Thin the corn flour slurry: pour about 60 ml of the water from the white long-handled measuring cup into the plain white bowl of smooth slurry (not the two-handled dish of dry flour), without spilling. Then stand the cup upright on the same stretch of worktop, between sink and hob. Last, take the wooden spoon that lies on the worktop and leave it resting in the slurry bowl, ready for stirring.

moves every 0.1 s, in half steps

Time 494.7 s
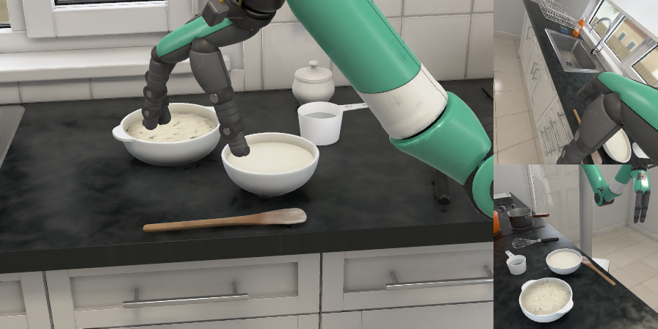C527 R483603483500600500424500565119t521486652i530630654m506630655

hold
R504500506500502502500t500504501i500495501m500495500
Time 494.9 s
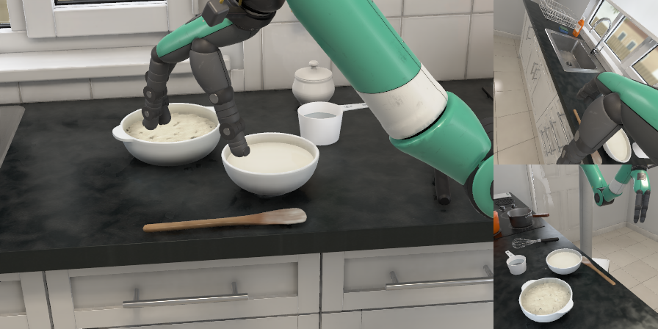C527 R483603483500600500424500565119t521486652i530630654m506630655

R510502516500504502500
R518506534498508504500t500504501i500495500m500495500
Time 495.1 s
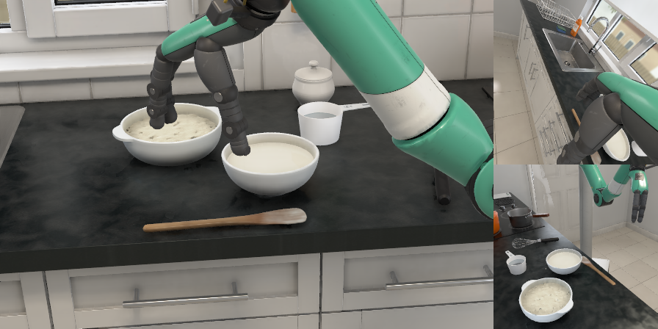C527 R485603485499600500425499567115t522490653i530624655m506626654

R531510554496514508500t500505500i500496500m500495500
R541512569496518512500t500505501m500499500
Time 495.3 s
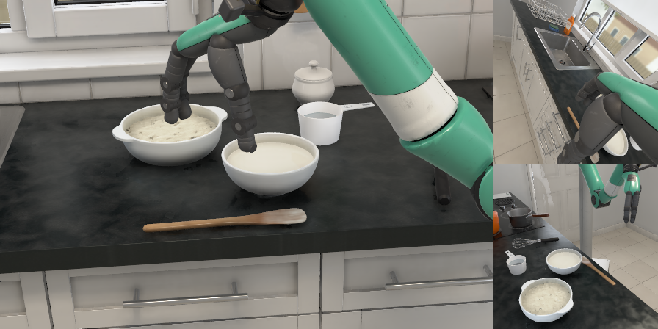C527 R489604492494600498430497571108t522494653i530622655m506623654

R547514581496520512500t500512502i500494501m500497500
R551516587496522512500t500502500i500498500m500499500
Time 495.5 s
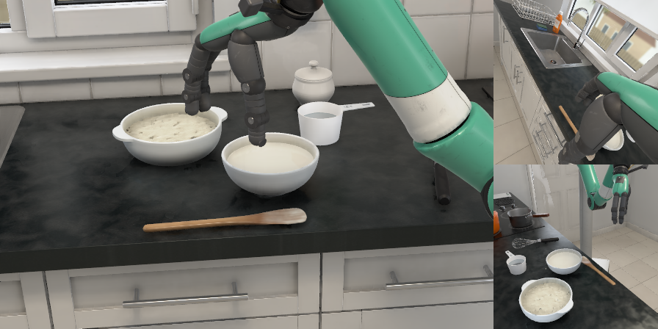C527 R494606501489599497436495577101t522499654i530619655m506622654

R551516589498524512500t500498499i500501500
R551514587498524514500
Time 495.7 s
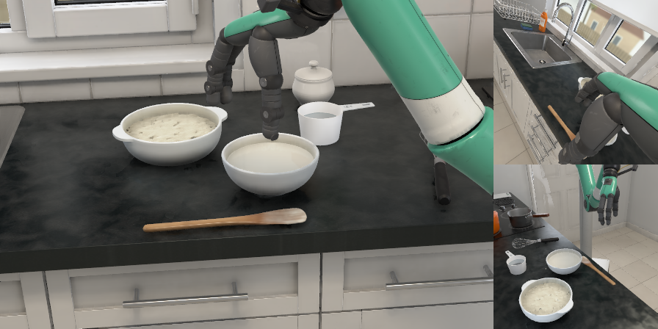C527 R500608511484599498444493582104t522496653i530620655m506622654

R551514587496522514500
R551516587496522512500
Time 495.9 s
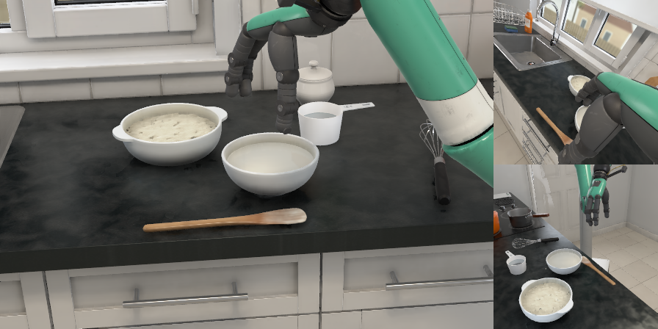C527 R504609519479598497449492586106t521495653i530621655m506622654

R549516587496524512500
R551516585496524512500
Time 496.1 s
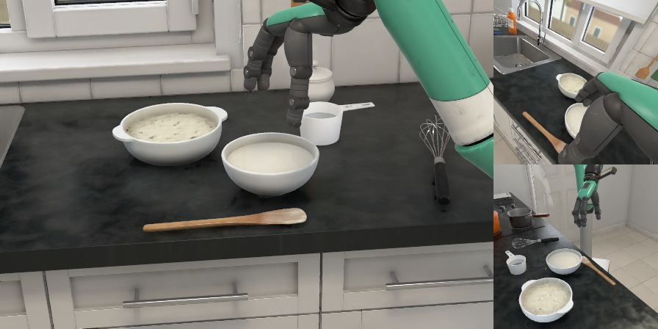C527 R511611531473596498460491591106t521495653i530621655m506622654

R551516587498524514500
R551516585498522514500
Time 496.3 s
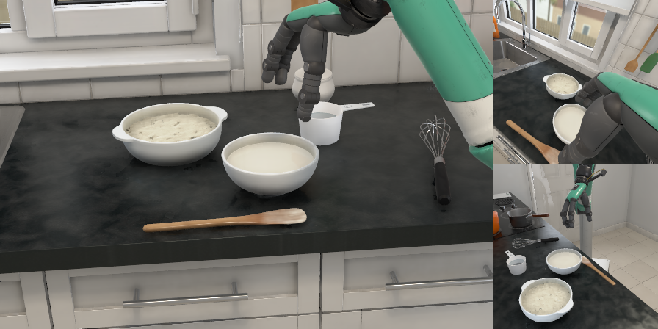C527 R517613541467594499469490594106t521495653i530621655m506622654

R551516585496522512500
R551516587496524512500
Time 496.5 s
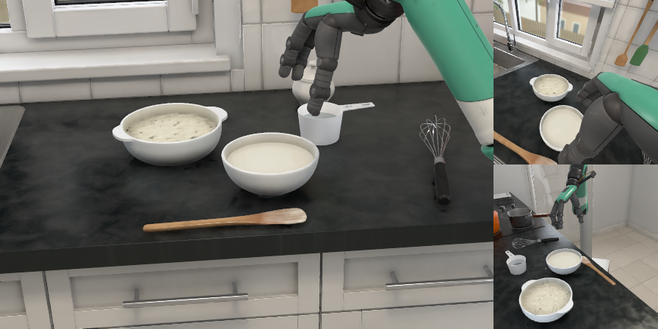C527 R521614548464593500475490596106t521495653i530621655m506622654

R549516585498524514500
R551518585498524514500
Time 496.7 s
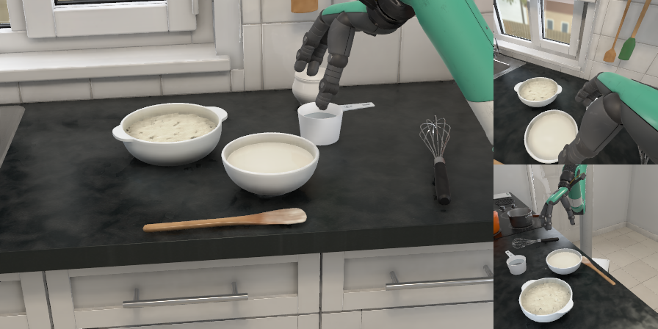C527 R528616560458590503487490599106t521495653i530621655m506622654

R551516585496524514500
R549516585496522512500
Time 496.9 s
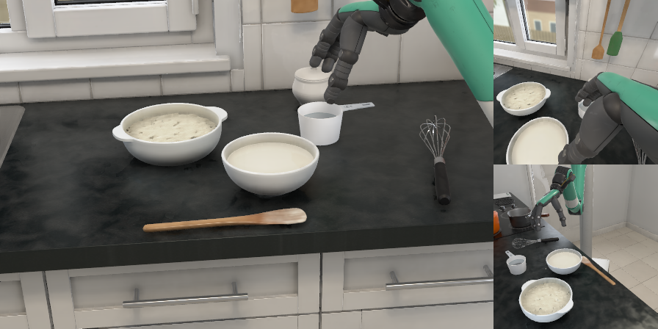C527 R533618570453588505496492600106t521495653i530621655m506622654

R549516585498522512500
R551516585498524514500
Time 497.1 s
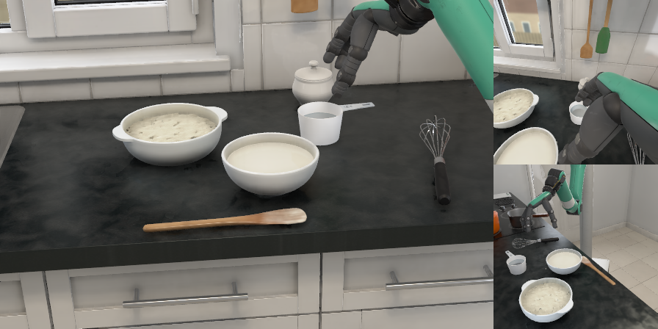C527 R539620580449586508505493600106t521495653i530621655m506622654

R551516585498524514500
R549516583498524514500
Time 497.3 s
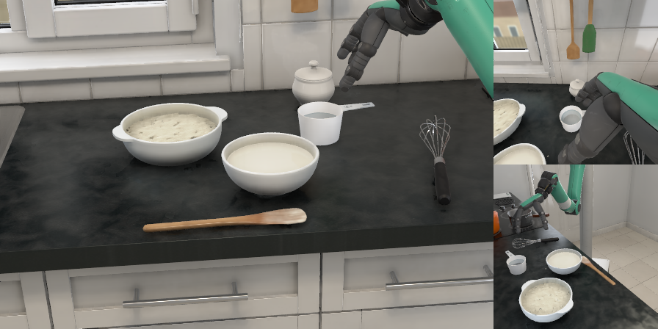C527 R543621587446584511512495599106t521495653i530621655m506622654

R549518583496524514500
R541524577496520512500
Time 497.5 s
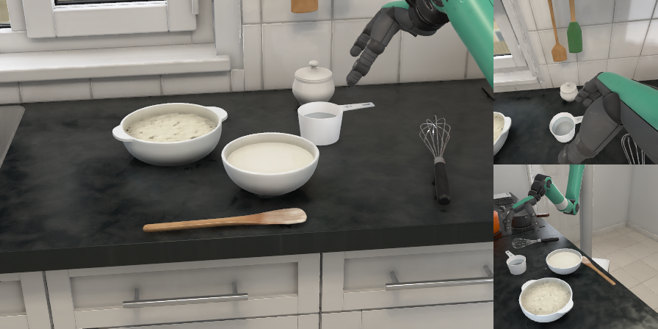C527 R550624599442580515523498597106t521495653i530621655m506622654

R529532566498518508500
R515540546500514506500
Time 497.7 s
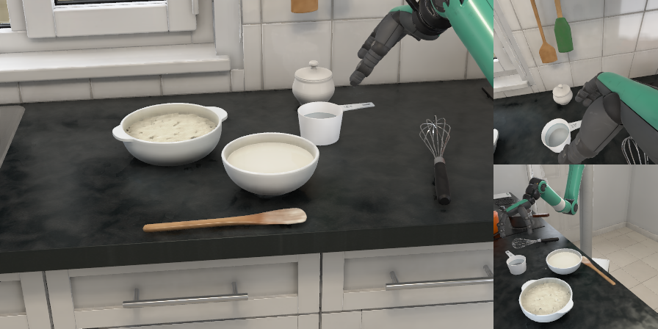C527 R552628606441579518529500596106t521495653i530621655m506622654

R500546528502508504500
R492542514
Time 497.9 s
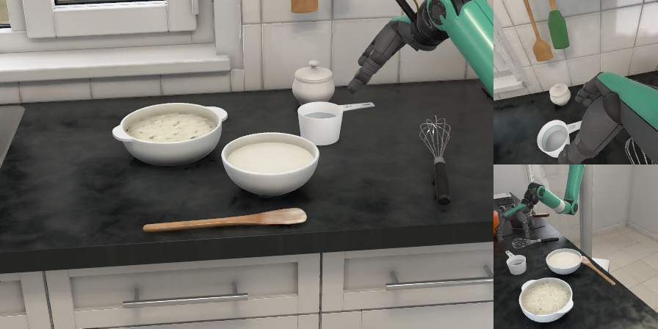C527 R552633608440578519531500595106t521495653i530621655m506622654

R490530504500502500500
R494516500
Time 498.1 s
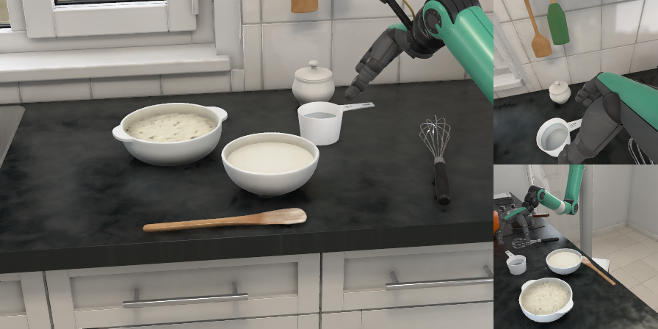C527 R551636609440578519531500595106t521495653i530621655m506622654

R498506500
hold
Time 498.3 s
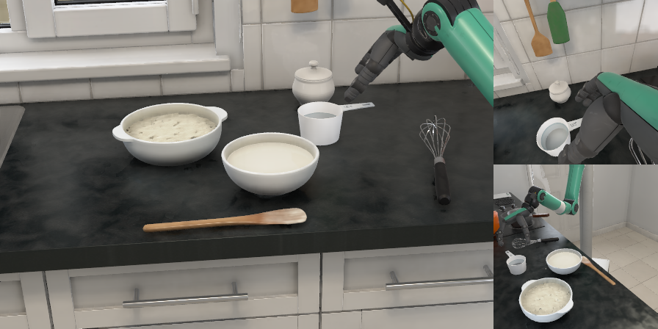C527 R551636609440578519531500595106t521495653i530621655m506622654

hold
R498500500t500501500m500499500
R494506502t500502500
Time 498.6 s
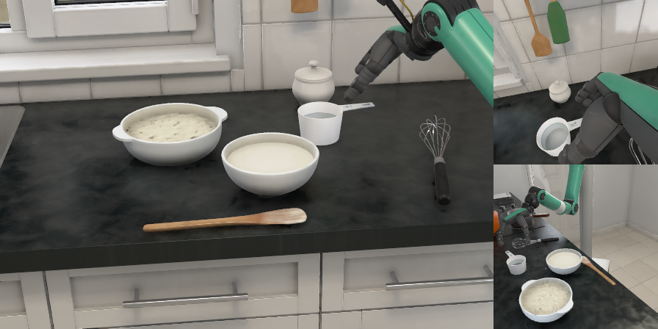C527 R551636609440578520531500595106t521495653i530621655m506622654

R486516504t500506501i500497500m500498500
R476530506t500502500i500500499m500499500
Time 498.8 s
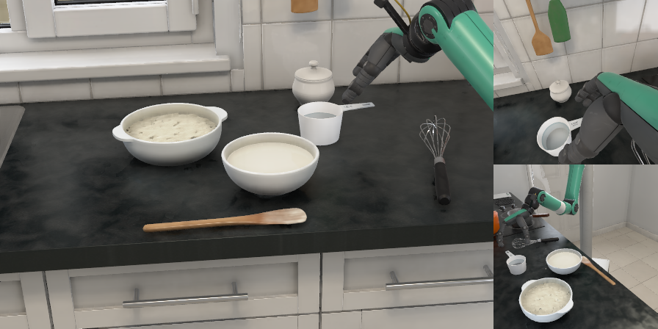C527 R550637609440578520531500595104t522497653i530621655m506621654

R466540508t500499500i500499500m500498500
R460546508m500499500
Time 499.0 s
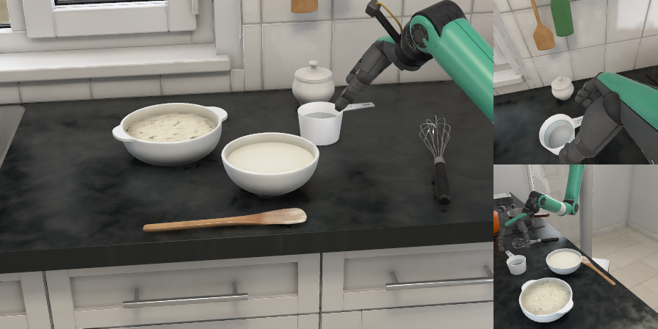C527 R546642610440578519531500595101t522498653i530620654m506620654

R460546510
R462546510
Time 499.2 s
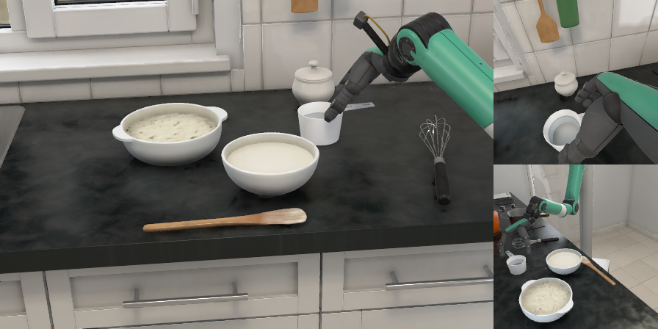C527 R541648612441578519531500595102t521497653i530619655m506619654

R464542508
R472536506
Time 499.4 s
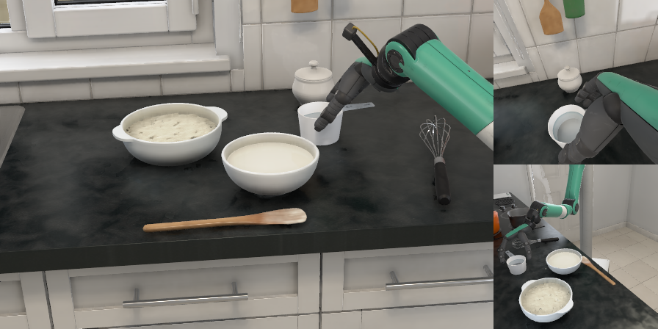C527 R537653613440578519531500595102t521497653i530619655m506619654

R480528506t500502500i500498500m500497500
R486518504t500505500i500496500m500495500
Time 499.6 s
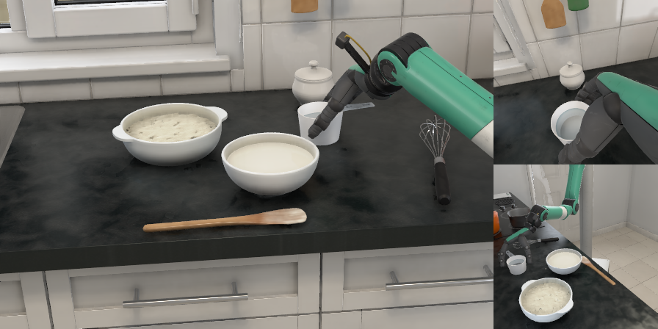C527 R535656613440578519531500595101t521497653i530618655m506619654

R490510502i500496500m500495500
Rt500501500i500500499m500499500
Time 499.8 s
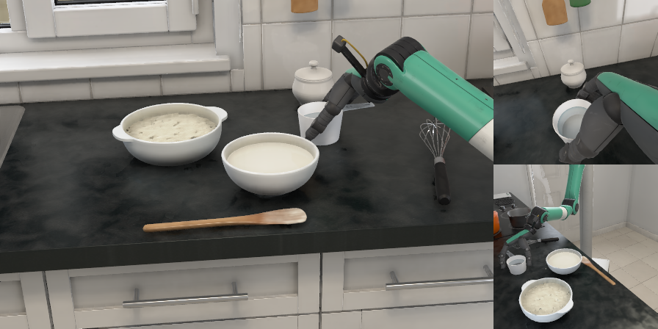C527 R533658614440578519531500595094t522501653i530615655m506615654

Rt500504500i500498500m500498500
Rt500501500m500498500
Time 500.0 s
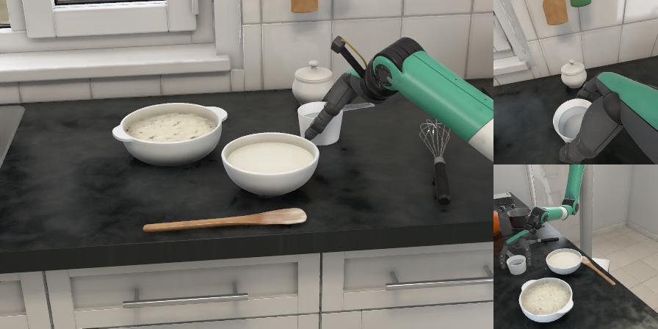C527 R533658614440578520531500595092t522503653i530615655m506614654

Rt500504500i500494500m500495500
Rt500504500m500495500
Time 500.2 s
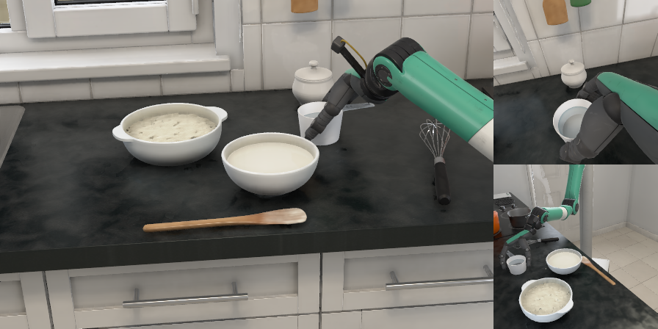C527 R533658614440578520531500595087t522504653i530611655m506611654

Ri500495500m500495500
Rt500504500i500494500m500495500
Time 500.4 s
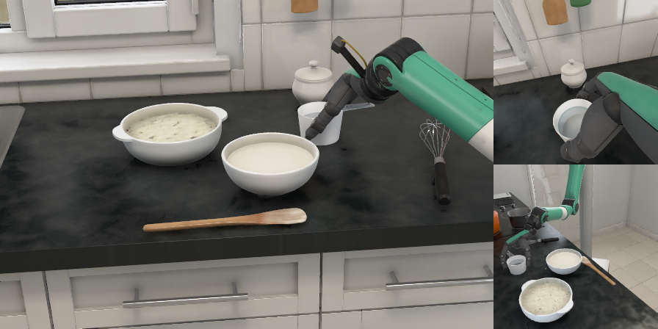C527 R533658614440578520531500595082t522506653i530608655m506608654

Rt500504500m500495500
Rt500504500i500495500m500495500
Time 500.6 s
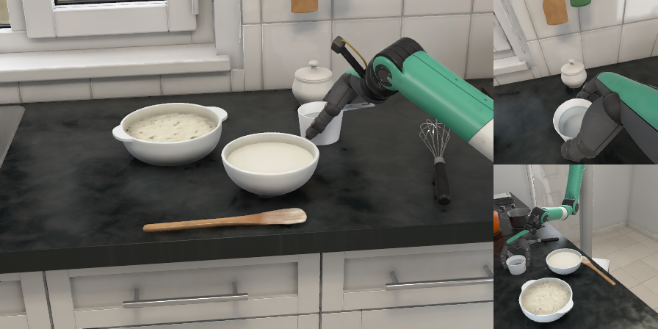C527 R533658614440578520531500595076t522508653i530605654m506605654

Rt500499500i500495500m500495500
Rt499500500i500499500m499500500
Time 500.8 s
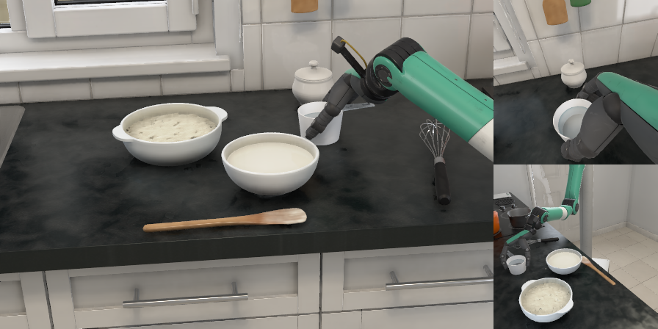C527 R533658614440578520531500595076t522507653i530603655m506603655

Rt500506500i500497500m500499500
Rt500513500i500495500m500498500
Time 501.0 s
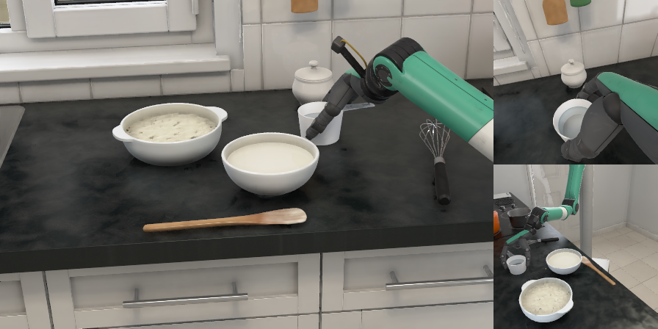C527 R533658614440578520531500595074t521509653i530603654m506604655

Rt501516500i500492500m500496500
Rm500496499
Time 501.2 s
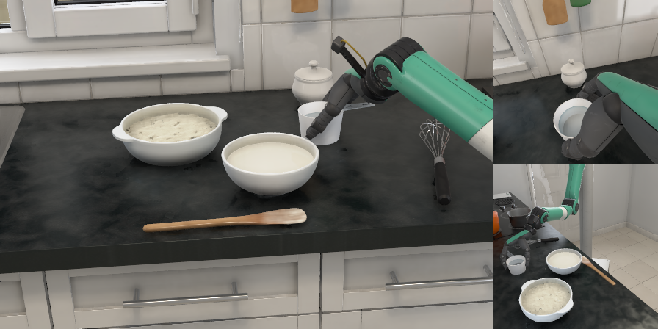C527 R533658614440578520531500595072t521511654i530603655m506604655

Rt501514499i500489499m500493499
hold
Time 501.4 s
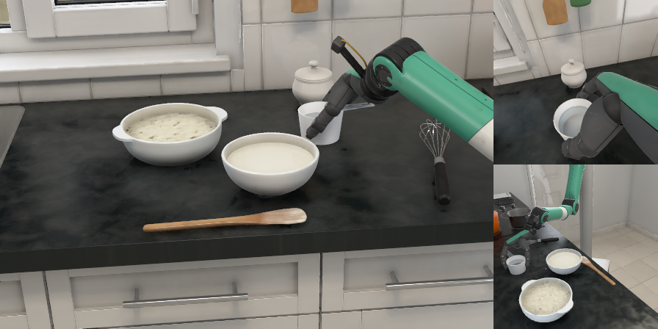C527 R533658614440578520531500595072t521511653i530603654m506603655

Rm500494499
hold
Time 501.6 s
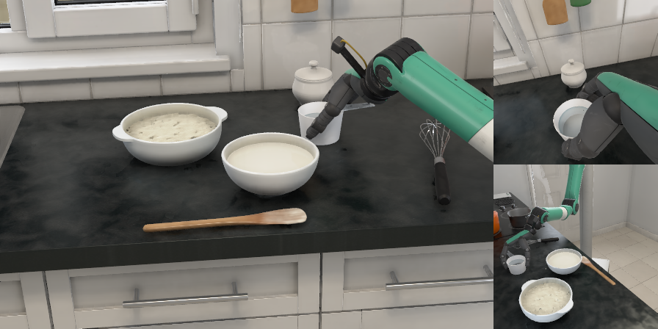C527 R533658614440578520531500595071t521510653i530602654m506602654

R500498500
R500492500
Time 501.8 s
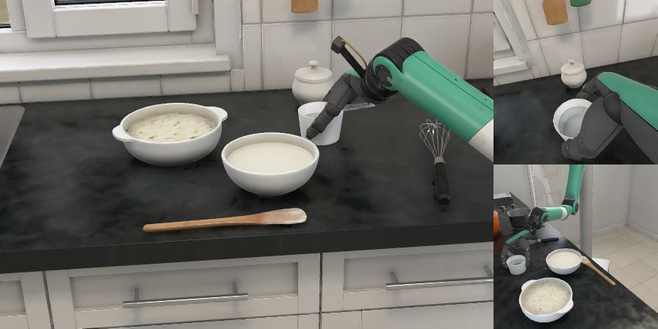C527 R533658614440578519531500595071t521510653i530602654m506602654

R500484498
R498470494500498500500
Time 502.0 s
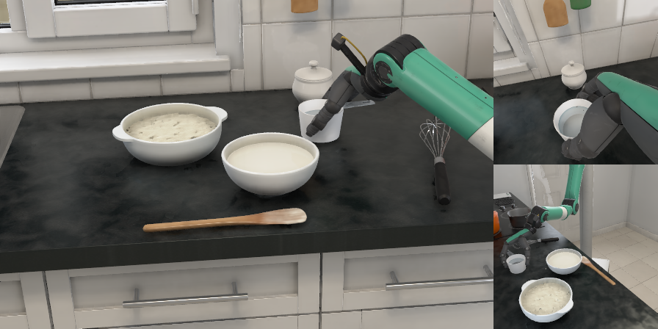C527 R533656613440578520531500595071t521510653i530602654m506602654

R494456488
R492442478500496500500
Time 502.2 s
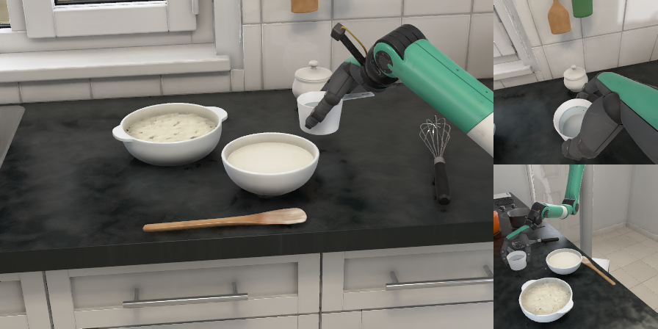C527 R533650611440578519530500595071t521510653i530602654m506602654

R490436468500494500500
R483440456500494500500
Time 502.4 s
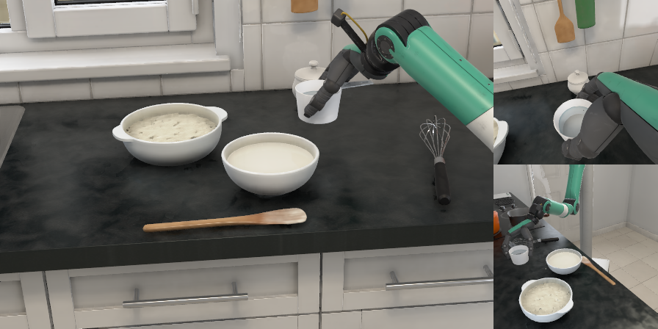C527 R531643607440578518528500596071t521510653i530602654m506602654

R477450442500492500500
R473466430500492500500t501516499i500490499m500494499
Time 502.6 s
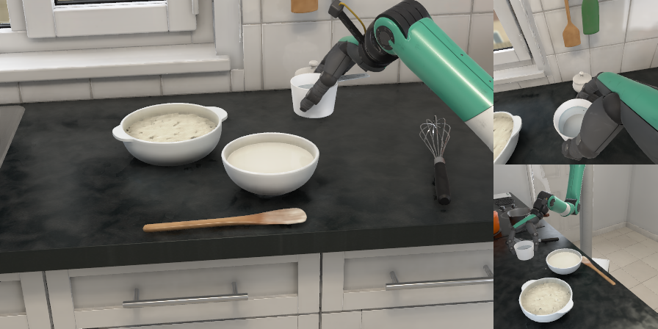C527 R529638600439578516525499597071t521510653i530602654m506602654

R471480422500492500500
R469492416498492500500
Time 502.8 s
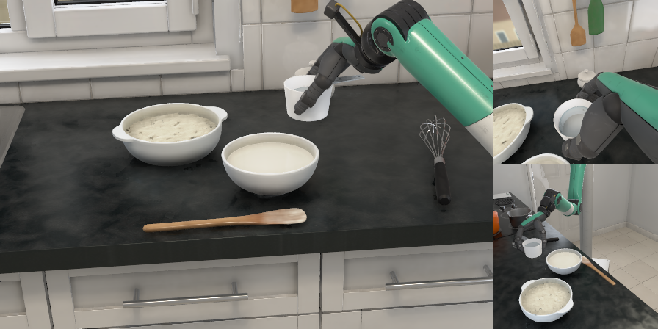C527 R526636594439578515523499597071t521511653i530602654m506602654

R469500412498492500500
R467504412500490500500
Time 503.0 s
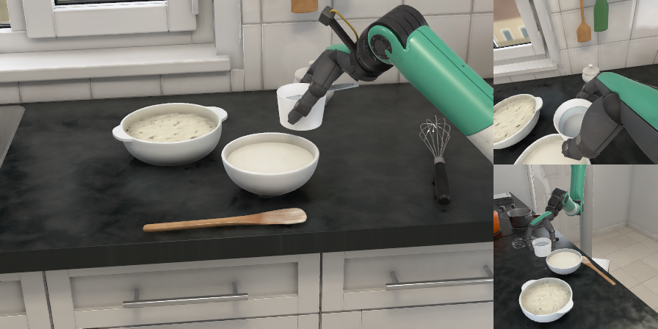C527 R522636584438578513520500598071t521511653i530602654m506602654

R469502416500492500500
R473502430498494500500
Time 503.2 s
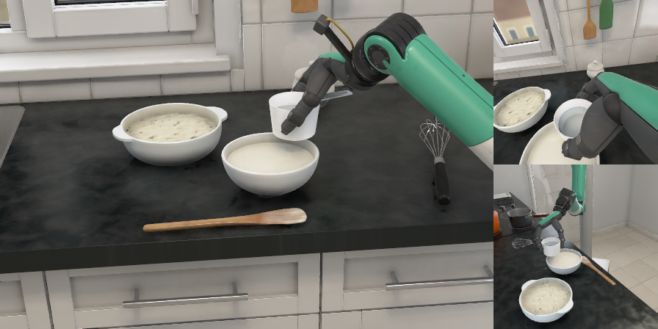C527 R518637572438578511517499599071t521511653i530602654m506602654

R479502444498494500500
R486500462
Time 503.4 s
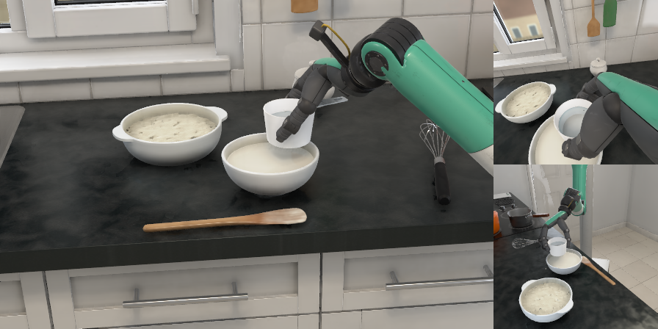C527 R516637568438578510516500599071t521511653i530602654m506602654

R492500476500496500500
R496500488
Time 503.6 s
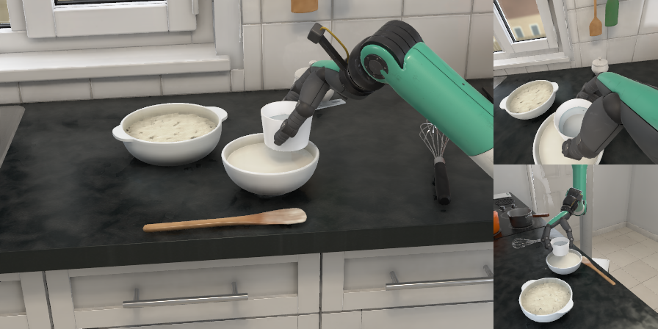C527 R515637564438578509514500599071t521510653i530602654m506602654

hold
hold
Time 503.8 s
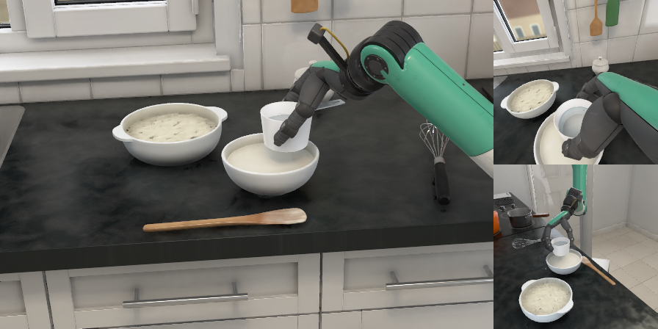C527 R515637564438578509514500599071t521511653i530602654m506602654

hold
hold
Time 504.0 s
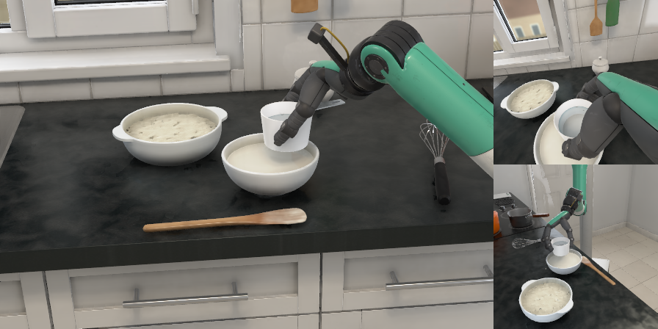C527 R515637564438578509514500599071t521511653i530602654m506602654

R500498500500500492500
R502496500500500484500
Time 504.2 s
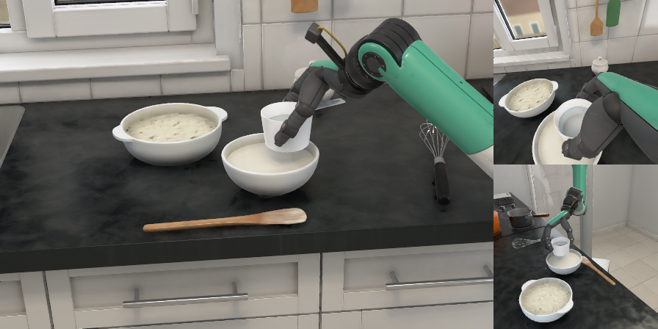C527 R515637564441580509514499599071t521511653i530602654m506602654

R502492500502500478500
R502492500502500474500
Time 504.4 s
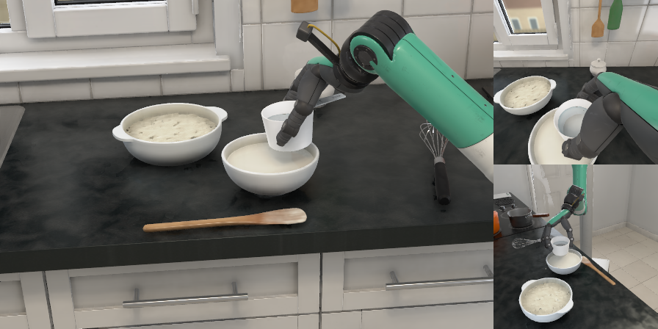C527 R516637564449585509514497599071t521511653i530602654m506602654

R500492500502500472500
R500494500502500472500
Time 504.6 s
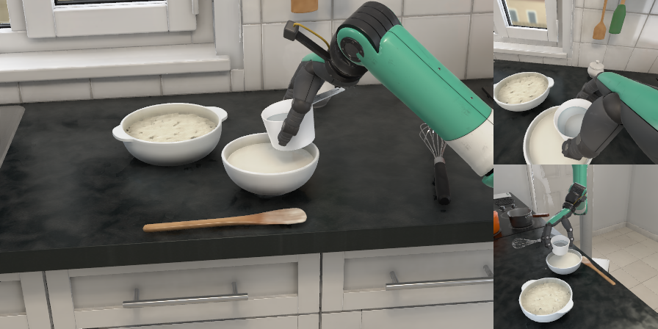C527 R516637564456589510514496599071t521511653i530602654m506602654

R500494500502500474500
R500494500502500474500
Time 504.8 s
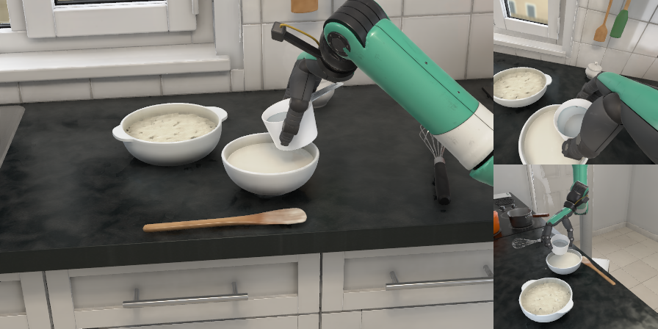C527 R517636564467594511513493599071t521510653i530602654m506602654

R498494500502500472500
R498494500502500472500
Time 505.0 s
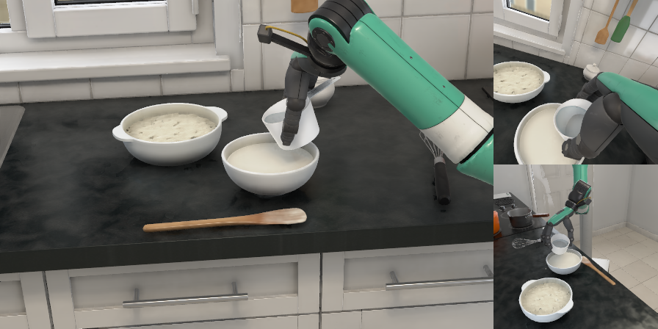C527 R517636565478597511512491599071t521510653i530602654m506602654

R496496500502500472500
R494498500504500474500
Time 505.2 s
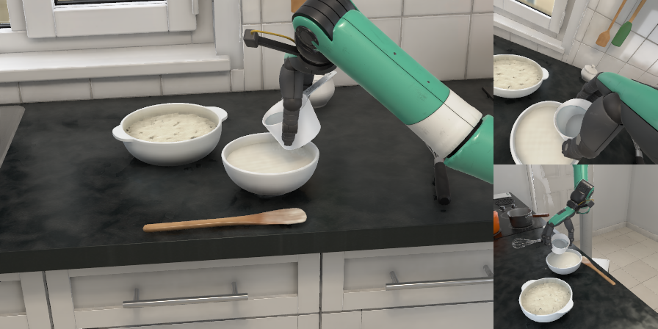C527 R517636565488599512511489599071t521510653i530602654m506602654

R494500500504500474500
R494500498502500472500
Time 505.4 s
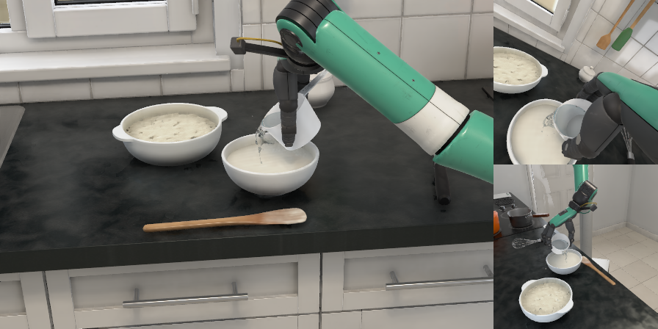C527 R517636565499599513510487599071t521510653i530602654m506602654

R494498498502500472500
R494498500502500476500
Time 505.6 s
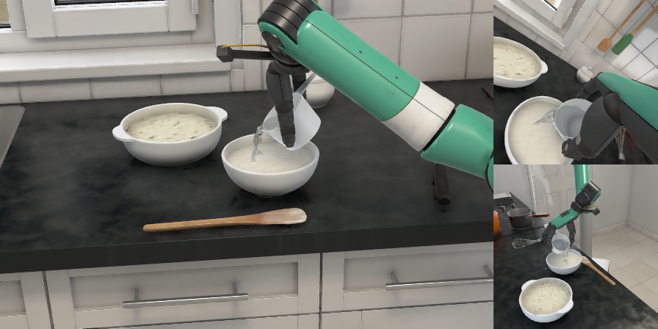C527 R517636564509599513509486599071t521510653i530602654m506602654

R496498500502500484500
R498500500502498492500
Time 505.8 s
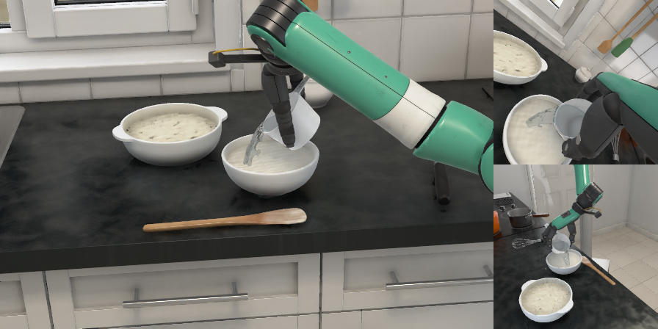C527 R516636565514598514508485599071t521510653i530602654m506602654

hold
hold
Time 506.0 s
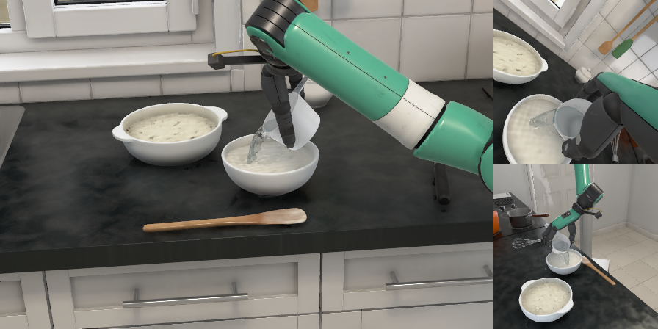C527 R516636565515598514507484599071t521510653i530602654m506602654

R502498500498500510500
R506498500498500520500
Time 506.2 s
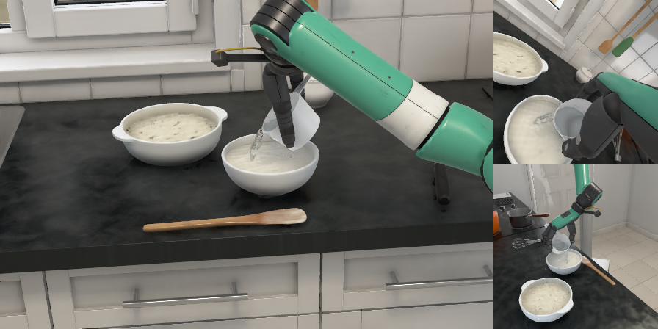C527 R516636565509599514508486599071t521510653i530602654m506602654

R508498500498500528500
R506498500496500532500
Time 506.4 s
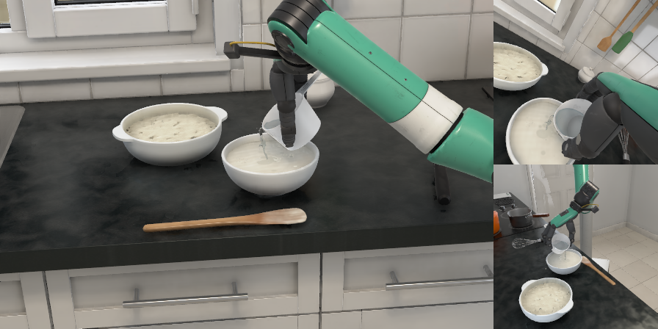C527 R517636564498599513509487599071t521510653i530602654m506602654

R508498502496500534500
R508500502496500534500
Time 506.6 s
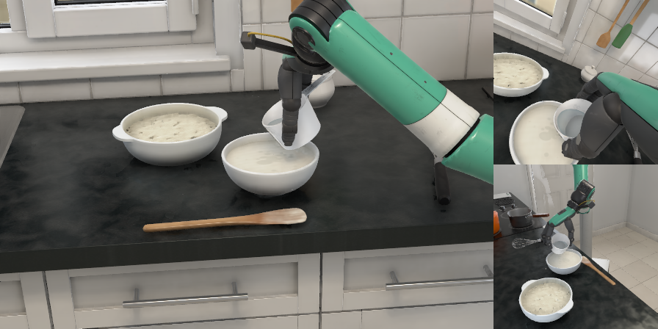C527 R517636565485598512511490599071t521510653i530602654m506602654

R506500500498502532500
R502502500498502532500
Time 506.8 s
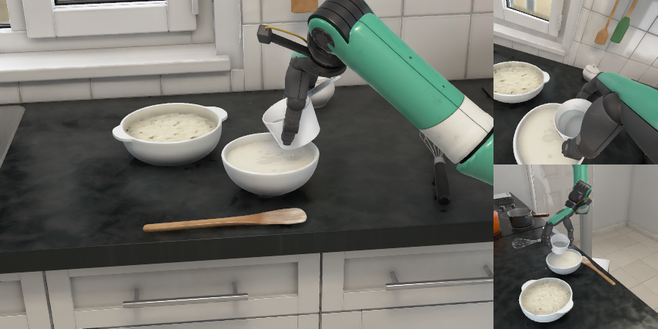C527 R517636565473596511513492599071t521510653i530602654m506602654

R500504500496500534500
R500506500496500534500
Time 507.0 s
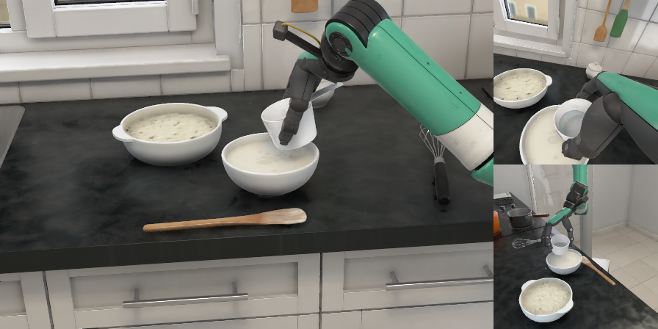C527 R516636565460591510514495599071t521510653i530602654m506602654

R500506500498500534500
R500506500498500532500
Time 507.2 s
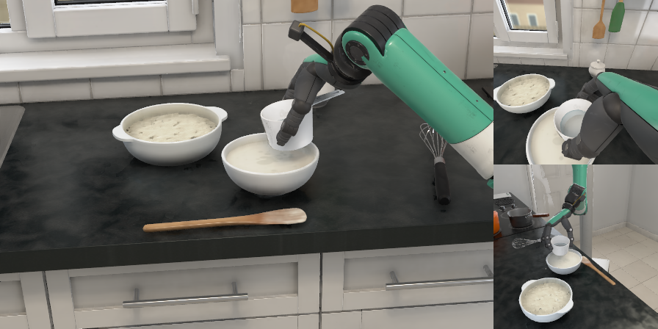C527 R516637564449585510514497599071t521510653i530602654m506602654

R500504500498500526500
R498504500498500518500
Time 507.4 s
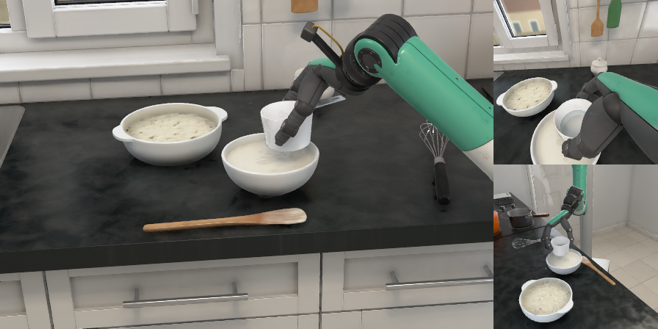C527 R515637564441581509514499599071t521510653i530602654m506602654

R500500500500500510500
hold
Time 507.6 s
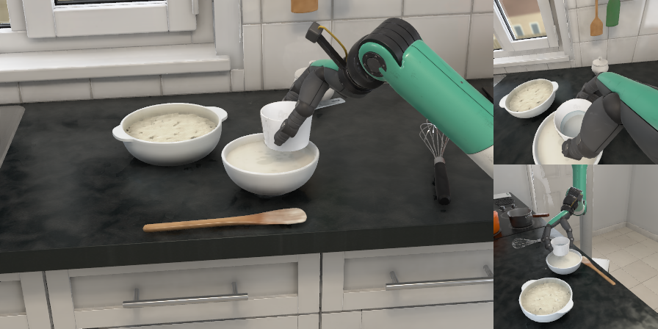C527 R515637564439579509514500599071t521510653i530602654m506602654

R500500500
hold
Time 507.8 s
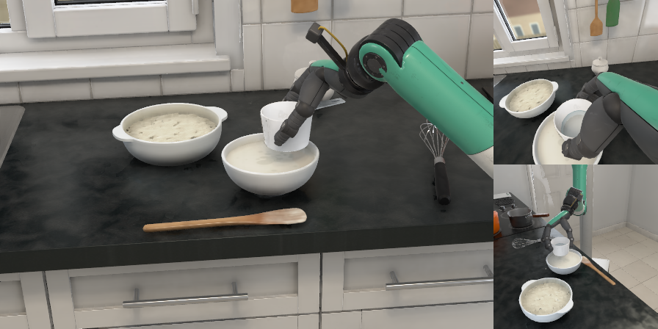C527 R515637564439579509514499599071t521510653i530602654m506602654

hold
R500498500
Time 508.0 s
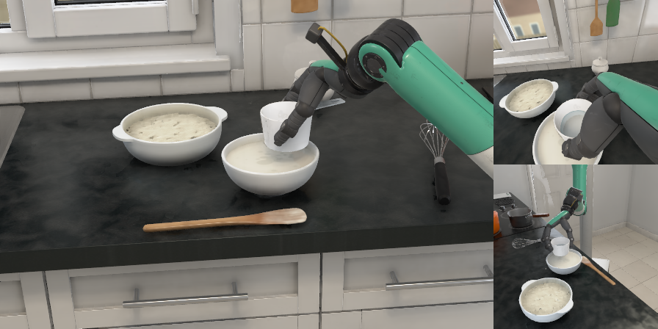C527 R515637564439579509514499599071t521510653i530602654m506602654

hold
hold
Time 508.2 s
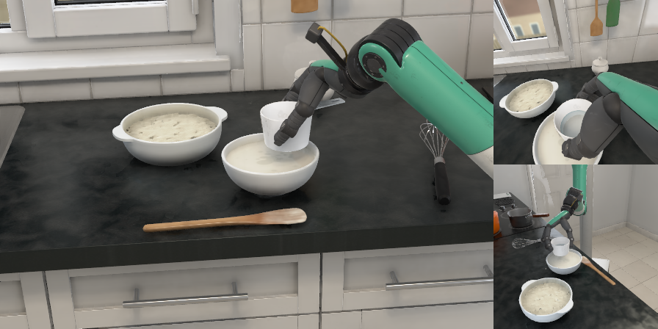C527 R515637564439579509514499599071t521510653i530602654m506602654

R504498510
R508498522500502500500
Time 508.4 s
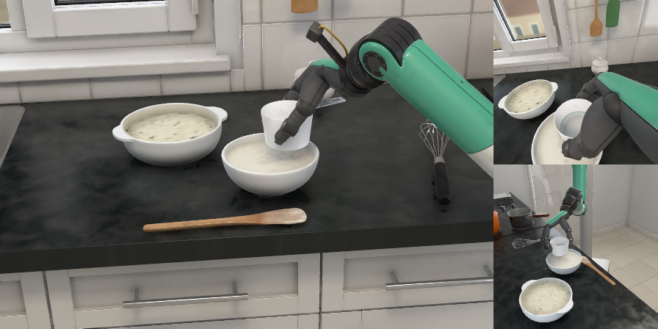C527 R516637566439579509514499599071t521510653i530602654m506602654

R514498540498504500500
R521496554498504500500
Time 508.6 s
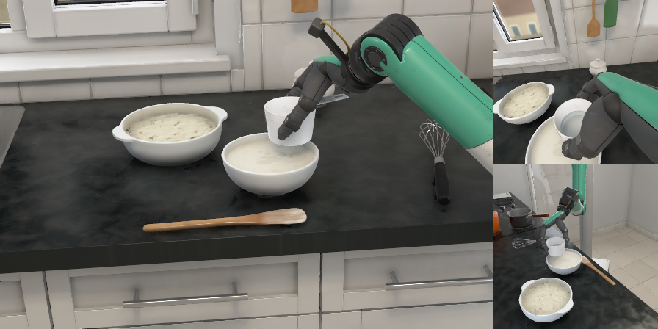C527 R517637569439579509515500599071t521510653i530602654m506602654

R527496570500506500500
R529496580502508500500
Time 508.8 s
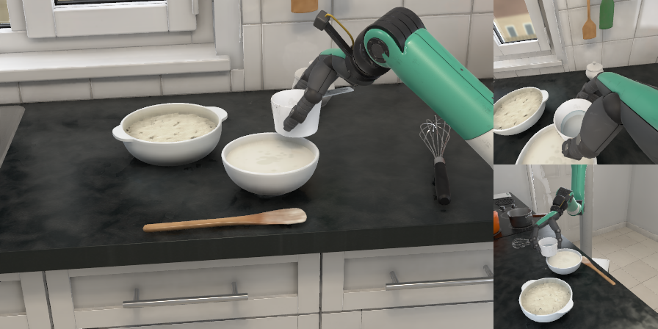C527 R520637579440579511518500598071t521510653i530602654m506602654

R531496584502508500500
R531498582500508500500
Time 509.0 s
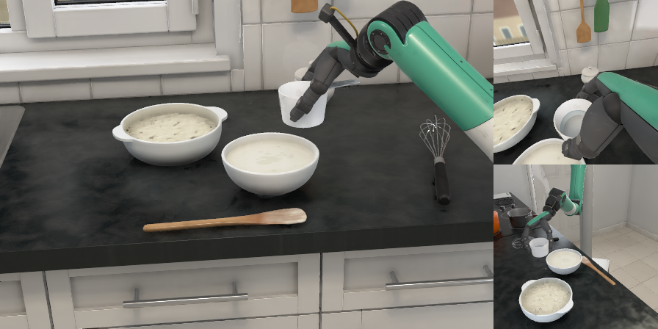C527 R524636589440579513521500598071t521510653i530602654m506602654

R531498580500508500500
R529504576502508500500
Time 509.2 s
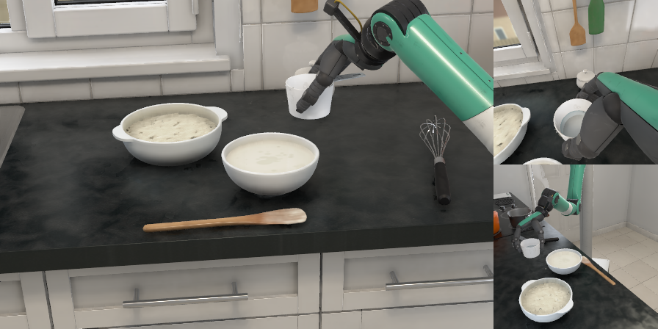C527 R528637598440579514524500597071t521510653i530602654m506602654

R525518566502508500500
R521534556500508500500
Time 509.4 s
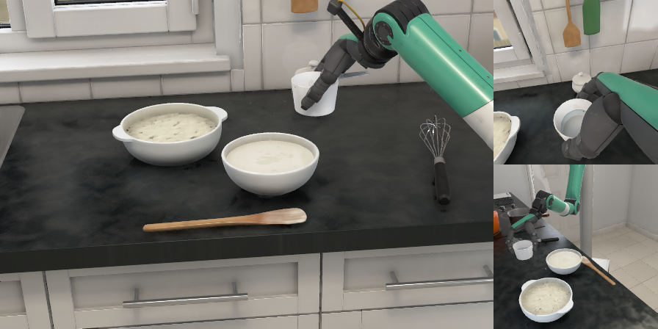C527 R530638603441579516526500597071t521510653i530602654m506602654

R517548544500506500500
R512560534502506500500
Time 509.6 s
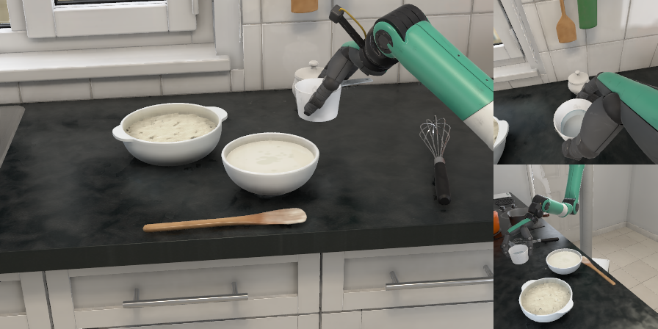C527 R532645610441579517528500596071t521510653i530602654m506602654

R510560524502506500500
R508552518
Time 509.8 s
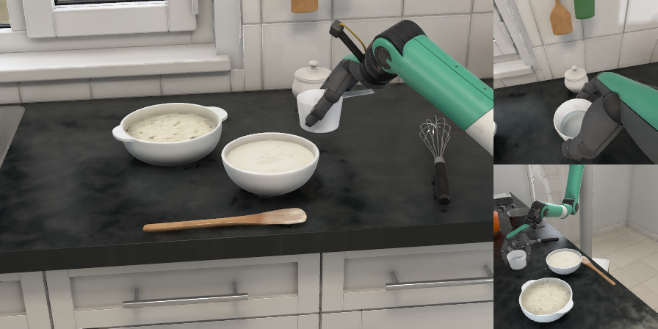C527 R533652612441579518530500595071t521510653i530602654m506602654

R506540512500502500500
R502528504500502500500
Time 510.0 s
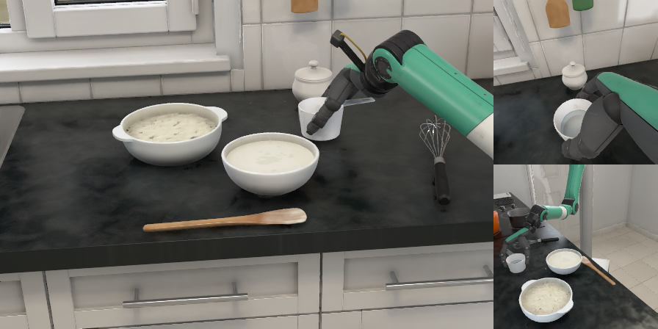C527 R533655614441579518530500595071t521510653i530602654m506602654

R500516500
R500508500
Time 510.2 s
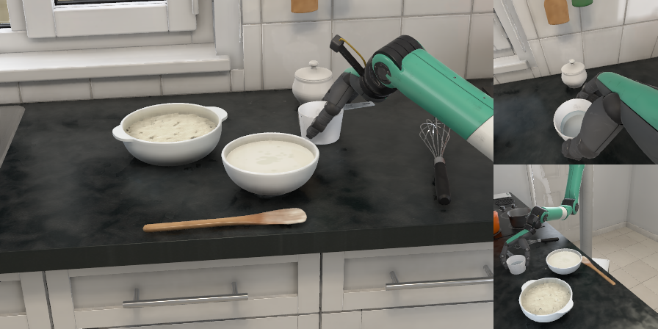C527 R533657614441579519531500595071t521510653i530602654m506602654

hold
hold
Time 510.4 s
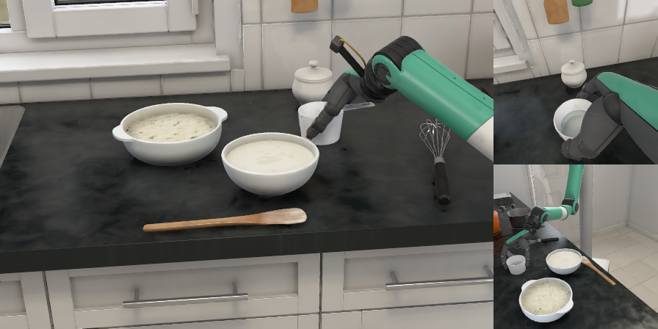C527 R533658614441579519531500595071t521510653i530602654m506602654

Rt501512500i500492500m500495500
Rt500504500i500497500m500498500
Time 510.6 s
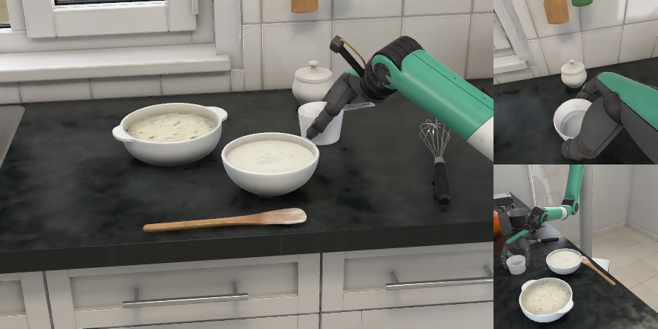C527 R533658614442579519531500595072t521510653i530602654m506602655

Rt500499500i500501500m500501500
Rt500499500i500501500m500501500
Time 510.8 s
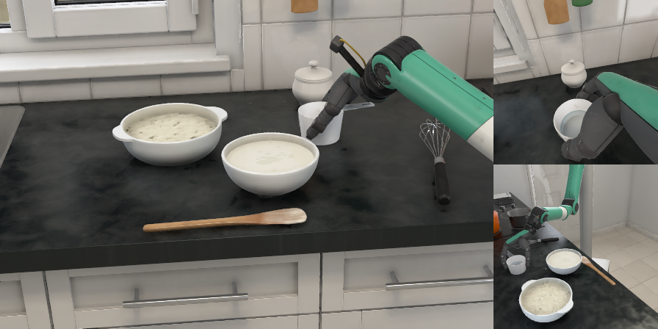C527 R533658614442579519531500595074t521509653i530603654m506603655

Rt500499500i500502500m500502500
Rt500498500i500502500m500502500
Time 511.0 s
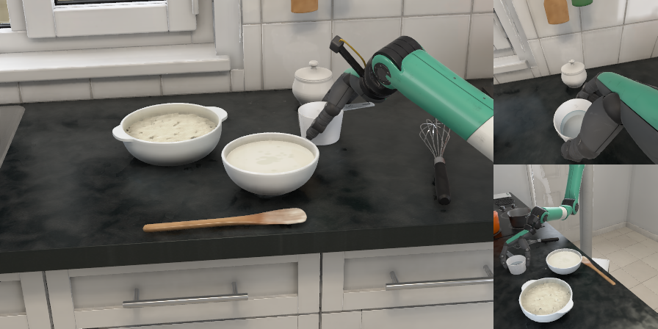C527 R533658614442579519531500595076t521508653i530604654m505604655

Rt500495500i500507500m500507500
Rt500491500i500511500m500511500
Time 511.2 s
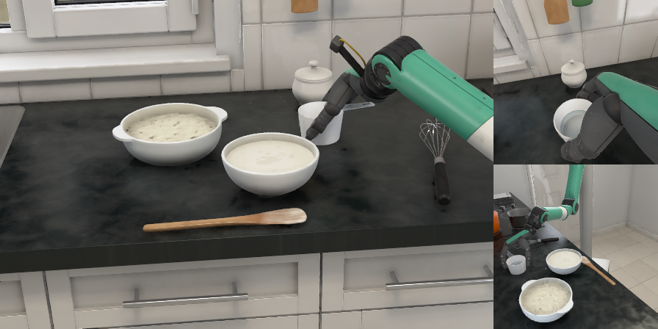C527 R533658614442579519531500595084t521505653i530609654m505609655

Rt500494500
Ri500504500
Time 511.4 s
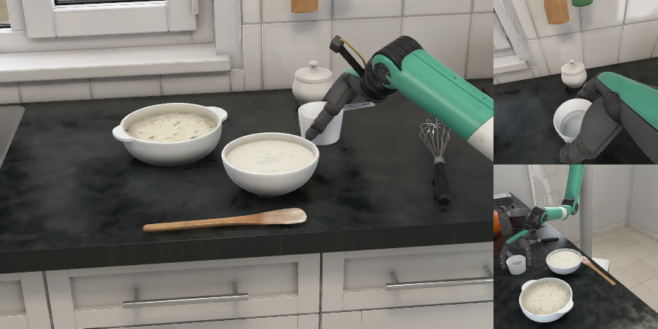C527 R533658614442579519531500595094t521500653i530614654m505614655

Rt500499500i500502500m500502500
R506490498t500494500i500507500m500507500
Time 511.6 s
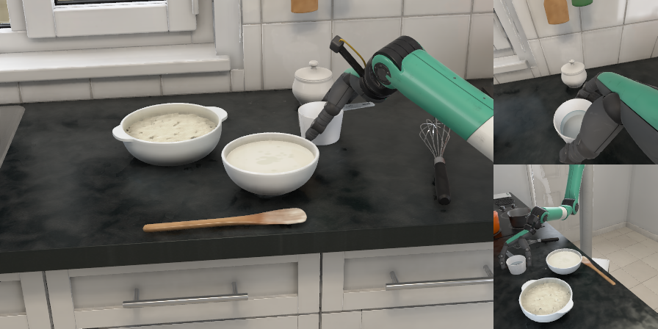C527 R534657614442579519531500595096t521499653i530616654m505616655

R514478496t500491500i500510500m500510500
R526460492t500492500
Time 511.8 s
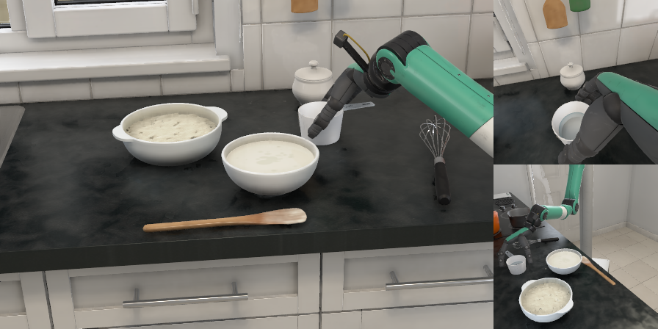C527 R536654613442579519531500595111t521492653i530624654m505623655

R534446488
R536440488
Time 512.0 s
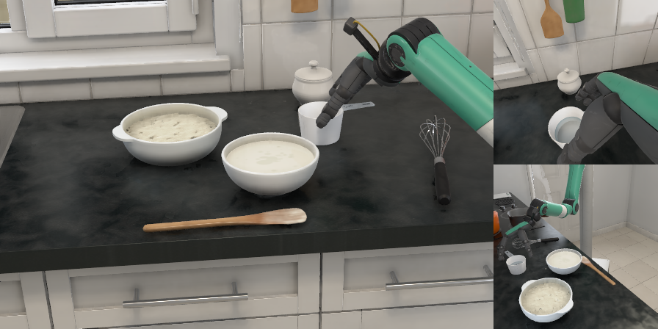C527 R540647611441579519531500595115t521490653i530626654m505625655

R536442490
R528456492
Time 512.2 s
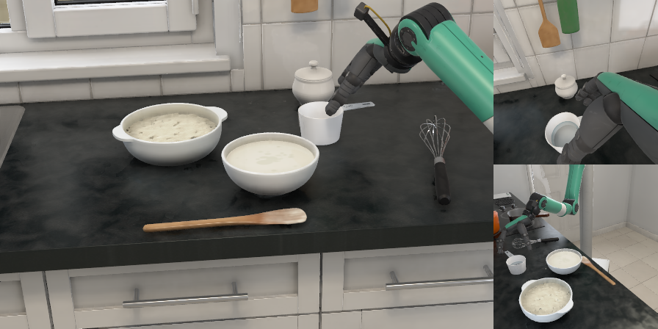C527 R544641610441579519531500595115t521490653i530626654m505625655

R518472494
R508488498
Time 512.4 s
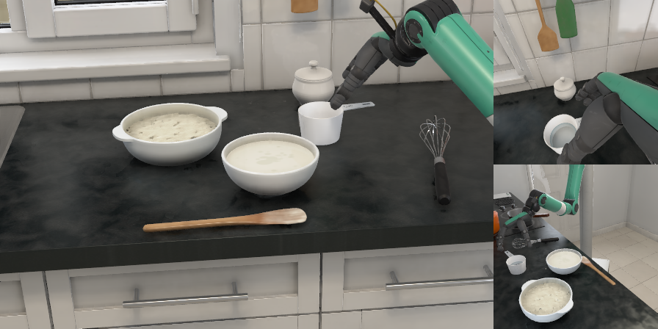C527 R545639610441579519531500595115t521490653i530626654m505625655

R502496500
hold
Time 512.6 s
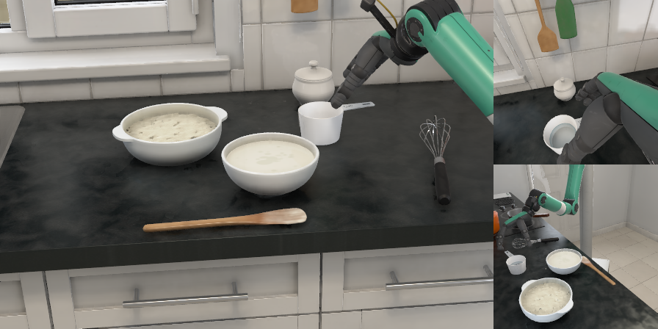C527 R545639610441579519531500595115t521490653i530626654m505625655

hold
hold
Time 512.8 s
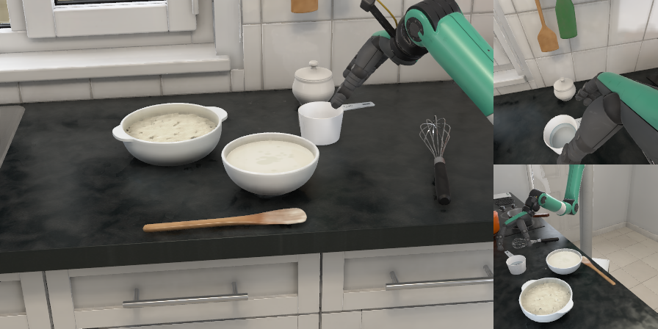C527 R545639610442579519531500595115t521490653i530626654m505625655

Ri498501500m500493500
Rt500499500i496502500m500465492
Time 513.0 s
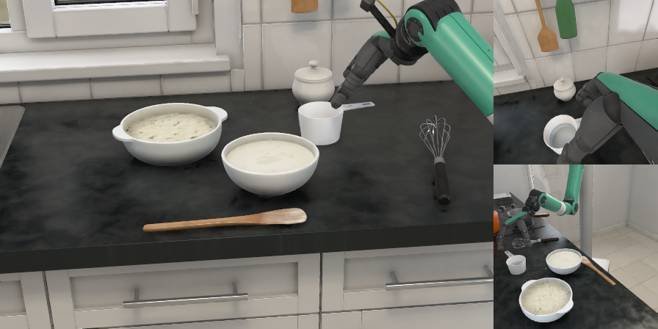C527 R545639610442579519531500595113t521490653i529627654m505620655

Rt500497499i493503499m502438467
Rt501497499i494502499m503444448
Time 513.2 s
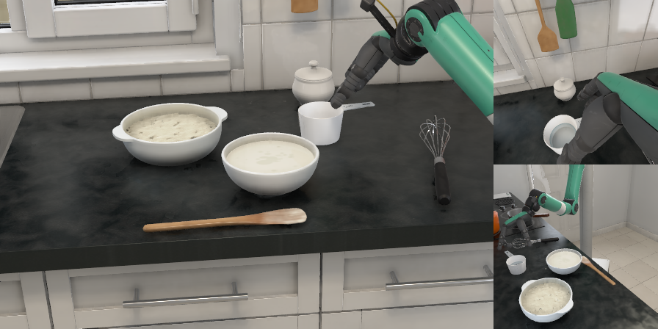C527 R545639610442579519531500595091t521488652i524628654m505572632

Rt500497499i496502499m504470455
Rm501491476
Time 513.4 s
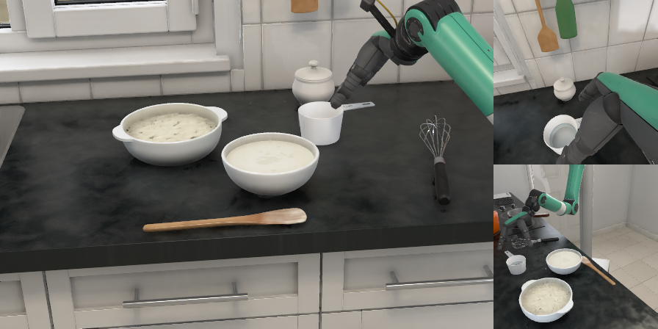C527 R545639610442579519531500595085t521487652i522629653m508555601

Rt500499500m500497491
Rm500499494
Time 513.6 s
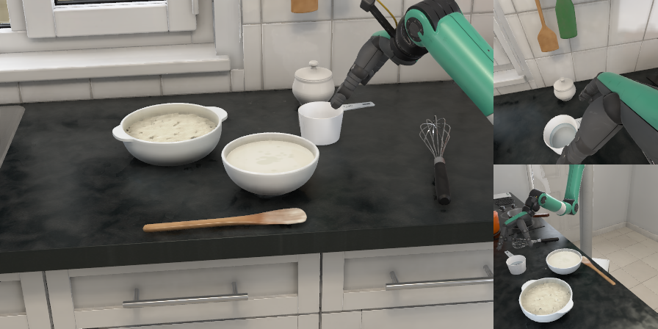C527 R545639610442579519531500595086t521486652i522630653m508554596

Rt500508502i499497501
R492498492500500498500t500512502i500492502
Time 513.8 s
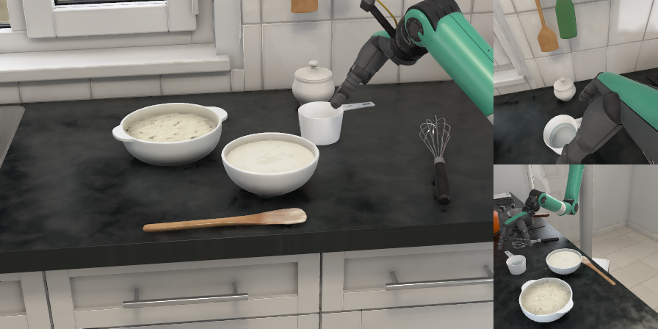C527 R545639610442579519531500595081t521490653i521628653m508554594

R482498480498498496500t500513501i500489502
R466498464498494492500t500509500i500489501
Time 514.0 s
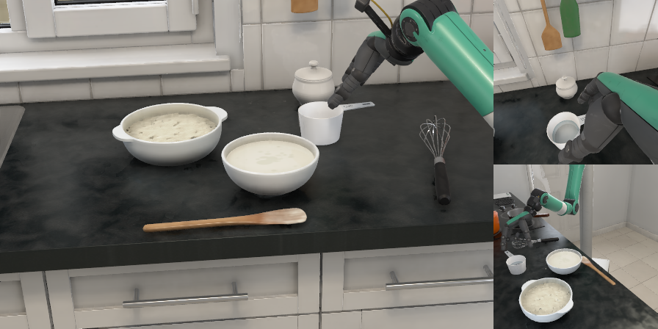C527 R543639608443580518530500595070t521497654i522621655m508554593

R451500449496490488500t500505500i500489500
R437500435496490484500t500504500i500490500
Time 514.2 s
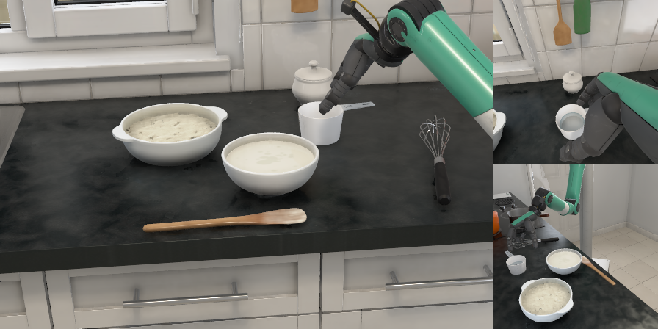C527 R536639600447583514526500597060t521502654i522612655m508554593

R429500427496488482500t500508500i500490499
R427498425496486480500t500508499i500490492
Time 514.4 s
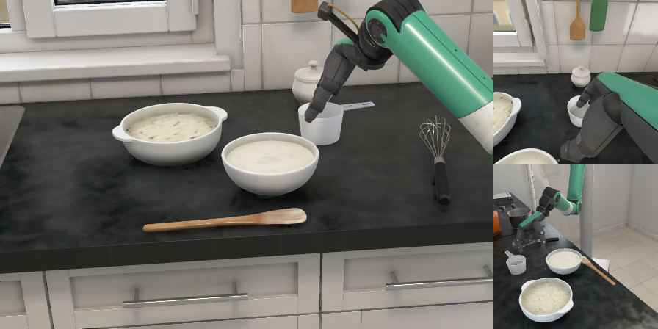C527 R530639594451586512523500597055t521505654i522607655m508554593

R429500425496488480500t500507498i501489486
R427500423496488482500t501508493i503489483
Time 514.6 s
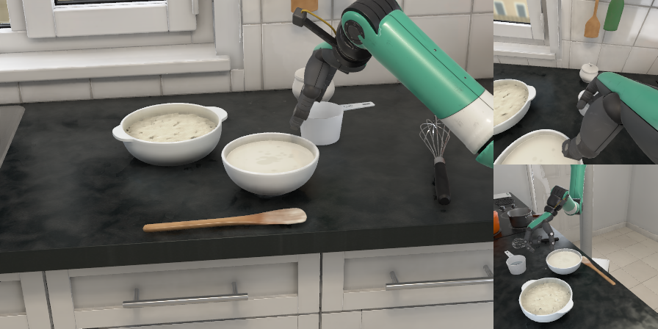C527 R521640583459591508517499599043t521512652i523596644m508554593

R427500423496486482500t502511485i503490489
R427500423496486482500t502510482i502491495
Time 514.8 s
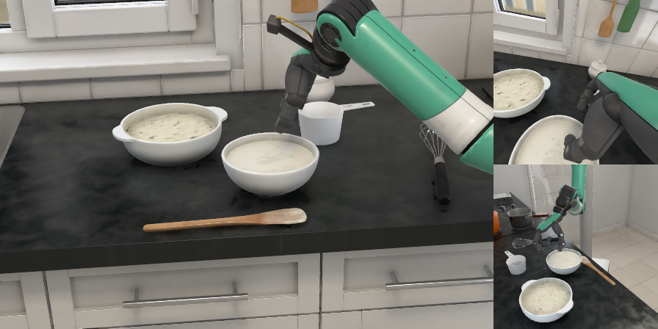C527 R512640574465594505512500599031t523521642i525590636m508554593

R427500423498488482500t501508487i500498498
R429502423498488480500t500505497i500499499
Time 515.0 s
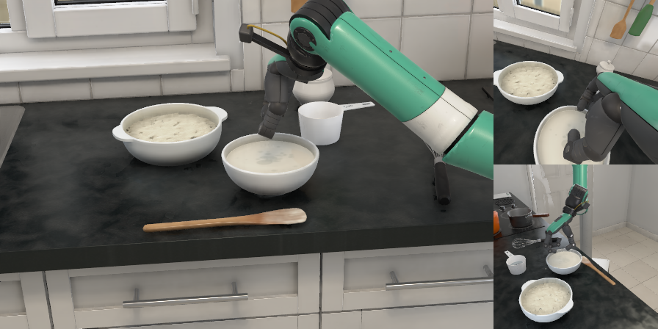C527 R504640565472596503507499600025t524525634i525588635m508554593

R429502423498488480500t500500502i501497499m500500499
R427500423498488482500t500498499i500498500
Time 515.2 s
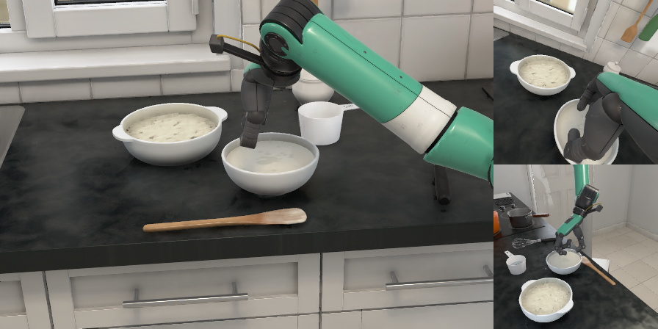C527 R497640557480598501503500600024t524525636i526586635m508554593

R427502423500486482500t500501497
R431510429500488484500t500503498
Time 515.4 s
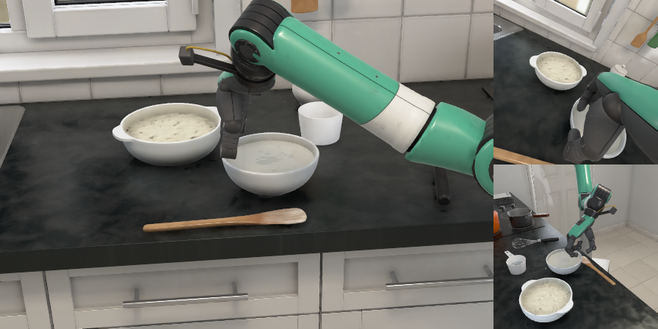C527 R489641548487599500498500600024t524526633i525586635m508554592

R439520433500490486500t500504499
R447536441500490486500t500501500i500499500
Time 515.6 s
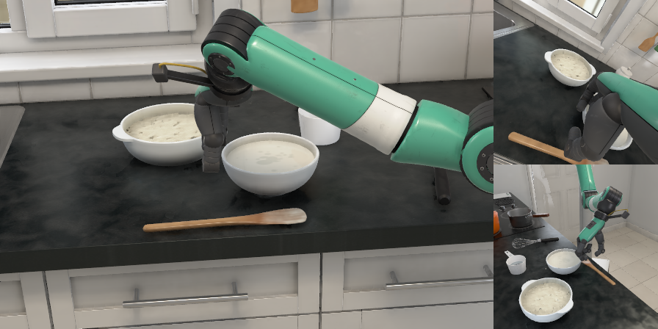C527 R482644541492600500494500600021t524528633i525586635m508554592

R453548451500492488500t501504499i501496499m500500498
R462552460500494492500t500501500i500499500m500500501
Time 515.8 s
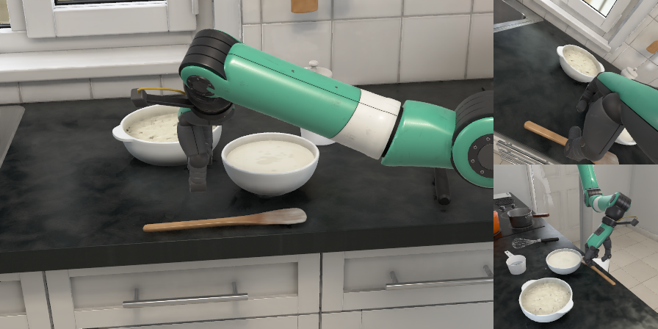C527 R478650536497600500491500600019t524530633i526583634m508554591

R472548468500494496500t500503499i500498499m500500499
R482536480500496498500t500501501i500502501m500500501
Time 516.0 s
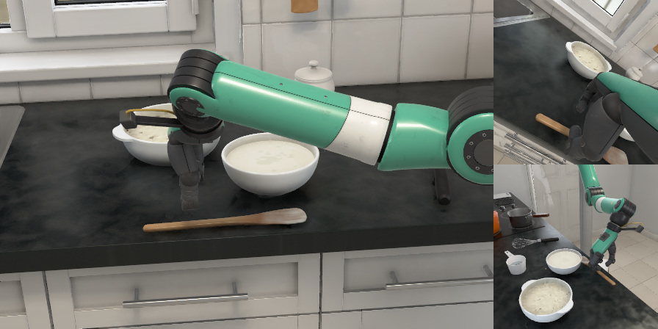C527 R475654533499600500490500599018t524530633i526583634m508554592

R488520488500498498500i500502501
R494508494
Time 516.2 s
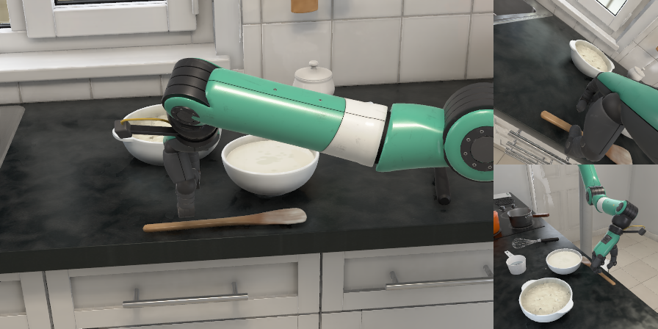C527 R474657532501600500489500599018t524531634i526585635m508554592

hold
hold
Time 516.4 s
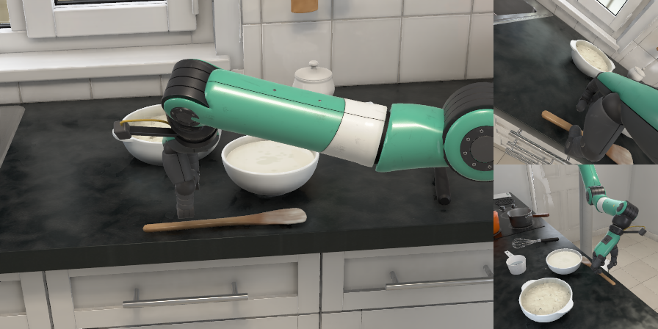C527 R474657532500600500489500599018t524531634i526585635m508554592

hold
hold
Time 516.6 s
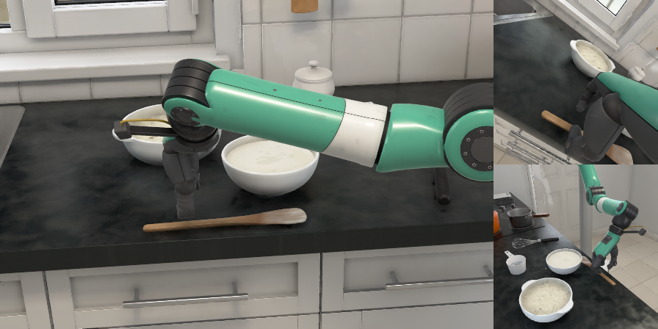C527 R474657532500600500489500599018t524531634i526585635m508554592

R502508500
R502518500
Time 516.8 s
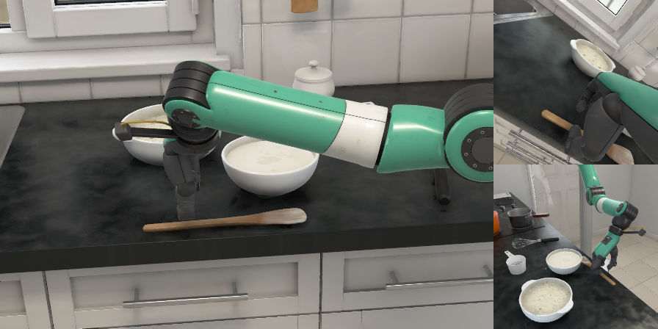C527 R474658532500600500489500599018t524531634i526585635m508554592

R504530500
R504536498
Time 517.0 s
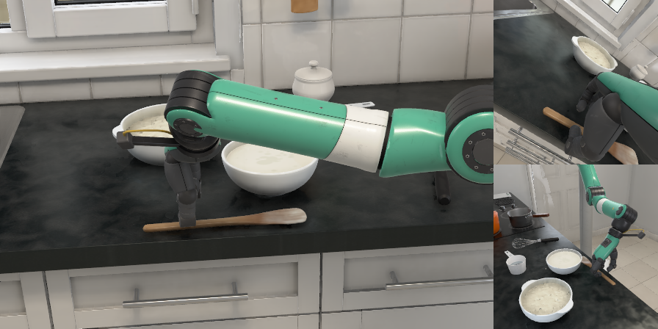C527 R474662532500600500489500599018t524531634i526585635m508554592

R504534498
R502526500
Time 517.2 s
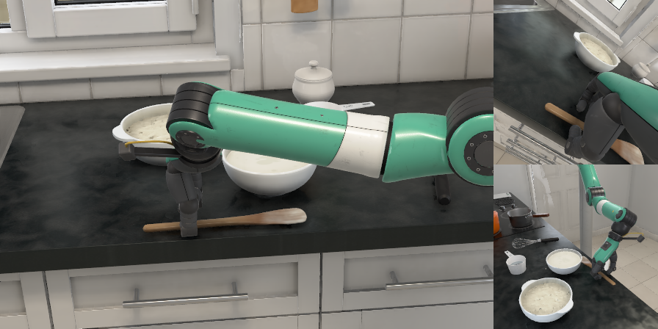C527 R475666531500600500489500599018t524531634i526585635m508554592

R502518500
R500508500
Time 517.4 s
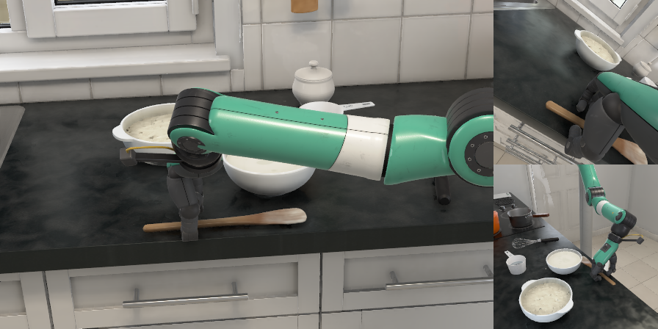C527 R475667531500600500489500599018t524531634i526585635m508554592

R500504500500498500500
hold
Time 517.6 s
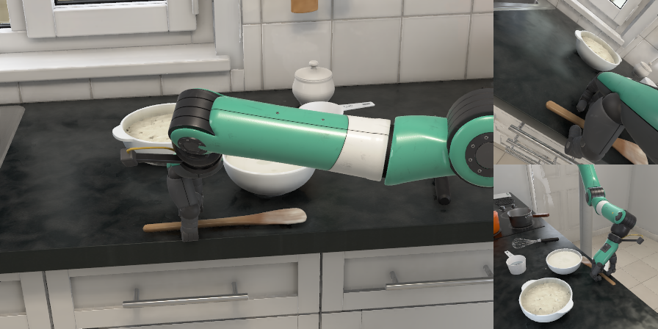C527 R475667532500600500488500599018t524531634i526585635m508554592

R500504498500500500500
Rt500503500i500498501
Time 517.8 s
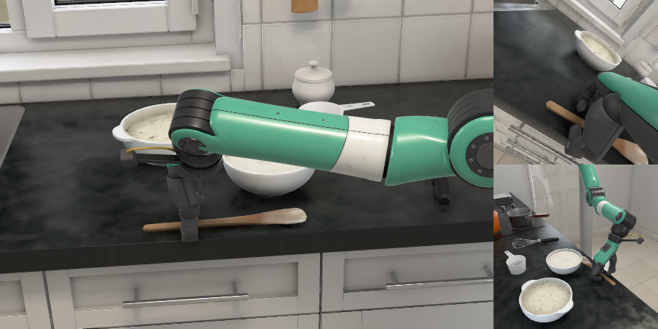C527 R475667531500600500488500599018t524531634i526585635m508554592

Rt500505500i500496501
hold
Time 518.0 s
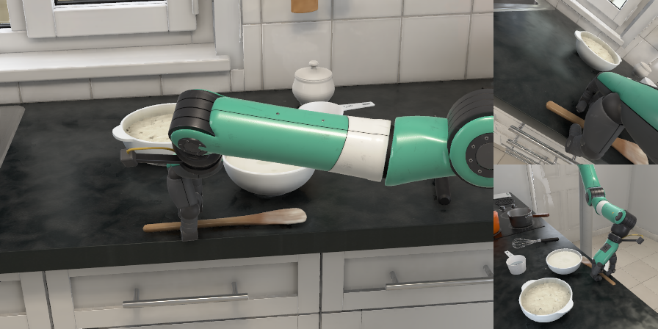C527 R475667531500600500488500599013t524535634i526582635m508554592

Ri501495500
Rt500502499i501495500
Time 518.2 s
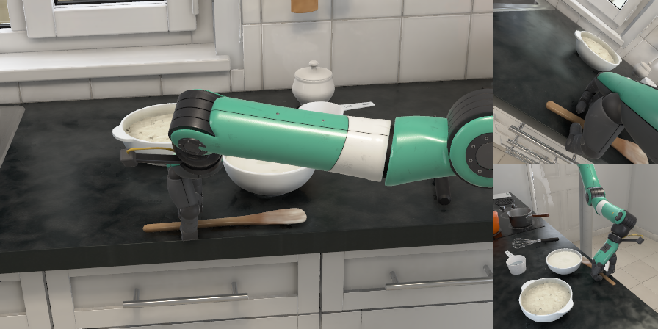C527 R475667531500600500488500599010t524536634i526580635m508554592

Ri501495500
Rt500502500i500496501
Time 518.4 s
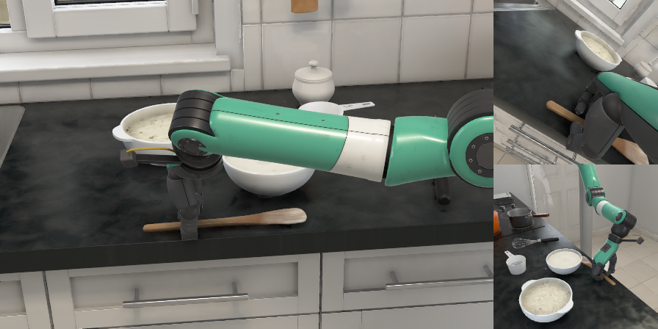C527 R475667531500600500488500599008t524537633i527577635m508554592

Rt500502500i500496501
Rt500503500i500496501
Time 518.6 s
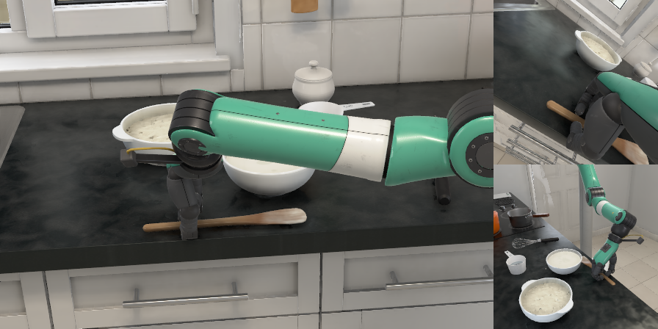C527 R475667531500600500488500599005t524539633i527574635m508554592

Rt500504500i501496501
Rt500504500i501496500
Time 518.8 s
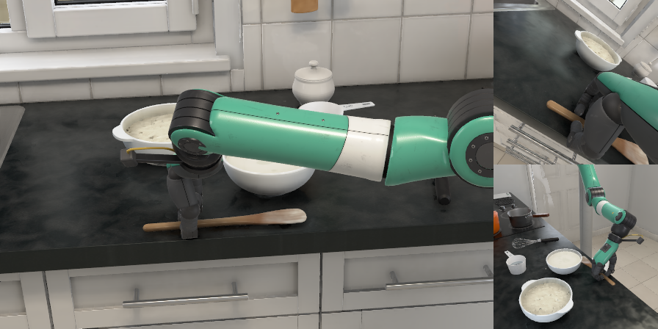C527 R475667531500600500488500599003t524540634i527572635m508554592

Rt500501499i500498499
Rt500502498i500498498m500500498
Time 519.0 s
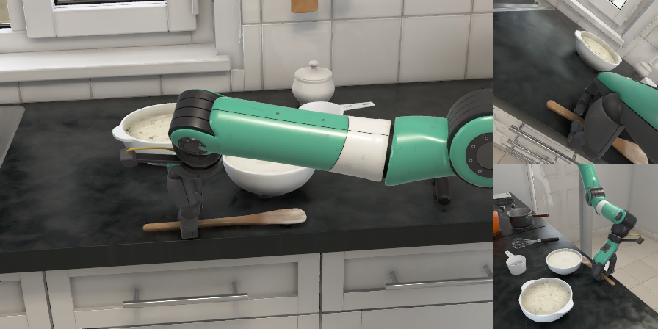C527 R475667531500600500488500599003t524540633i527572635m508554592

Rt500504498i500496498m500500497
Ri500496499m500500497
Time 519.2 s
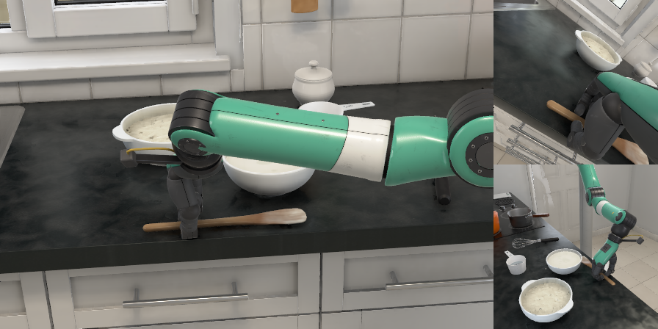C527 R475667531500600500488500599002t524540633i527572634m508554590

Rm500500497
R502502500
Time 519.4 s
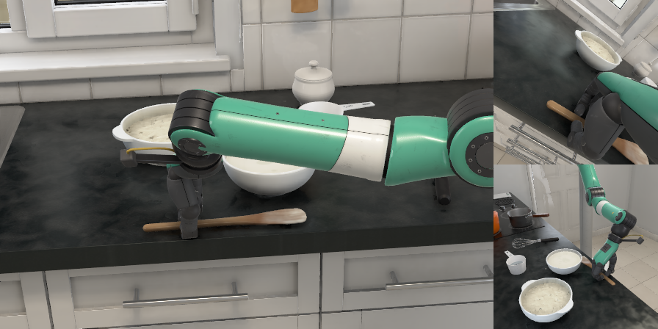C527 R475667531500600500488500599002t524540633i527572635m508554589

hold
R502500500
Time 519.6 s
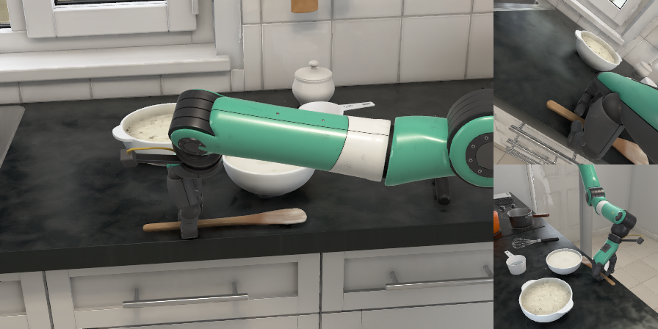C527 R475667531500600500488500599002t524540633i527572635m508554588

R502496498
R502488496
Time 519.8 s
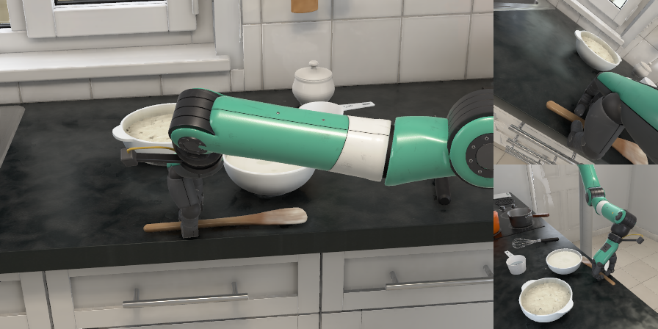C527 R475667531500600500488500599002t524541633i527572635m508554588

R500476494
R500458490
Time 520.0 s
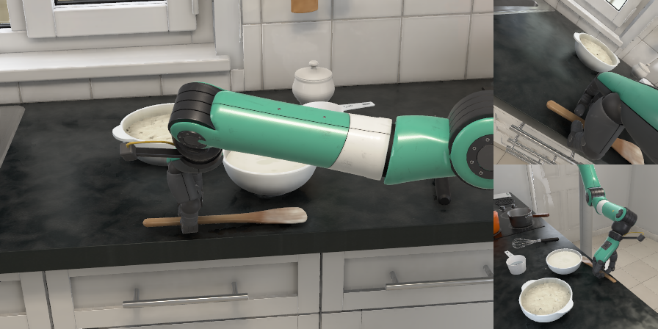C527 R475663530500600500488500599002t524541633i527572635m508554588

R502444484t501505498i501496498m500500498
R502434486t501506498i501495498
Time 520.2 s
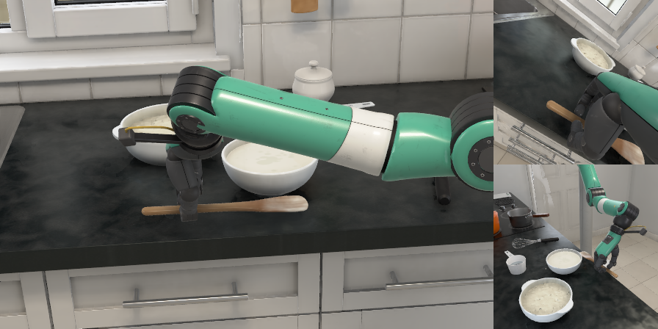C527 R475656528499600500488500599002t524541633i527572635m508554587

R500430492
R500428496t501507498i501493497m500501498
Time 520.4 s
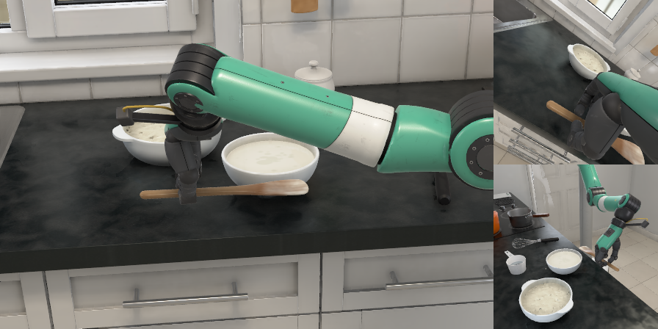C527 R475648528499600500488500599002t524541633i527572636m508554586

R500434498
R500450500t501508497i501492496m500500498
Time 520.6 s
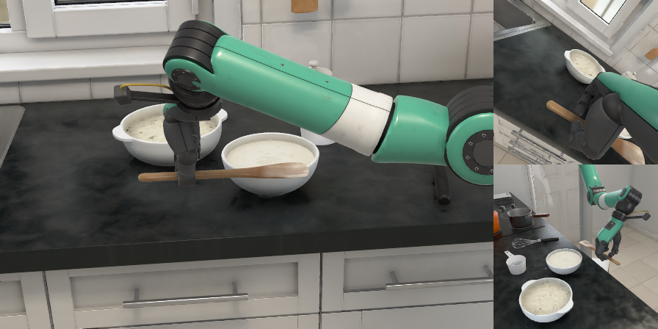C527 R475643528499600500488500599002t524541634i527572636m508555585

R500470500
R500486500t502509496i502491496m500500498
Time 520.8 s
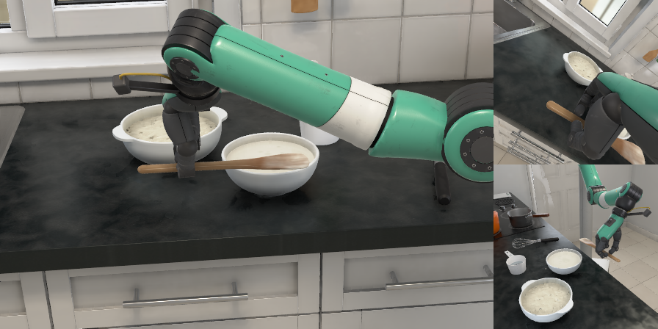C527 R475639528500600500488500599002t524541634i527571636m508554584

hold
Rt502511496i502490495m500501498
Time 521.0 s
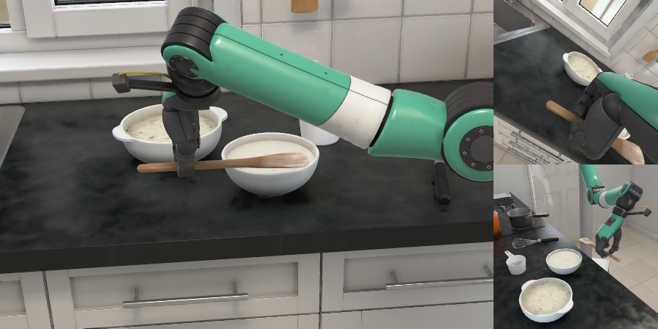C527 R475639528500600500488500599002t524541634i528571636m508555582

hold
R500498502t502512495i502489494m500500498
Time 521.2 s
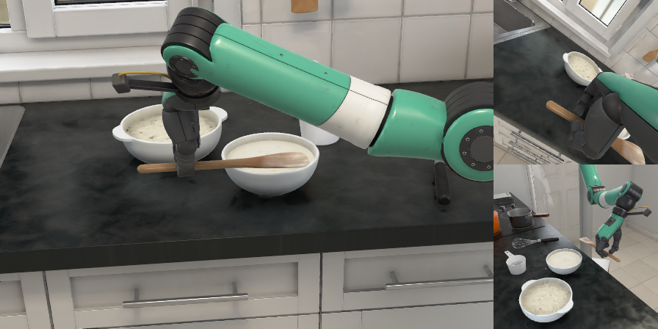C527 R475639528500600500488500599002t524541634i527571636m508555581

R502498510498498502500
R504498524498494504500m500500498
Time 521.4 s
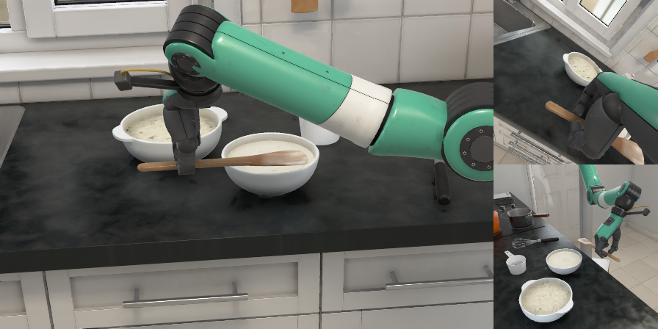C527 R475639529499600499487501599002t525541634i528571636m508555580

R507498548494490508500
R509496566490488510500
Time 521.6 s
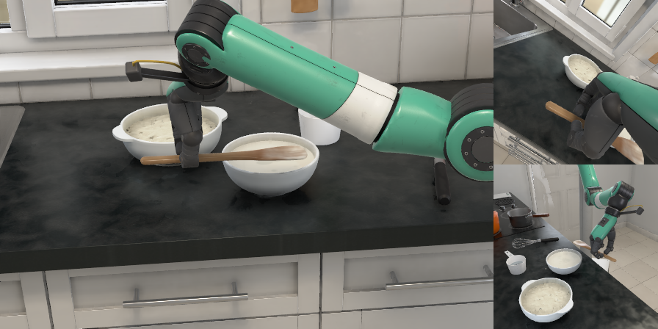C527 R476638533497600498484502599002t525541634i528571636m508555579

R511494582490486512500
R511494586490484514500
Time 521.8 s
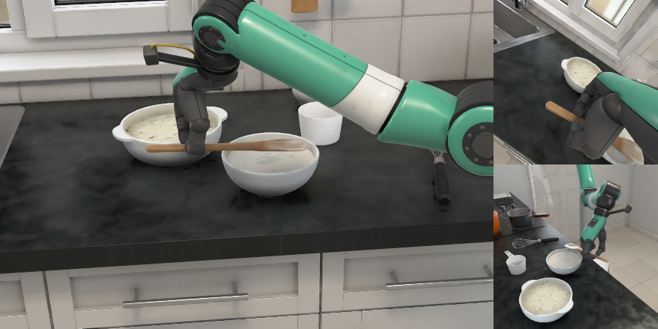C527 R477638544491599492477506597002t525541634i528571636m508555579

R513498574490486514500
R511508554492490510500
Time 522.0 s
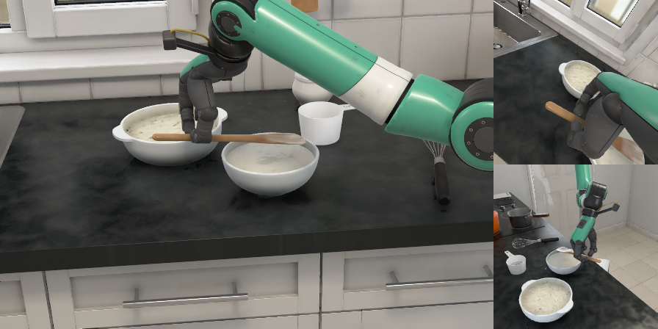C527 R478638552487598488472508596002t525541634i528571636m508555579

R508520532496494506500
R506528516
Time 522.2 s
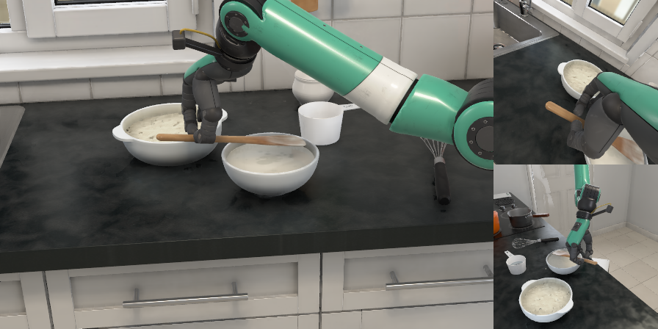C527 R479641555486598486470509595002t525541634i528571636m508555579

R504530506
R504528502
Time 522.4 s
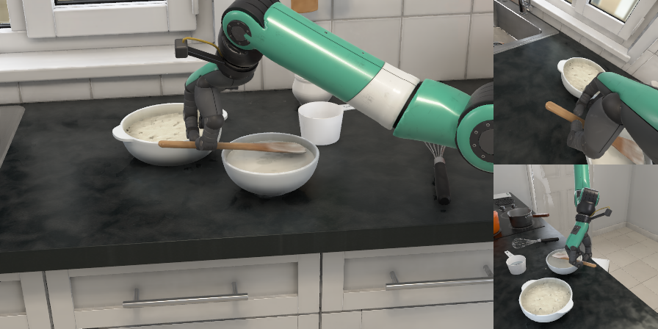C527 R479644555486598487470509595002t525541634i528571636m508555579

R506524502
R506518502
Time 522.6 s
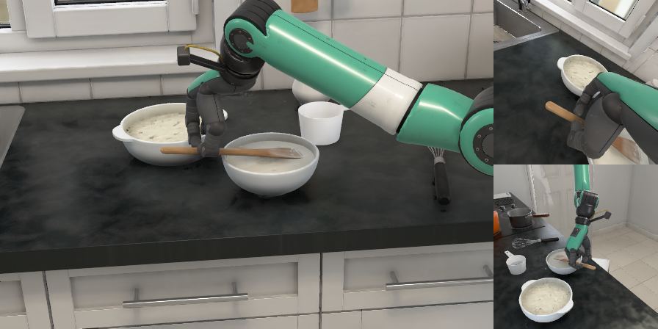C527 R480646555486598487470508595002t525541634i528571636m508555579

R506512502
R506508502
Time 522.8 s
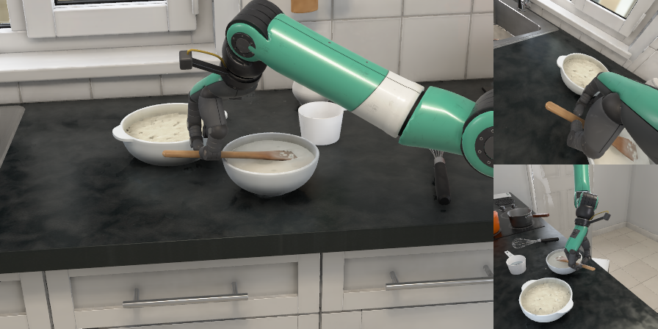C527 R481648556486598487470508595002t525541634i528571636m508555579

R504504502
R504502502
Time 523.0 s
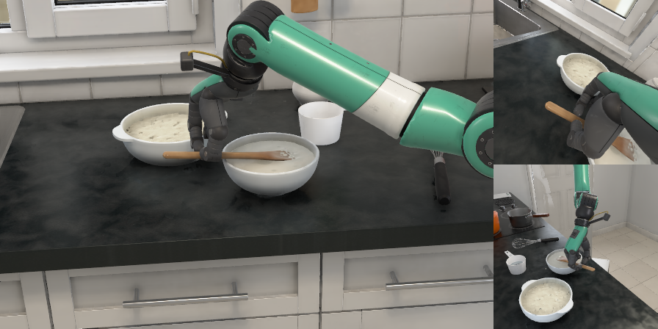C527 R481648556485598487470508595002t525541634i528571636m508555579

hold
hold
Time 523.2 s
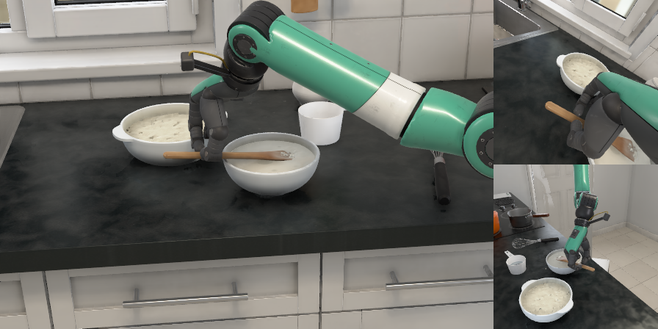C527 R481648556486598487470508595002t525541634i528571636m508555579

R502500500
hold
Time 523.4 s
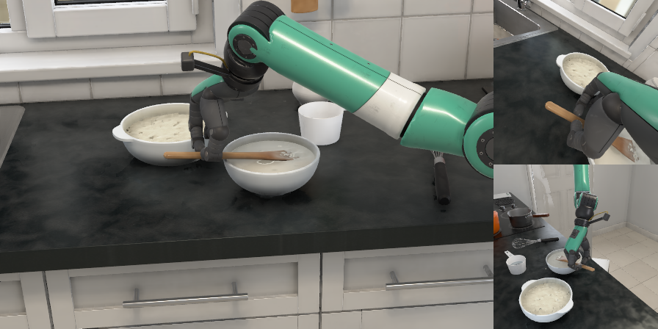C527 R481648556486598487470508595002t525541634i528571636m508555579

hold
hold
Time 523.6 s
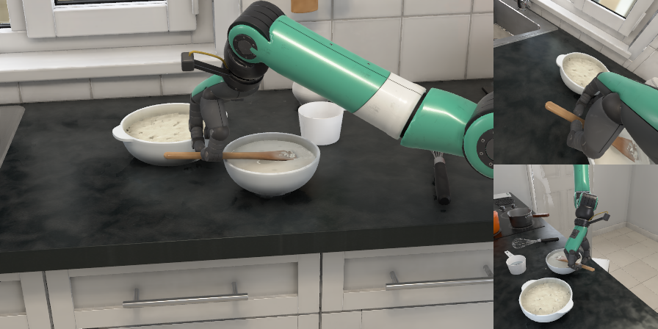C527 R481648556486598487470508595002t525541634i528571636m508555579

hold
hold
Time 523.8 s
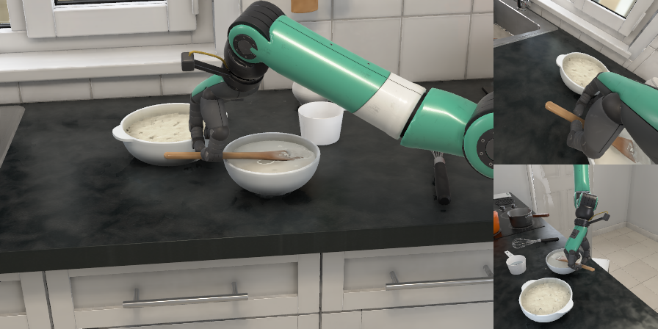C527 R481648556486598487470508595002t525541634i528571636m508555579

hold
hold
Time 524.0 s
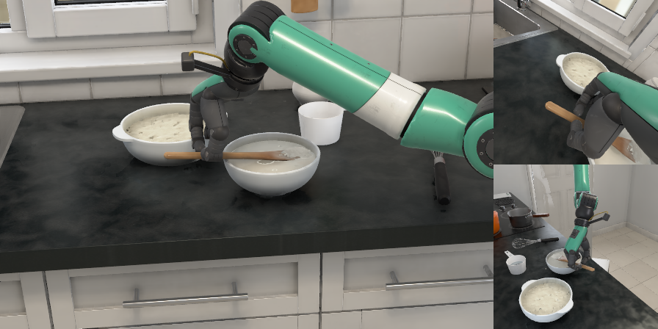C527 R481648556486598487470508595002t525541634i528571636m508555579

hold
hold
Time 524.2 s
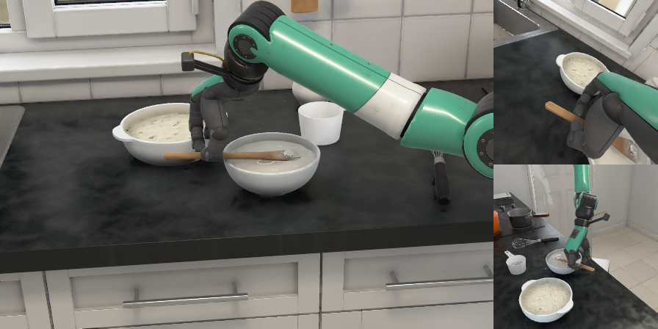C527 R481648556486598487470508595002t525541634i528571636m508555579

hold
hold
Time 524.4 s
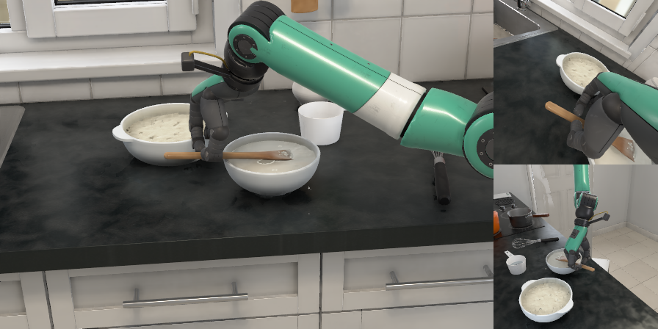C527 R481648556486598487470508595002t525541634i528571636m508555579

R500500500t501506498i500494497
Rt500499500i500499500
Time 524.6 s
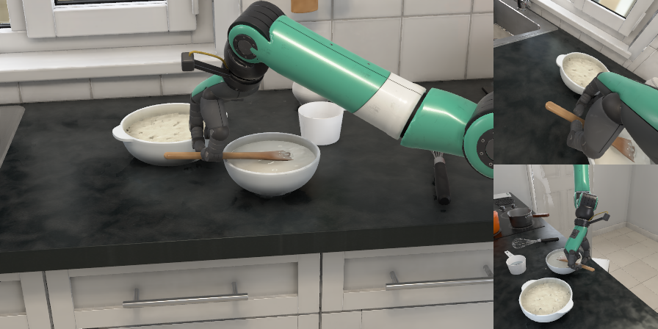C527 R481648556486598487470508595002t525541634i528571636m508555579

Ri500501500
Rt500498500i500502500
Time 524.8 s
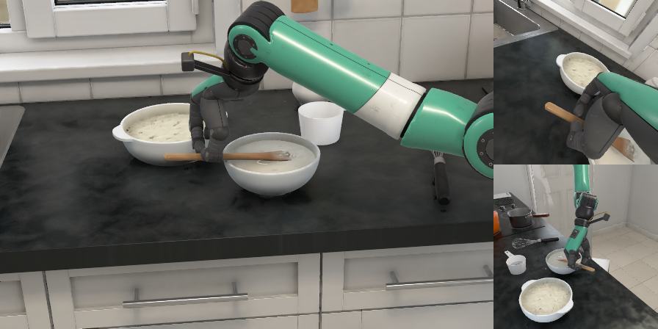C527 R481648556486598487470508595003t525540634i528571636m508555579

Rt500498500i500503500
Rt500495500i499507500m500499504
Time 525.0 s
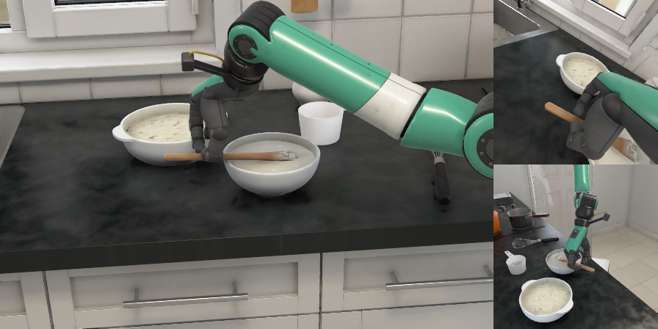C527 R481648556486598487470508595005t525539634i528574636m508555579

Rt500491500i499511499m500500507
Rt500490499i498512499m500500507
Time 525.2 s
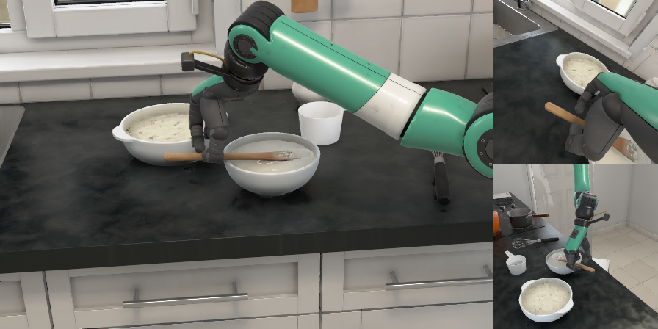C527 R481648556486598487470508595015t525533634i527581636m508555585

Rt499494499m500500507
Ri499503500m500499506
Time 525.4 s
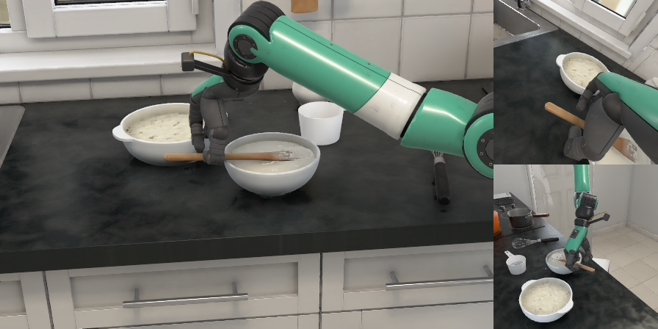C527 R481648556486598487470508595021t524529633i526587635m508555589

Rm500500505
Rm500500503
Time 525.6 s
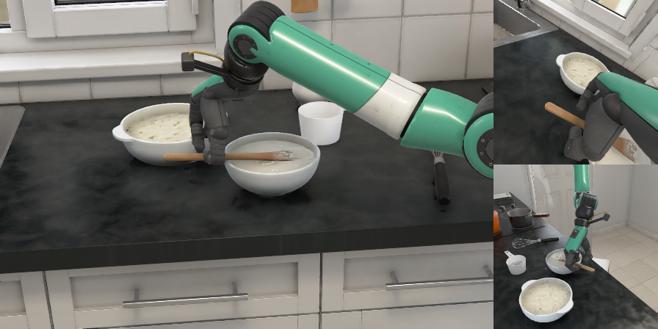C527 R481648556486598487470508595021t524529633i526587635m508554592

R500496500t501496500i499504500
R500492500
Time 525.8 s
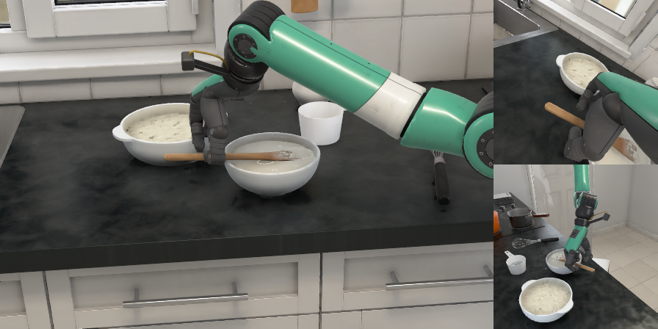C527 R481648556486598487470508595024t524527633i525589635m508554593

R502482502t500497500
R502470502
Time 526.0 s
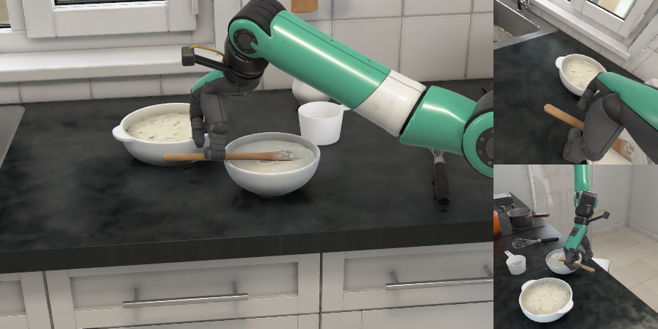C527 R482645556485598487470508595026t524526633i525590635m508554593

R504454504t499495505i499505504
R504436504t498492510i499504507
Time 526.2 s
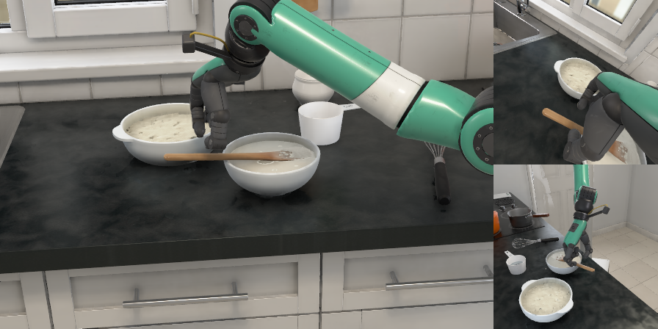C527 R482639556485598487470508595031t524523636i524593638m508554593

R506422506t496494508i498504506
R506418506t499497504i499504505
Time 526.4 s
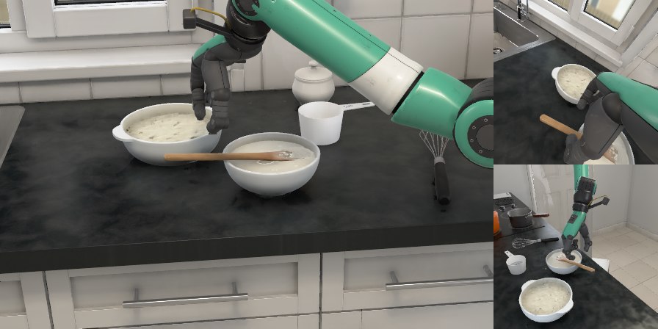C527 R483630557485598487470508595036t521518642i523596642m508554593

R504428506t500499502i499503503
R504450504t501500501
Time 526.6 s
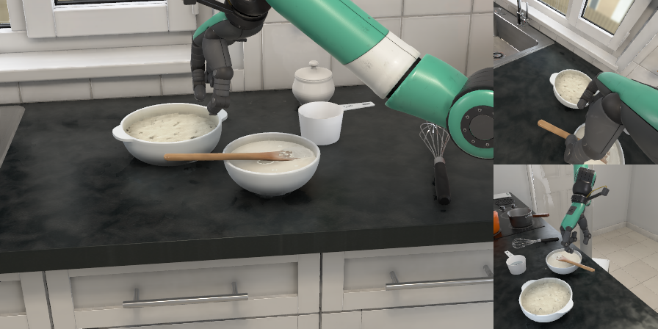C527 R483623557485598487470508595038t522518643i522598645m508554593

R502472502
hold
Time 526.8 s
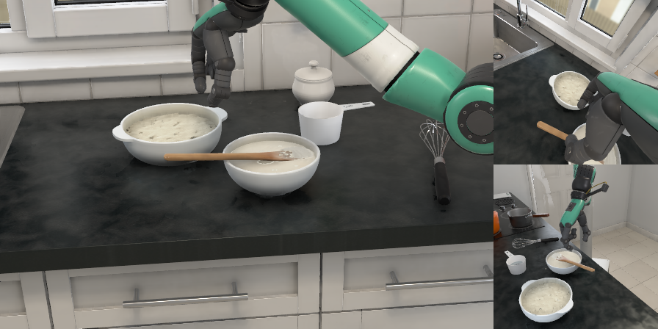C527 R483621557485598487470508595038t522518643i522598645m508554593

R500498500
Rt500499500
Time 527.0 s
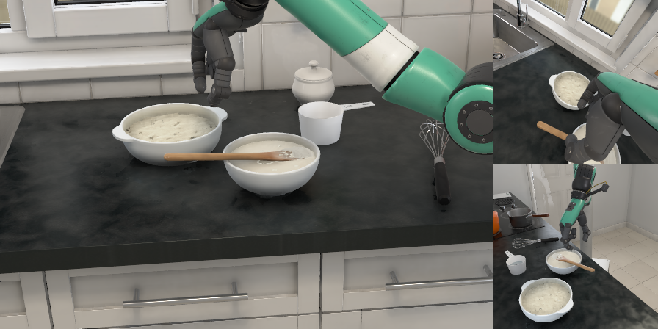C527 R483621557486598487470508595038t522518643i522598645m508554593

hold
hold
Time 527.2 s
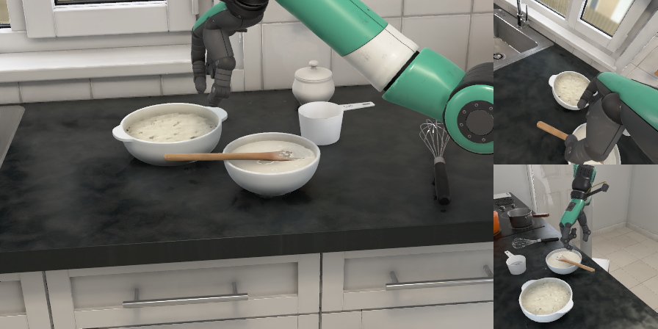C527 R483621557486598487470508595038t522518643i522598645m508554593

hold
hold
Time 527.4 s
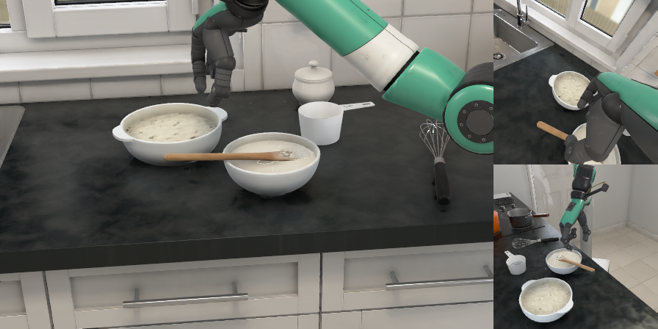C527 R483621557486598487470508595039t522517643i522598645m508554593

hold
hold
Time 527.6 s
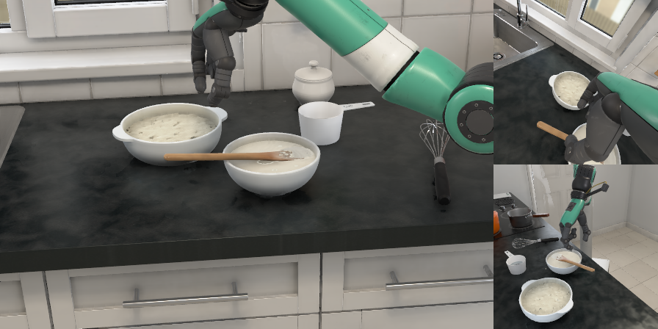C527 R483621557486598487470508595039t522517643i522598645m508554593

hold
hold
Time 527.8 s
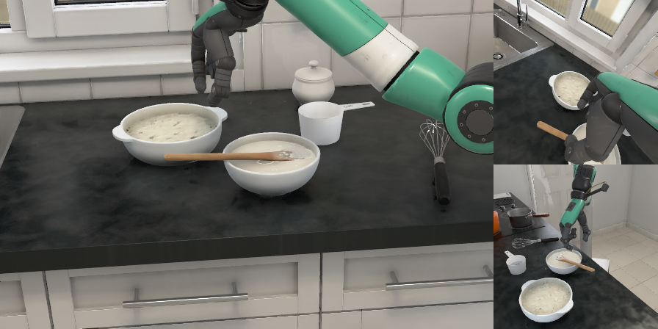C527 R483621557486598487470508595039t522517643i522598645m508554593

hold
hold
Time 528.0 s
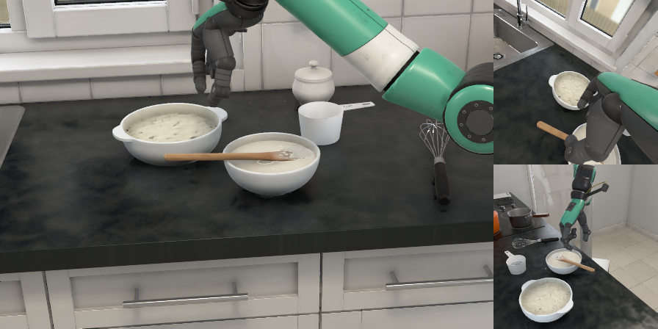C527 R483621557486598487470508595039t522517643i522598645m508554593

hold
hold
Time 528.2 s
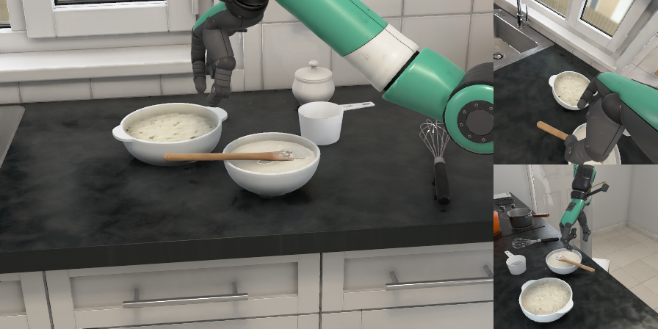C527 R483621557486598487470508595039t522517643i522598645m508554593

hold
hold
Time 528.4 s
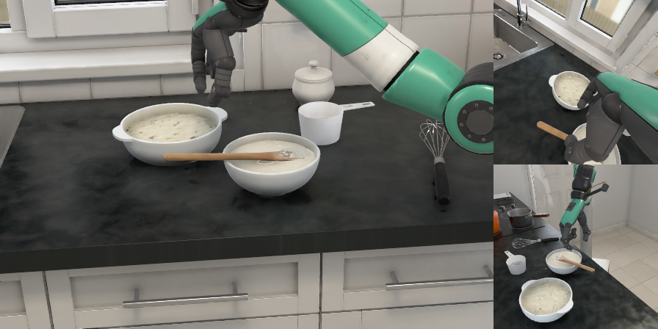C527 R483621557486598487470508595039t522517643i522598645m508554593

hold
hold
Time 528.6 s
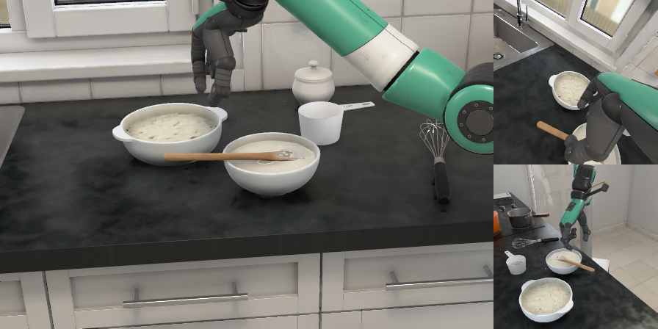C527 R483621557486598487470508595039t522517643i522598645m508554593

hold
hold
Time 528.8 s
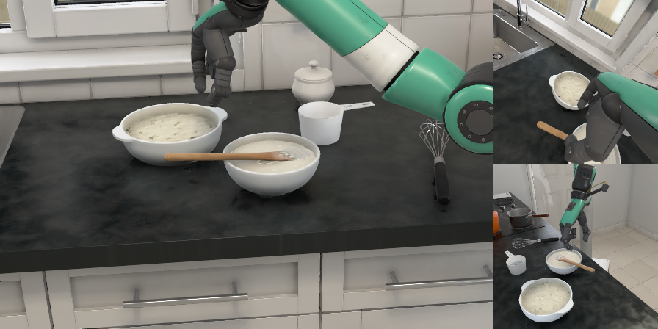C527 R483621557486598487470508595039t522517643i522598645m508554593

hold
hold
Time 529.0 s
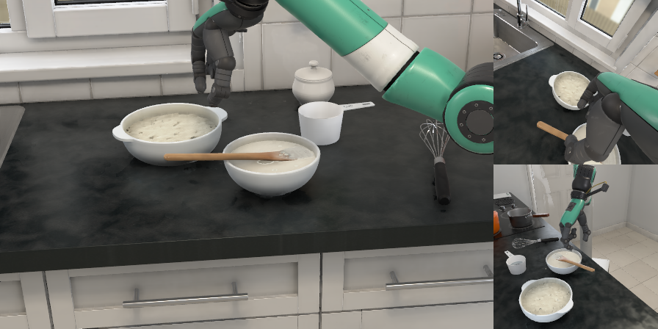C527 R483621557486598487470508595039t522517643i522598645m508554593

hold
hold
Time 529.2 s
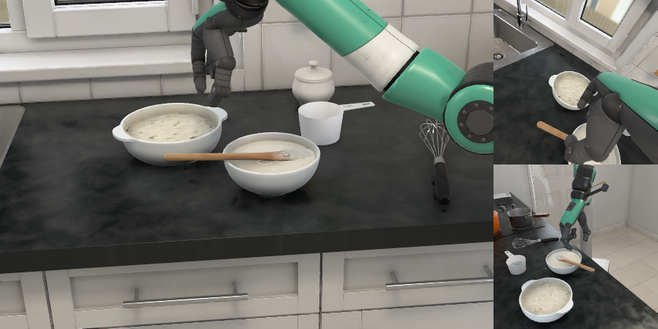C527 R483621557486598487470508595039t522517643i522598645m508554593

hold
hold
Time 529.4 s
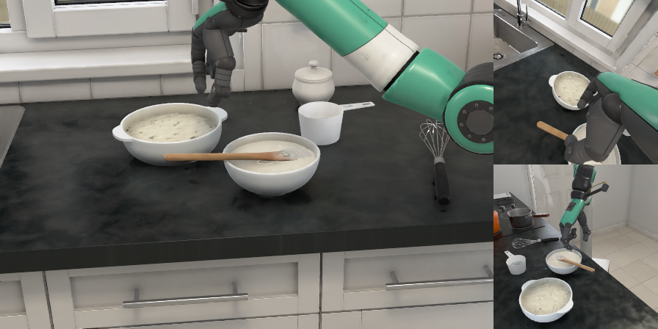C527 R483621557486598487470508595039t522517643i522598645m508554593

hold
hold
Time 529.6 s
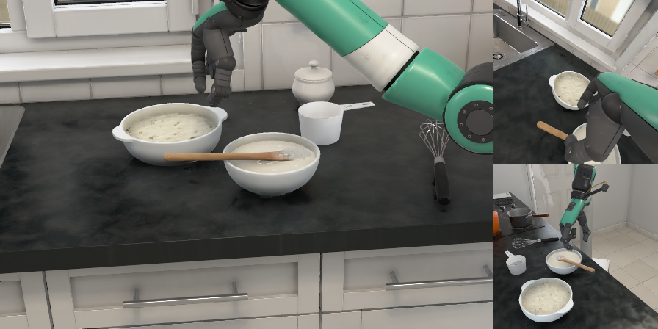C527 R483621557486598487470508595039t522517643i522598645m508554593

hold
hold
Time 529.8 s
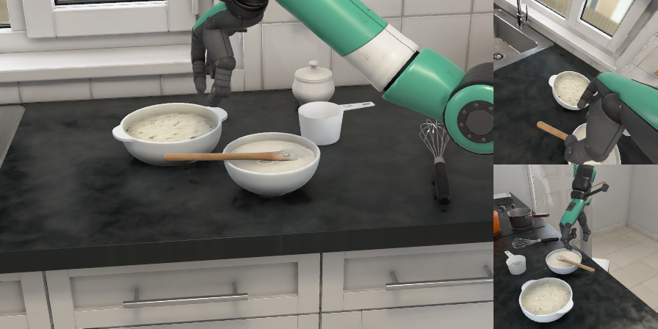C527 R483621557486598487470508595039t522517643i522598645m508554593

hold
hold
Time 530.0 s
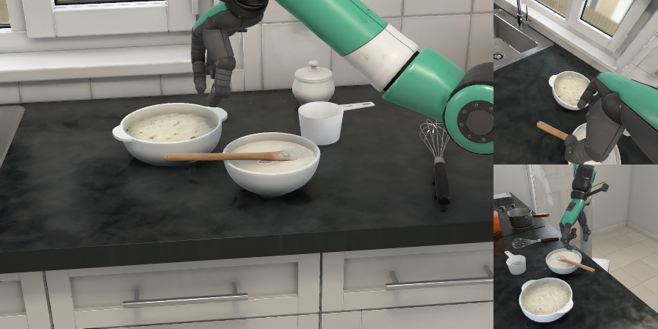C527 R483621557486598487470508595039t522517643i522598645m508554593

hold
hold
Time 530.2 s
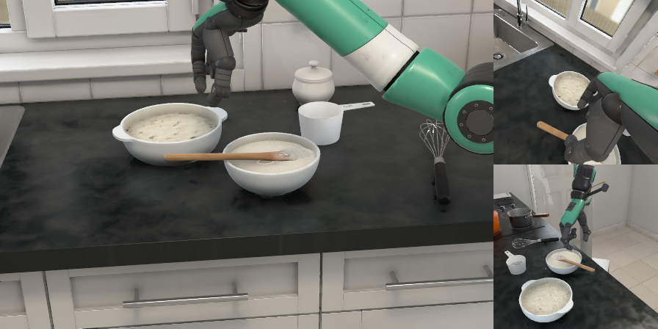C527 R483621557486598487470508595039t522517643i522598645m508554593

hold
hold
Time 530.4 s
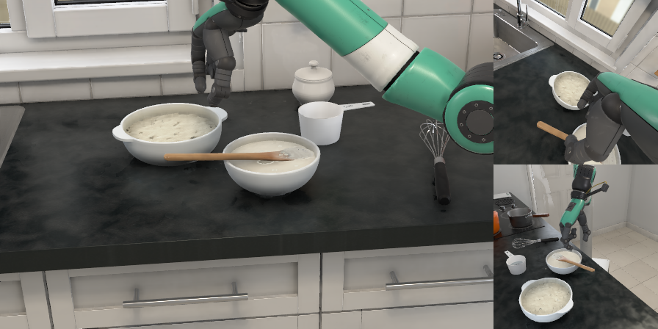C527 R483621557486598487470508595039t522517643i522598645m508554593

hold
hold
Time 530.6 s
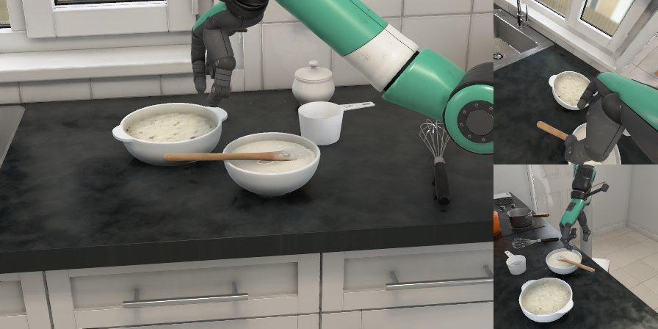C527 R483621557486598487470508595039t522517643i522598645m508554593

hold
hold
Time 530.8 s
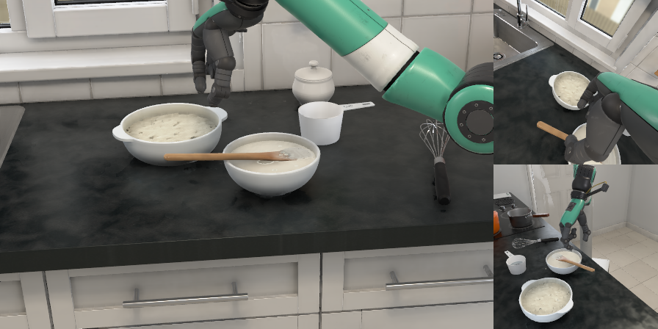C527 R483621557486598487470508595039t522517643i522598645m508554593

hold
hold
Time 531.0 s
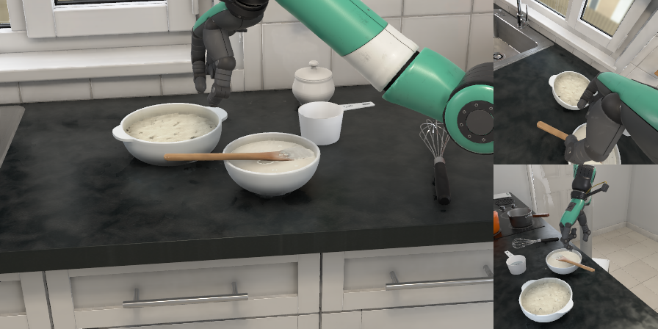C527 R483621557486598487470508595039t522517643i522598645m508554593

hold
hold
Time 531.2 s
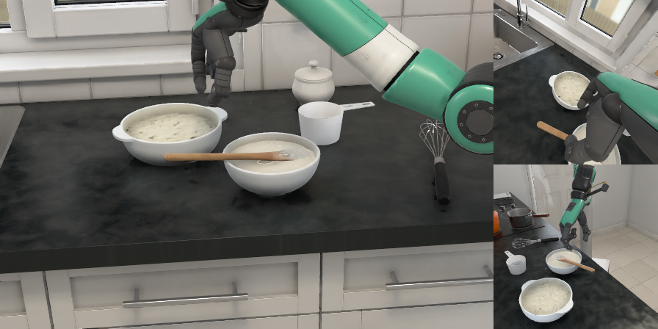C527 R483621557486598487470508595039t522517643i522598645m508554593

hold
hold
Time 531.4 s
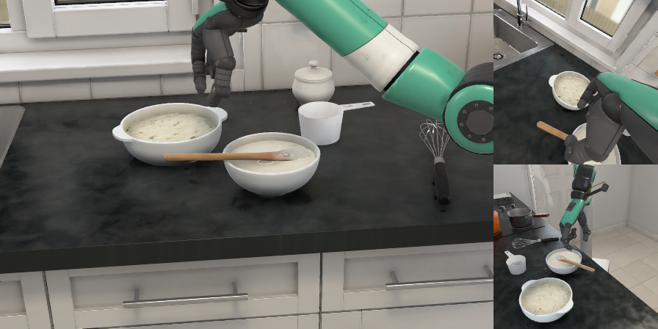C527 R483621557486598487470508595039t522517643i522598645m508554593

hold
hold
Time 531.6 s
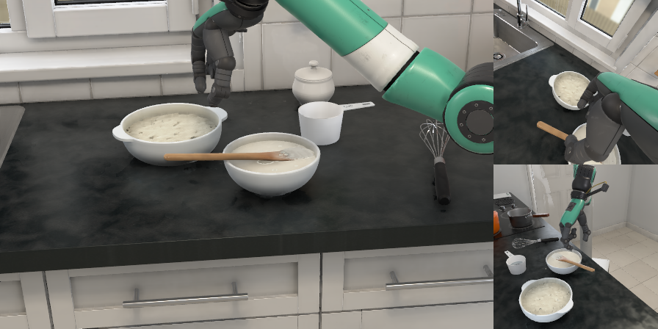C527 R483621557486598487470508595039t522517643i522598645m508554593

hold
hold
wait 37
done
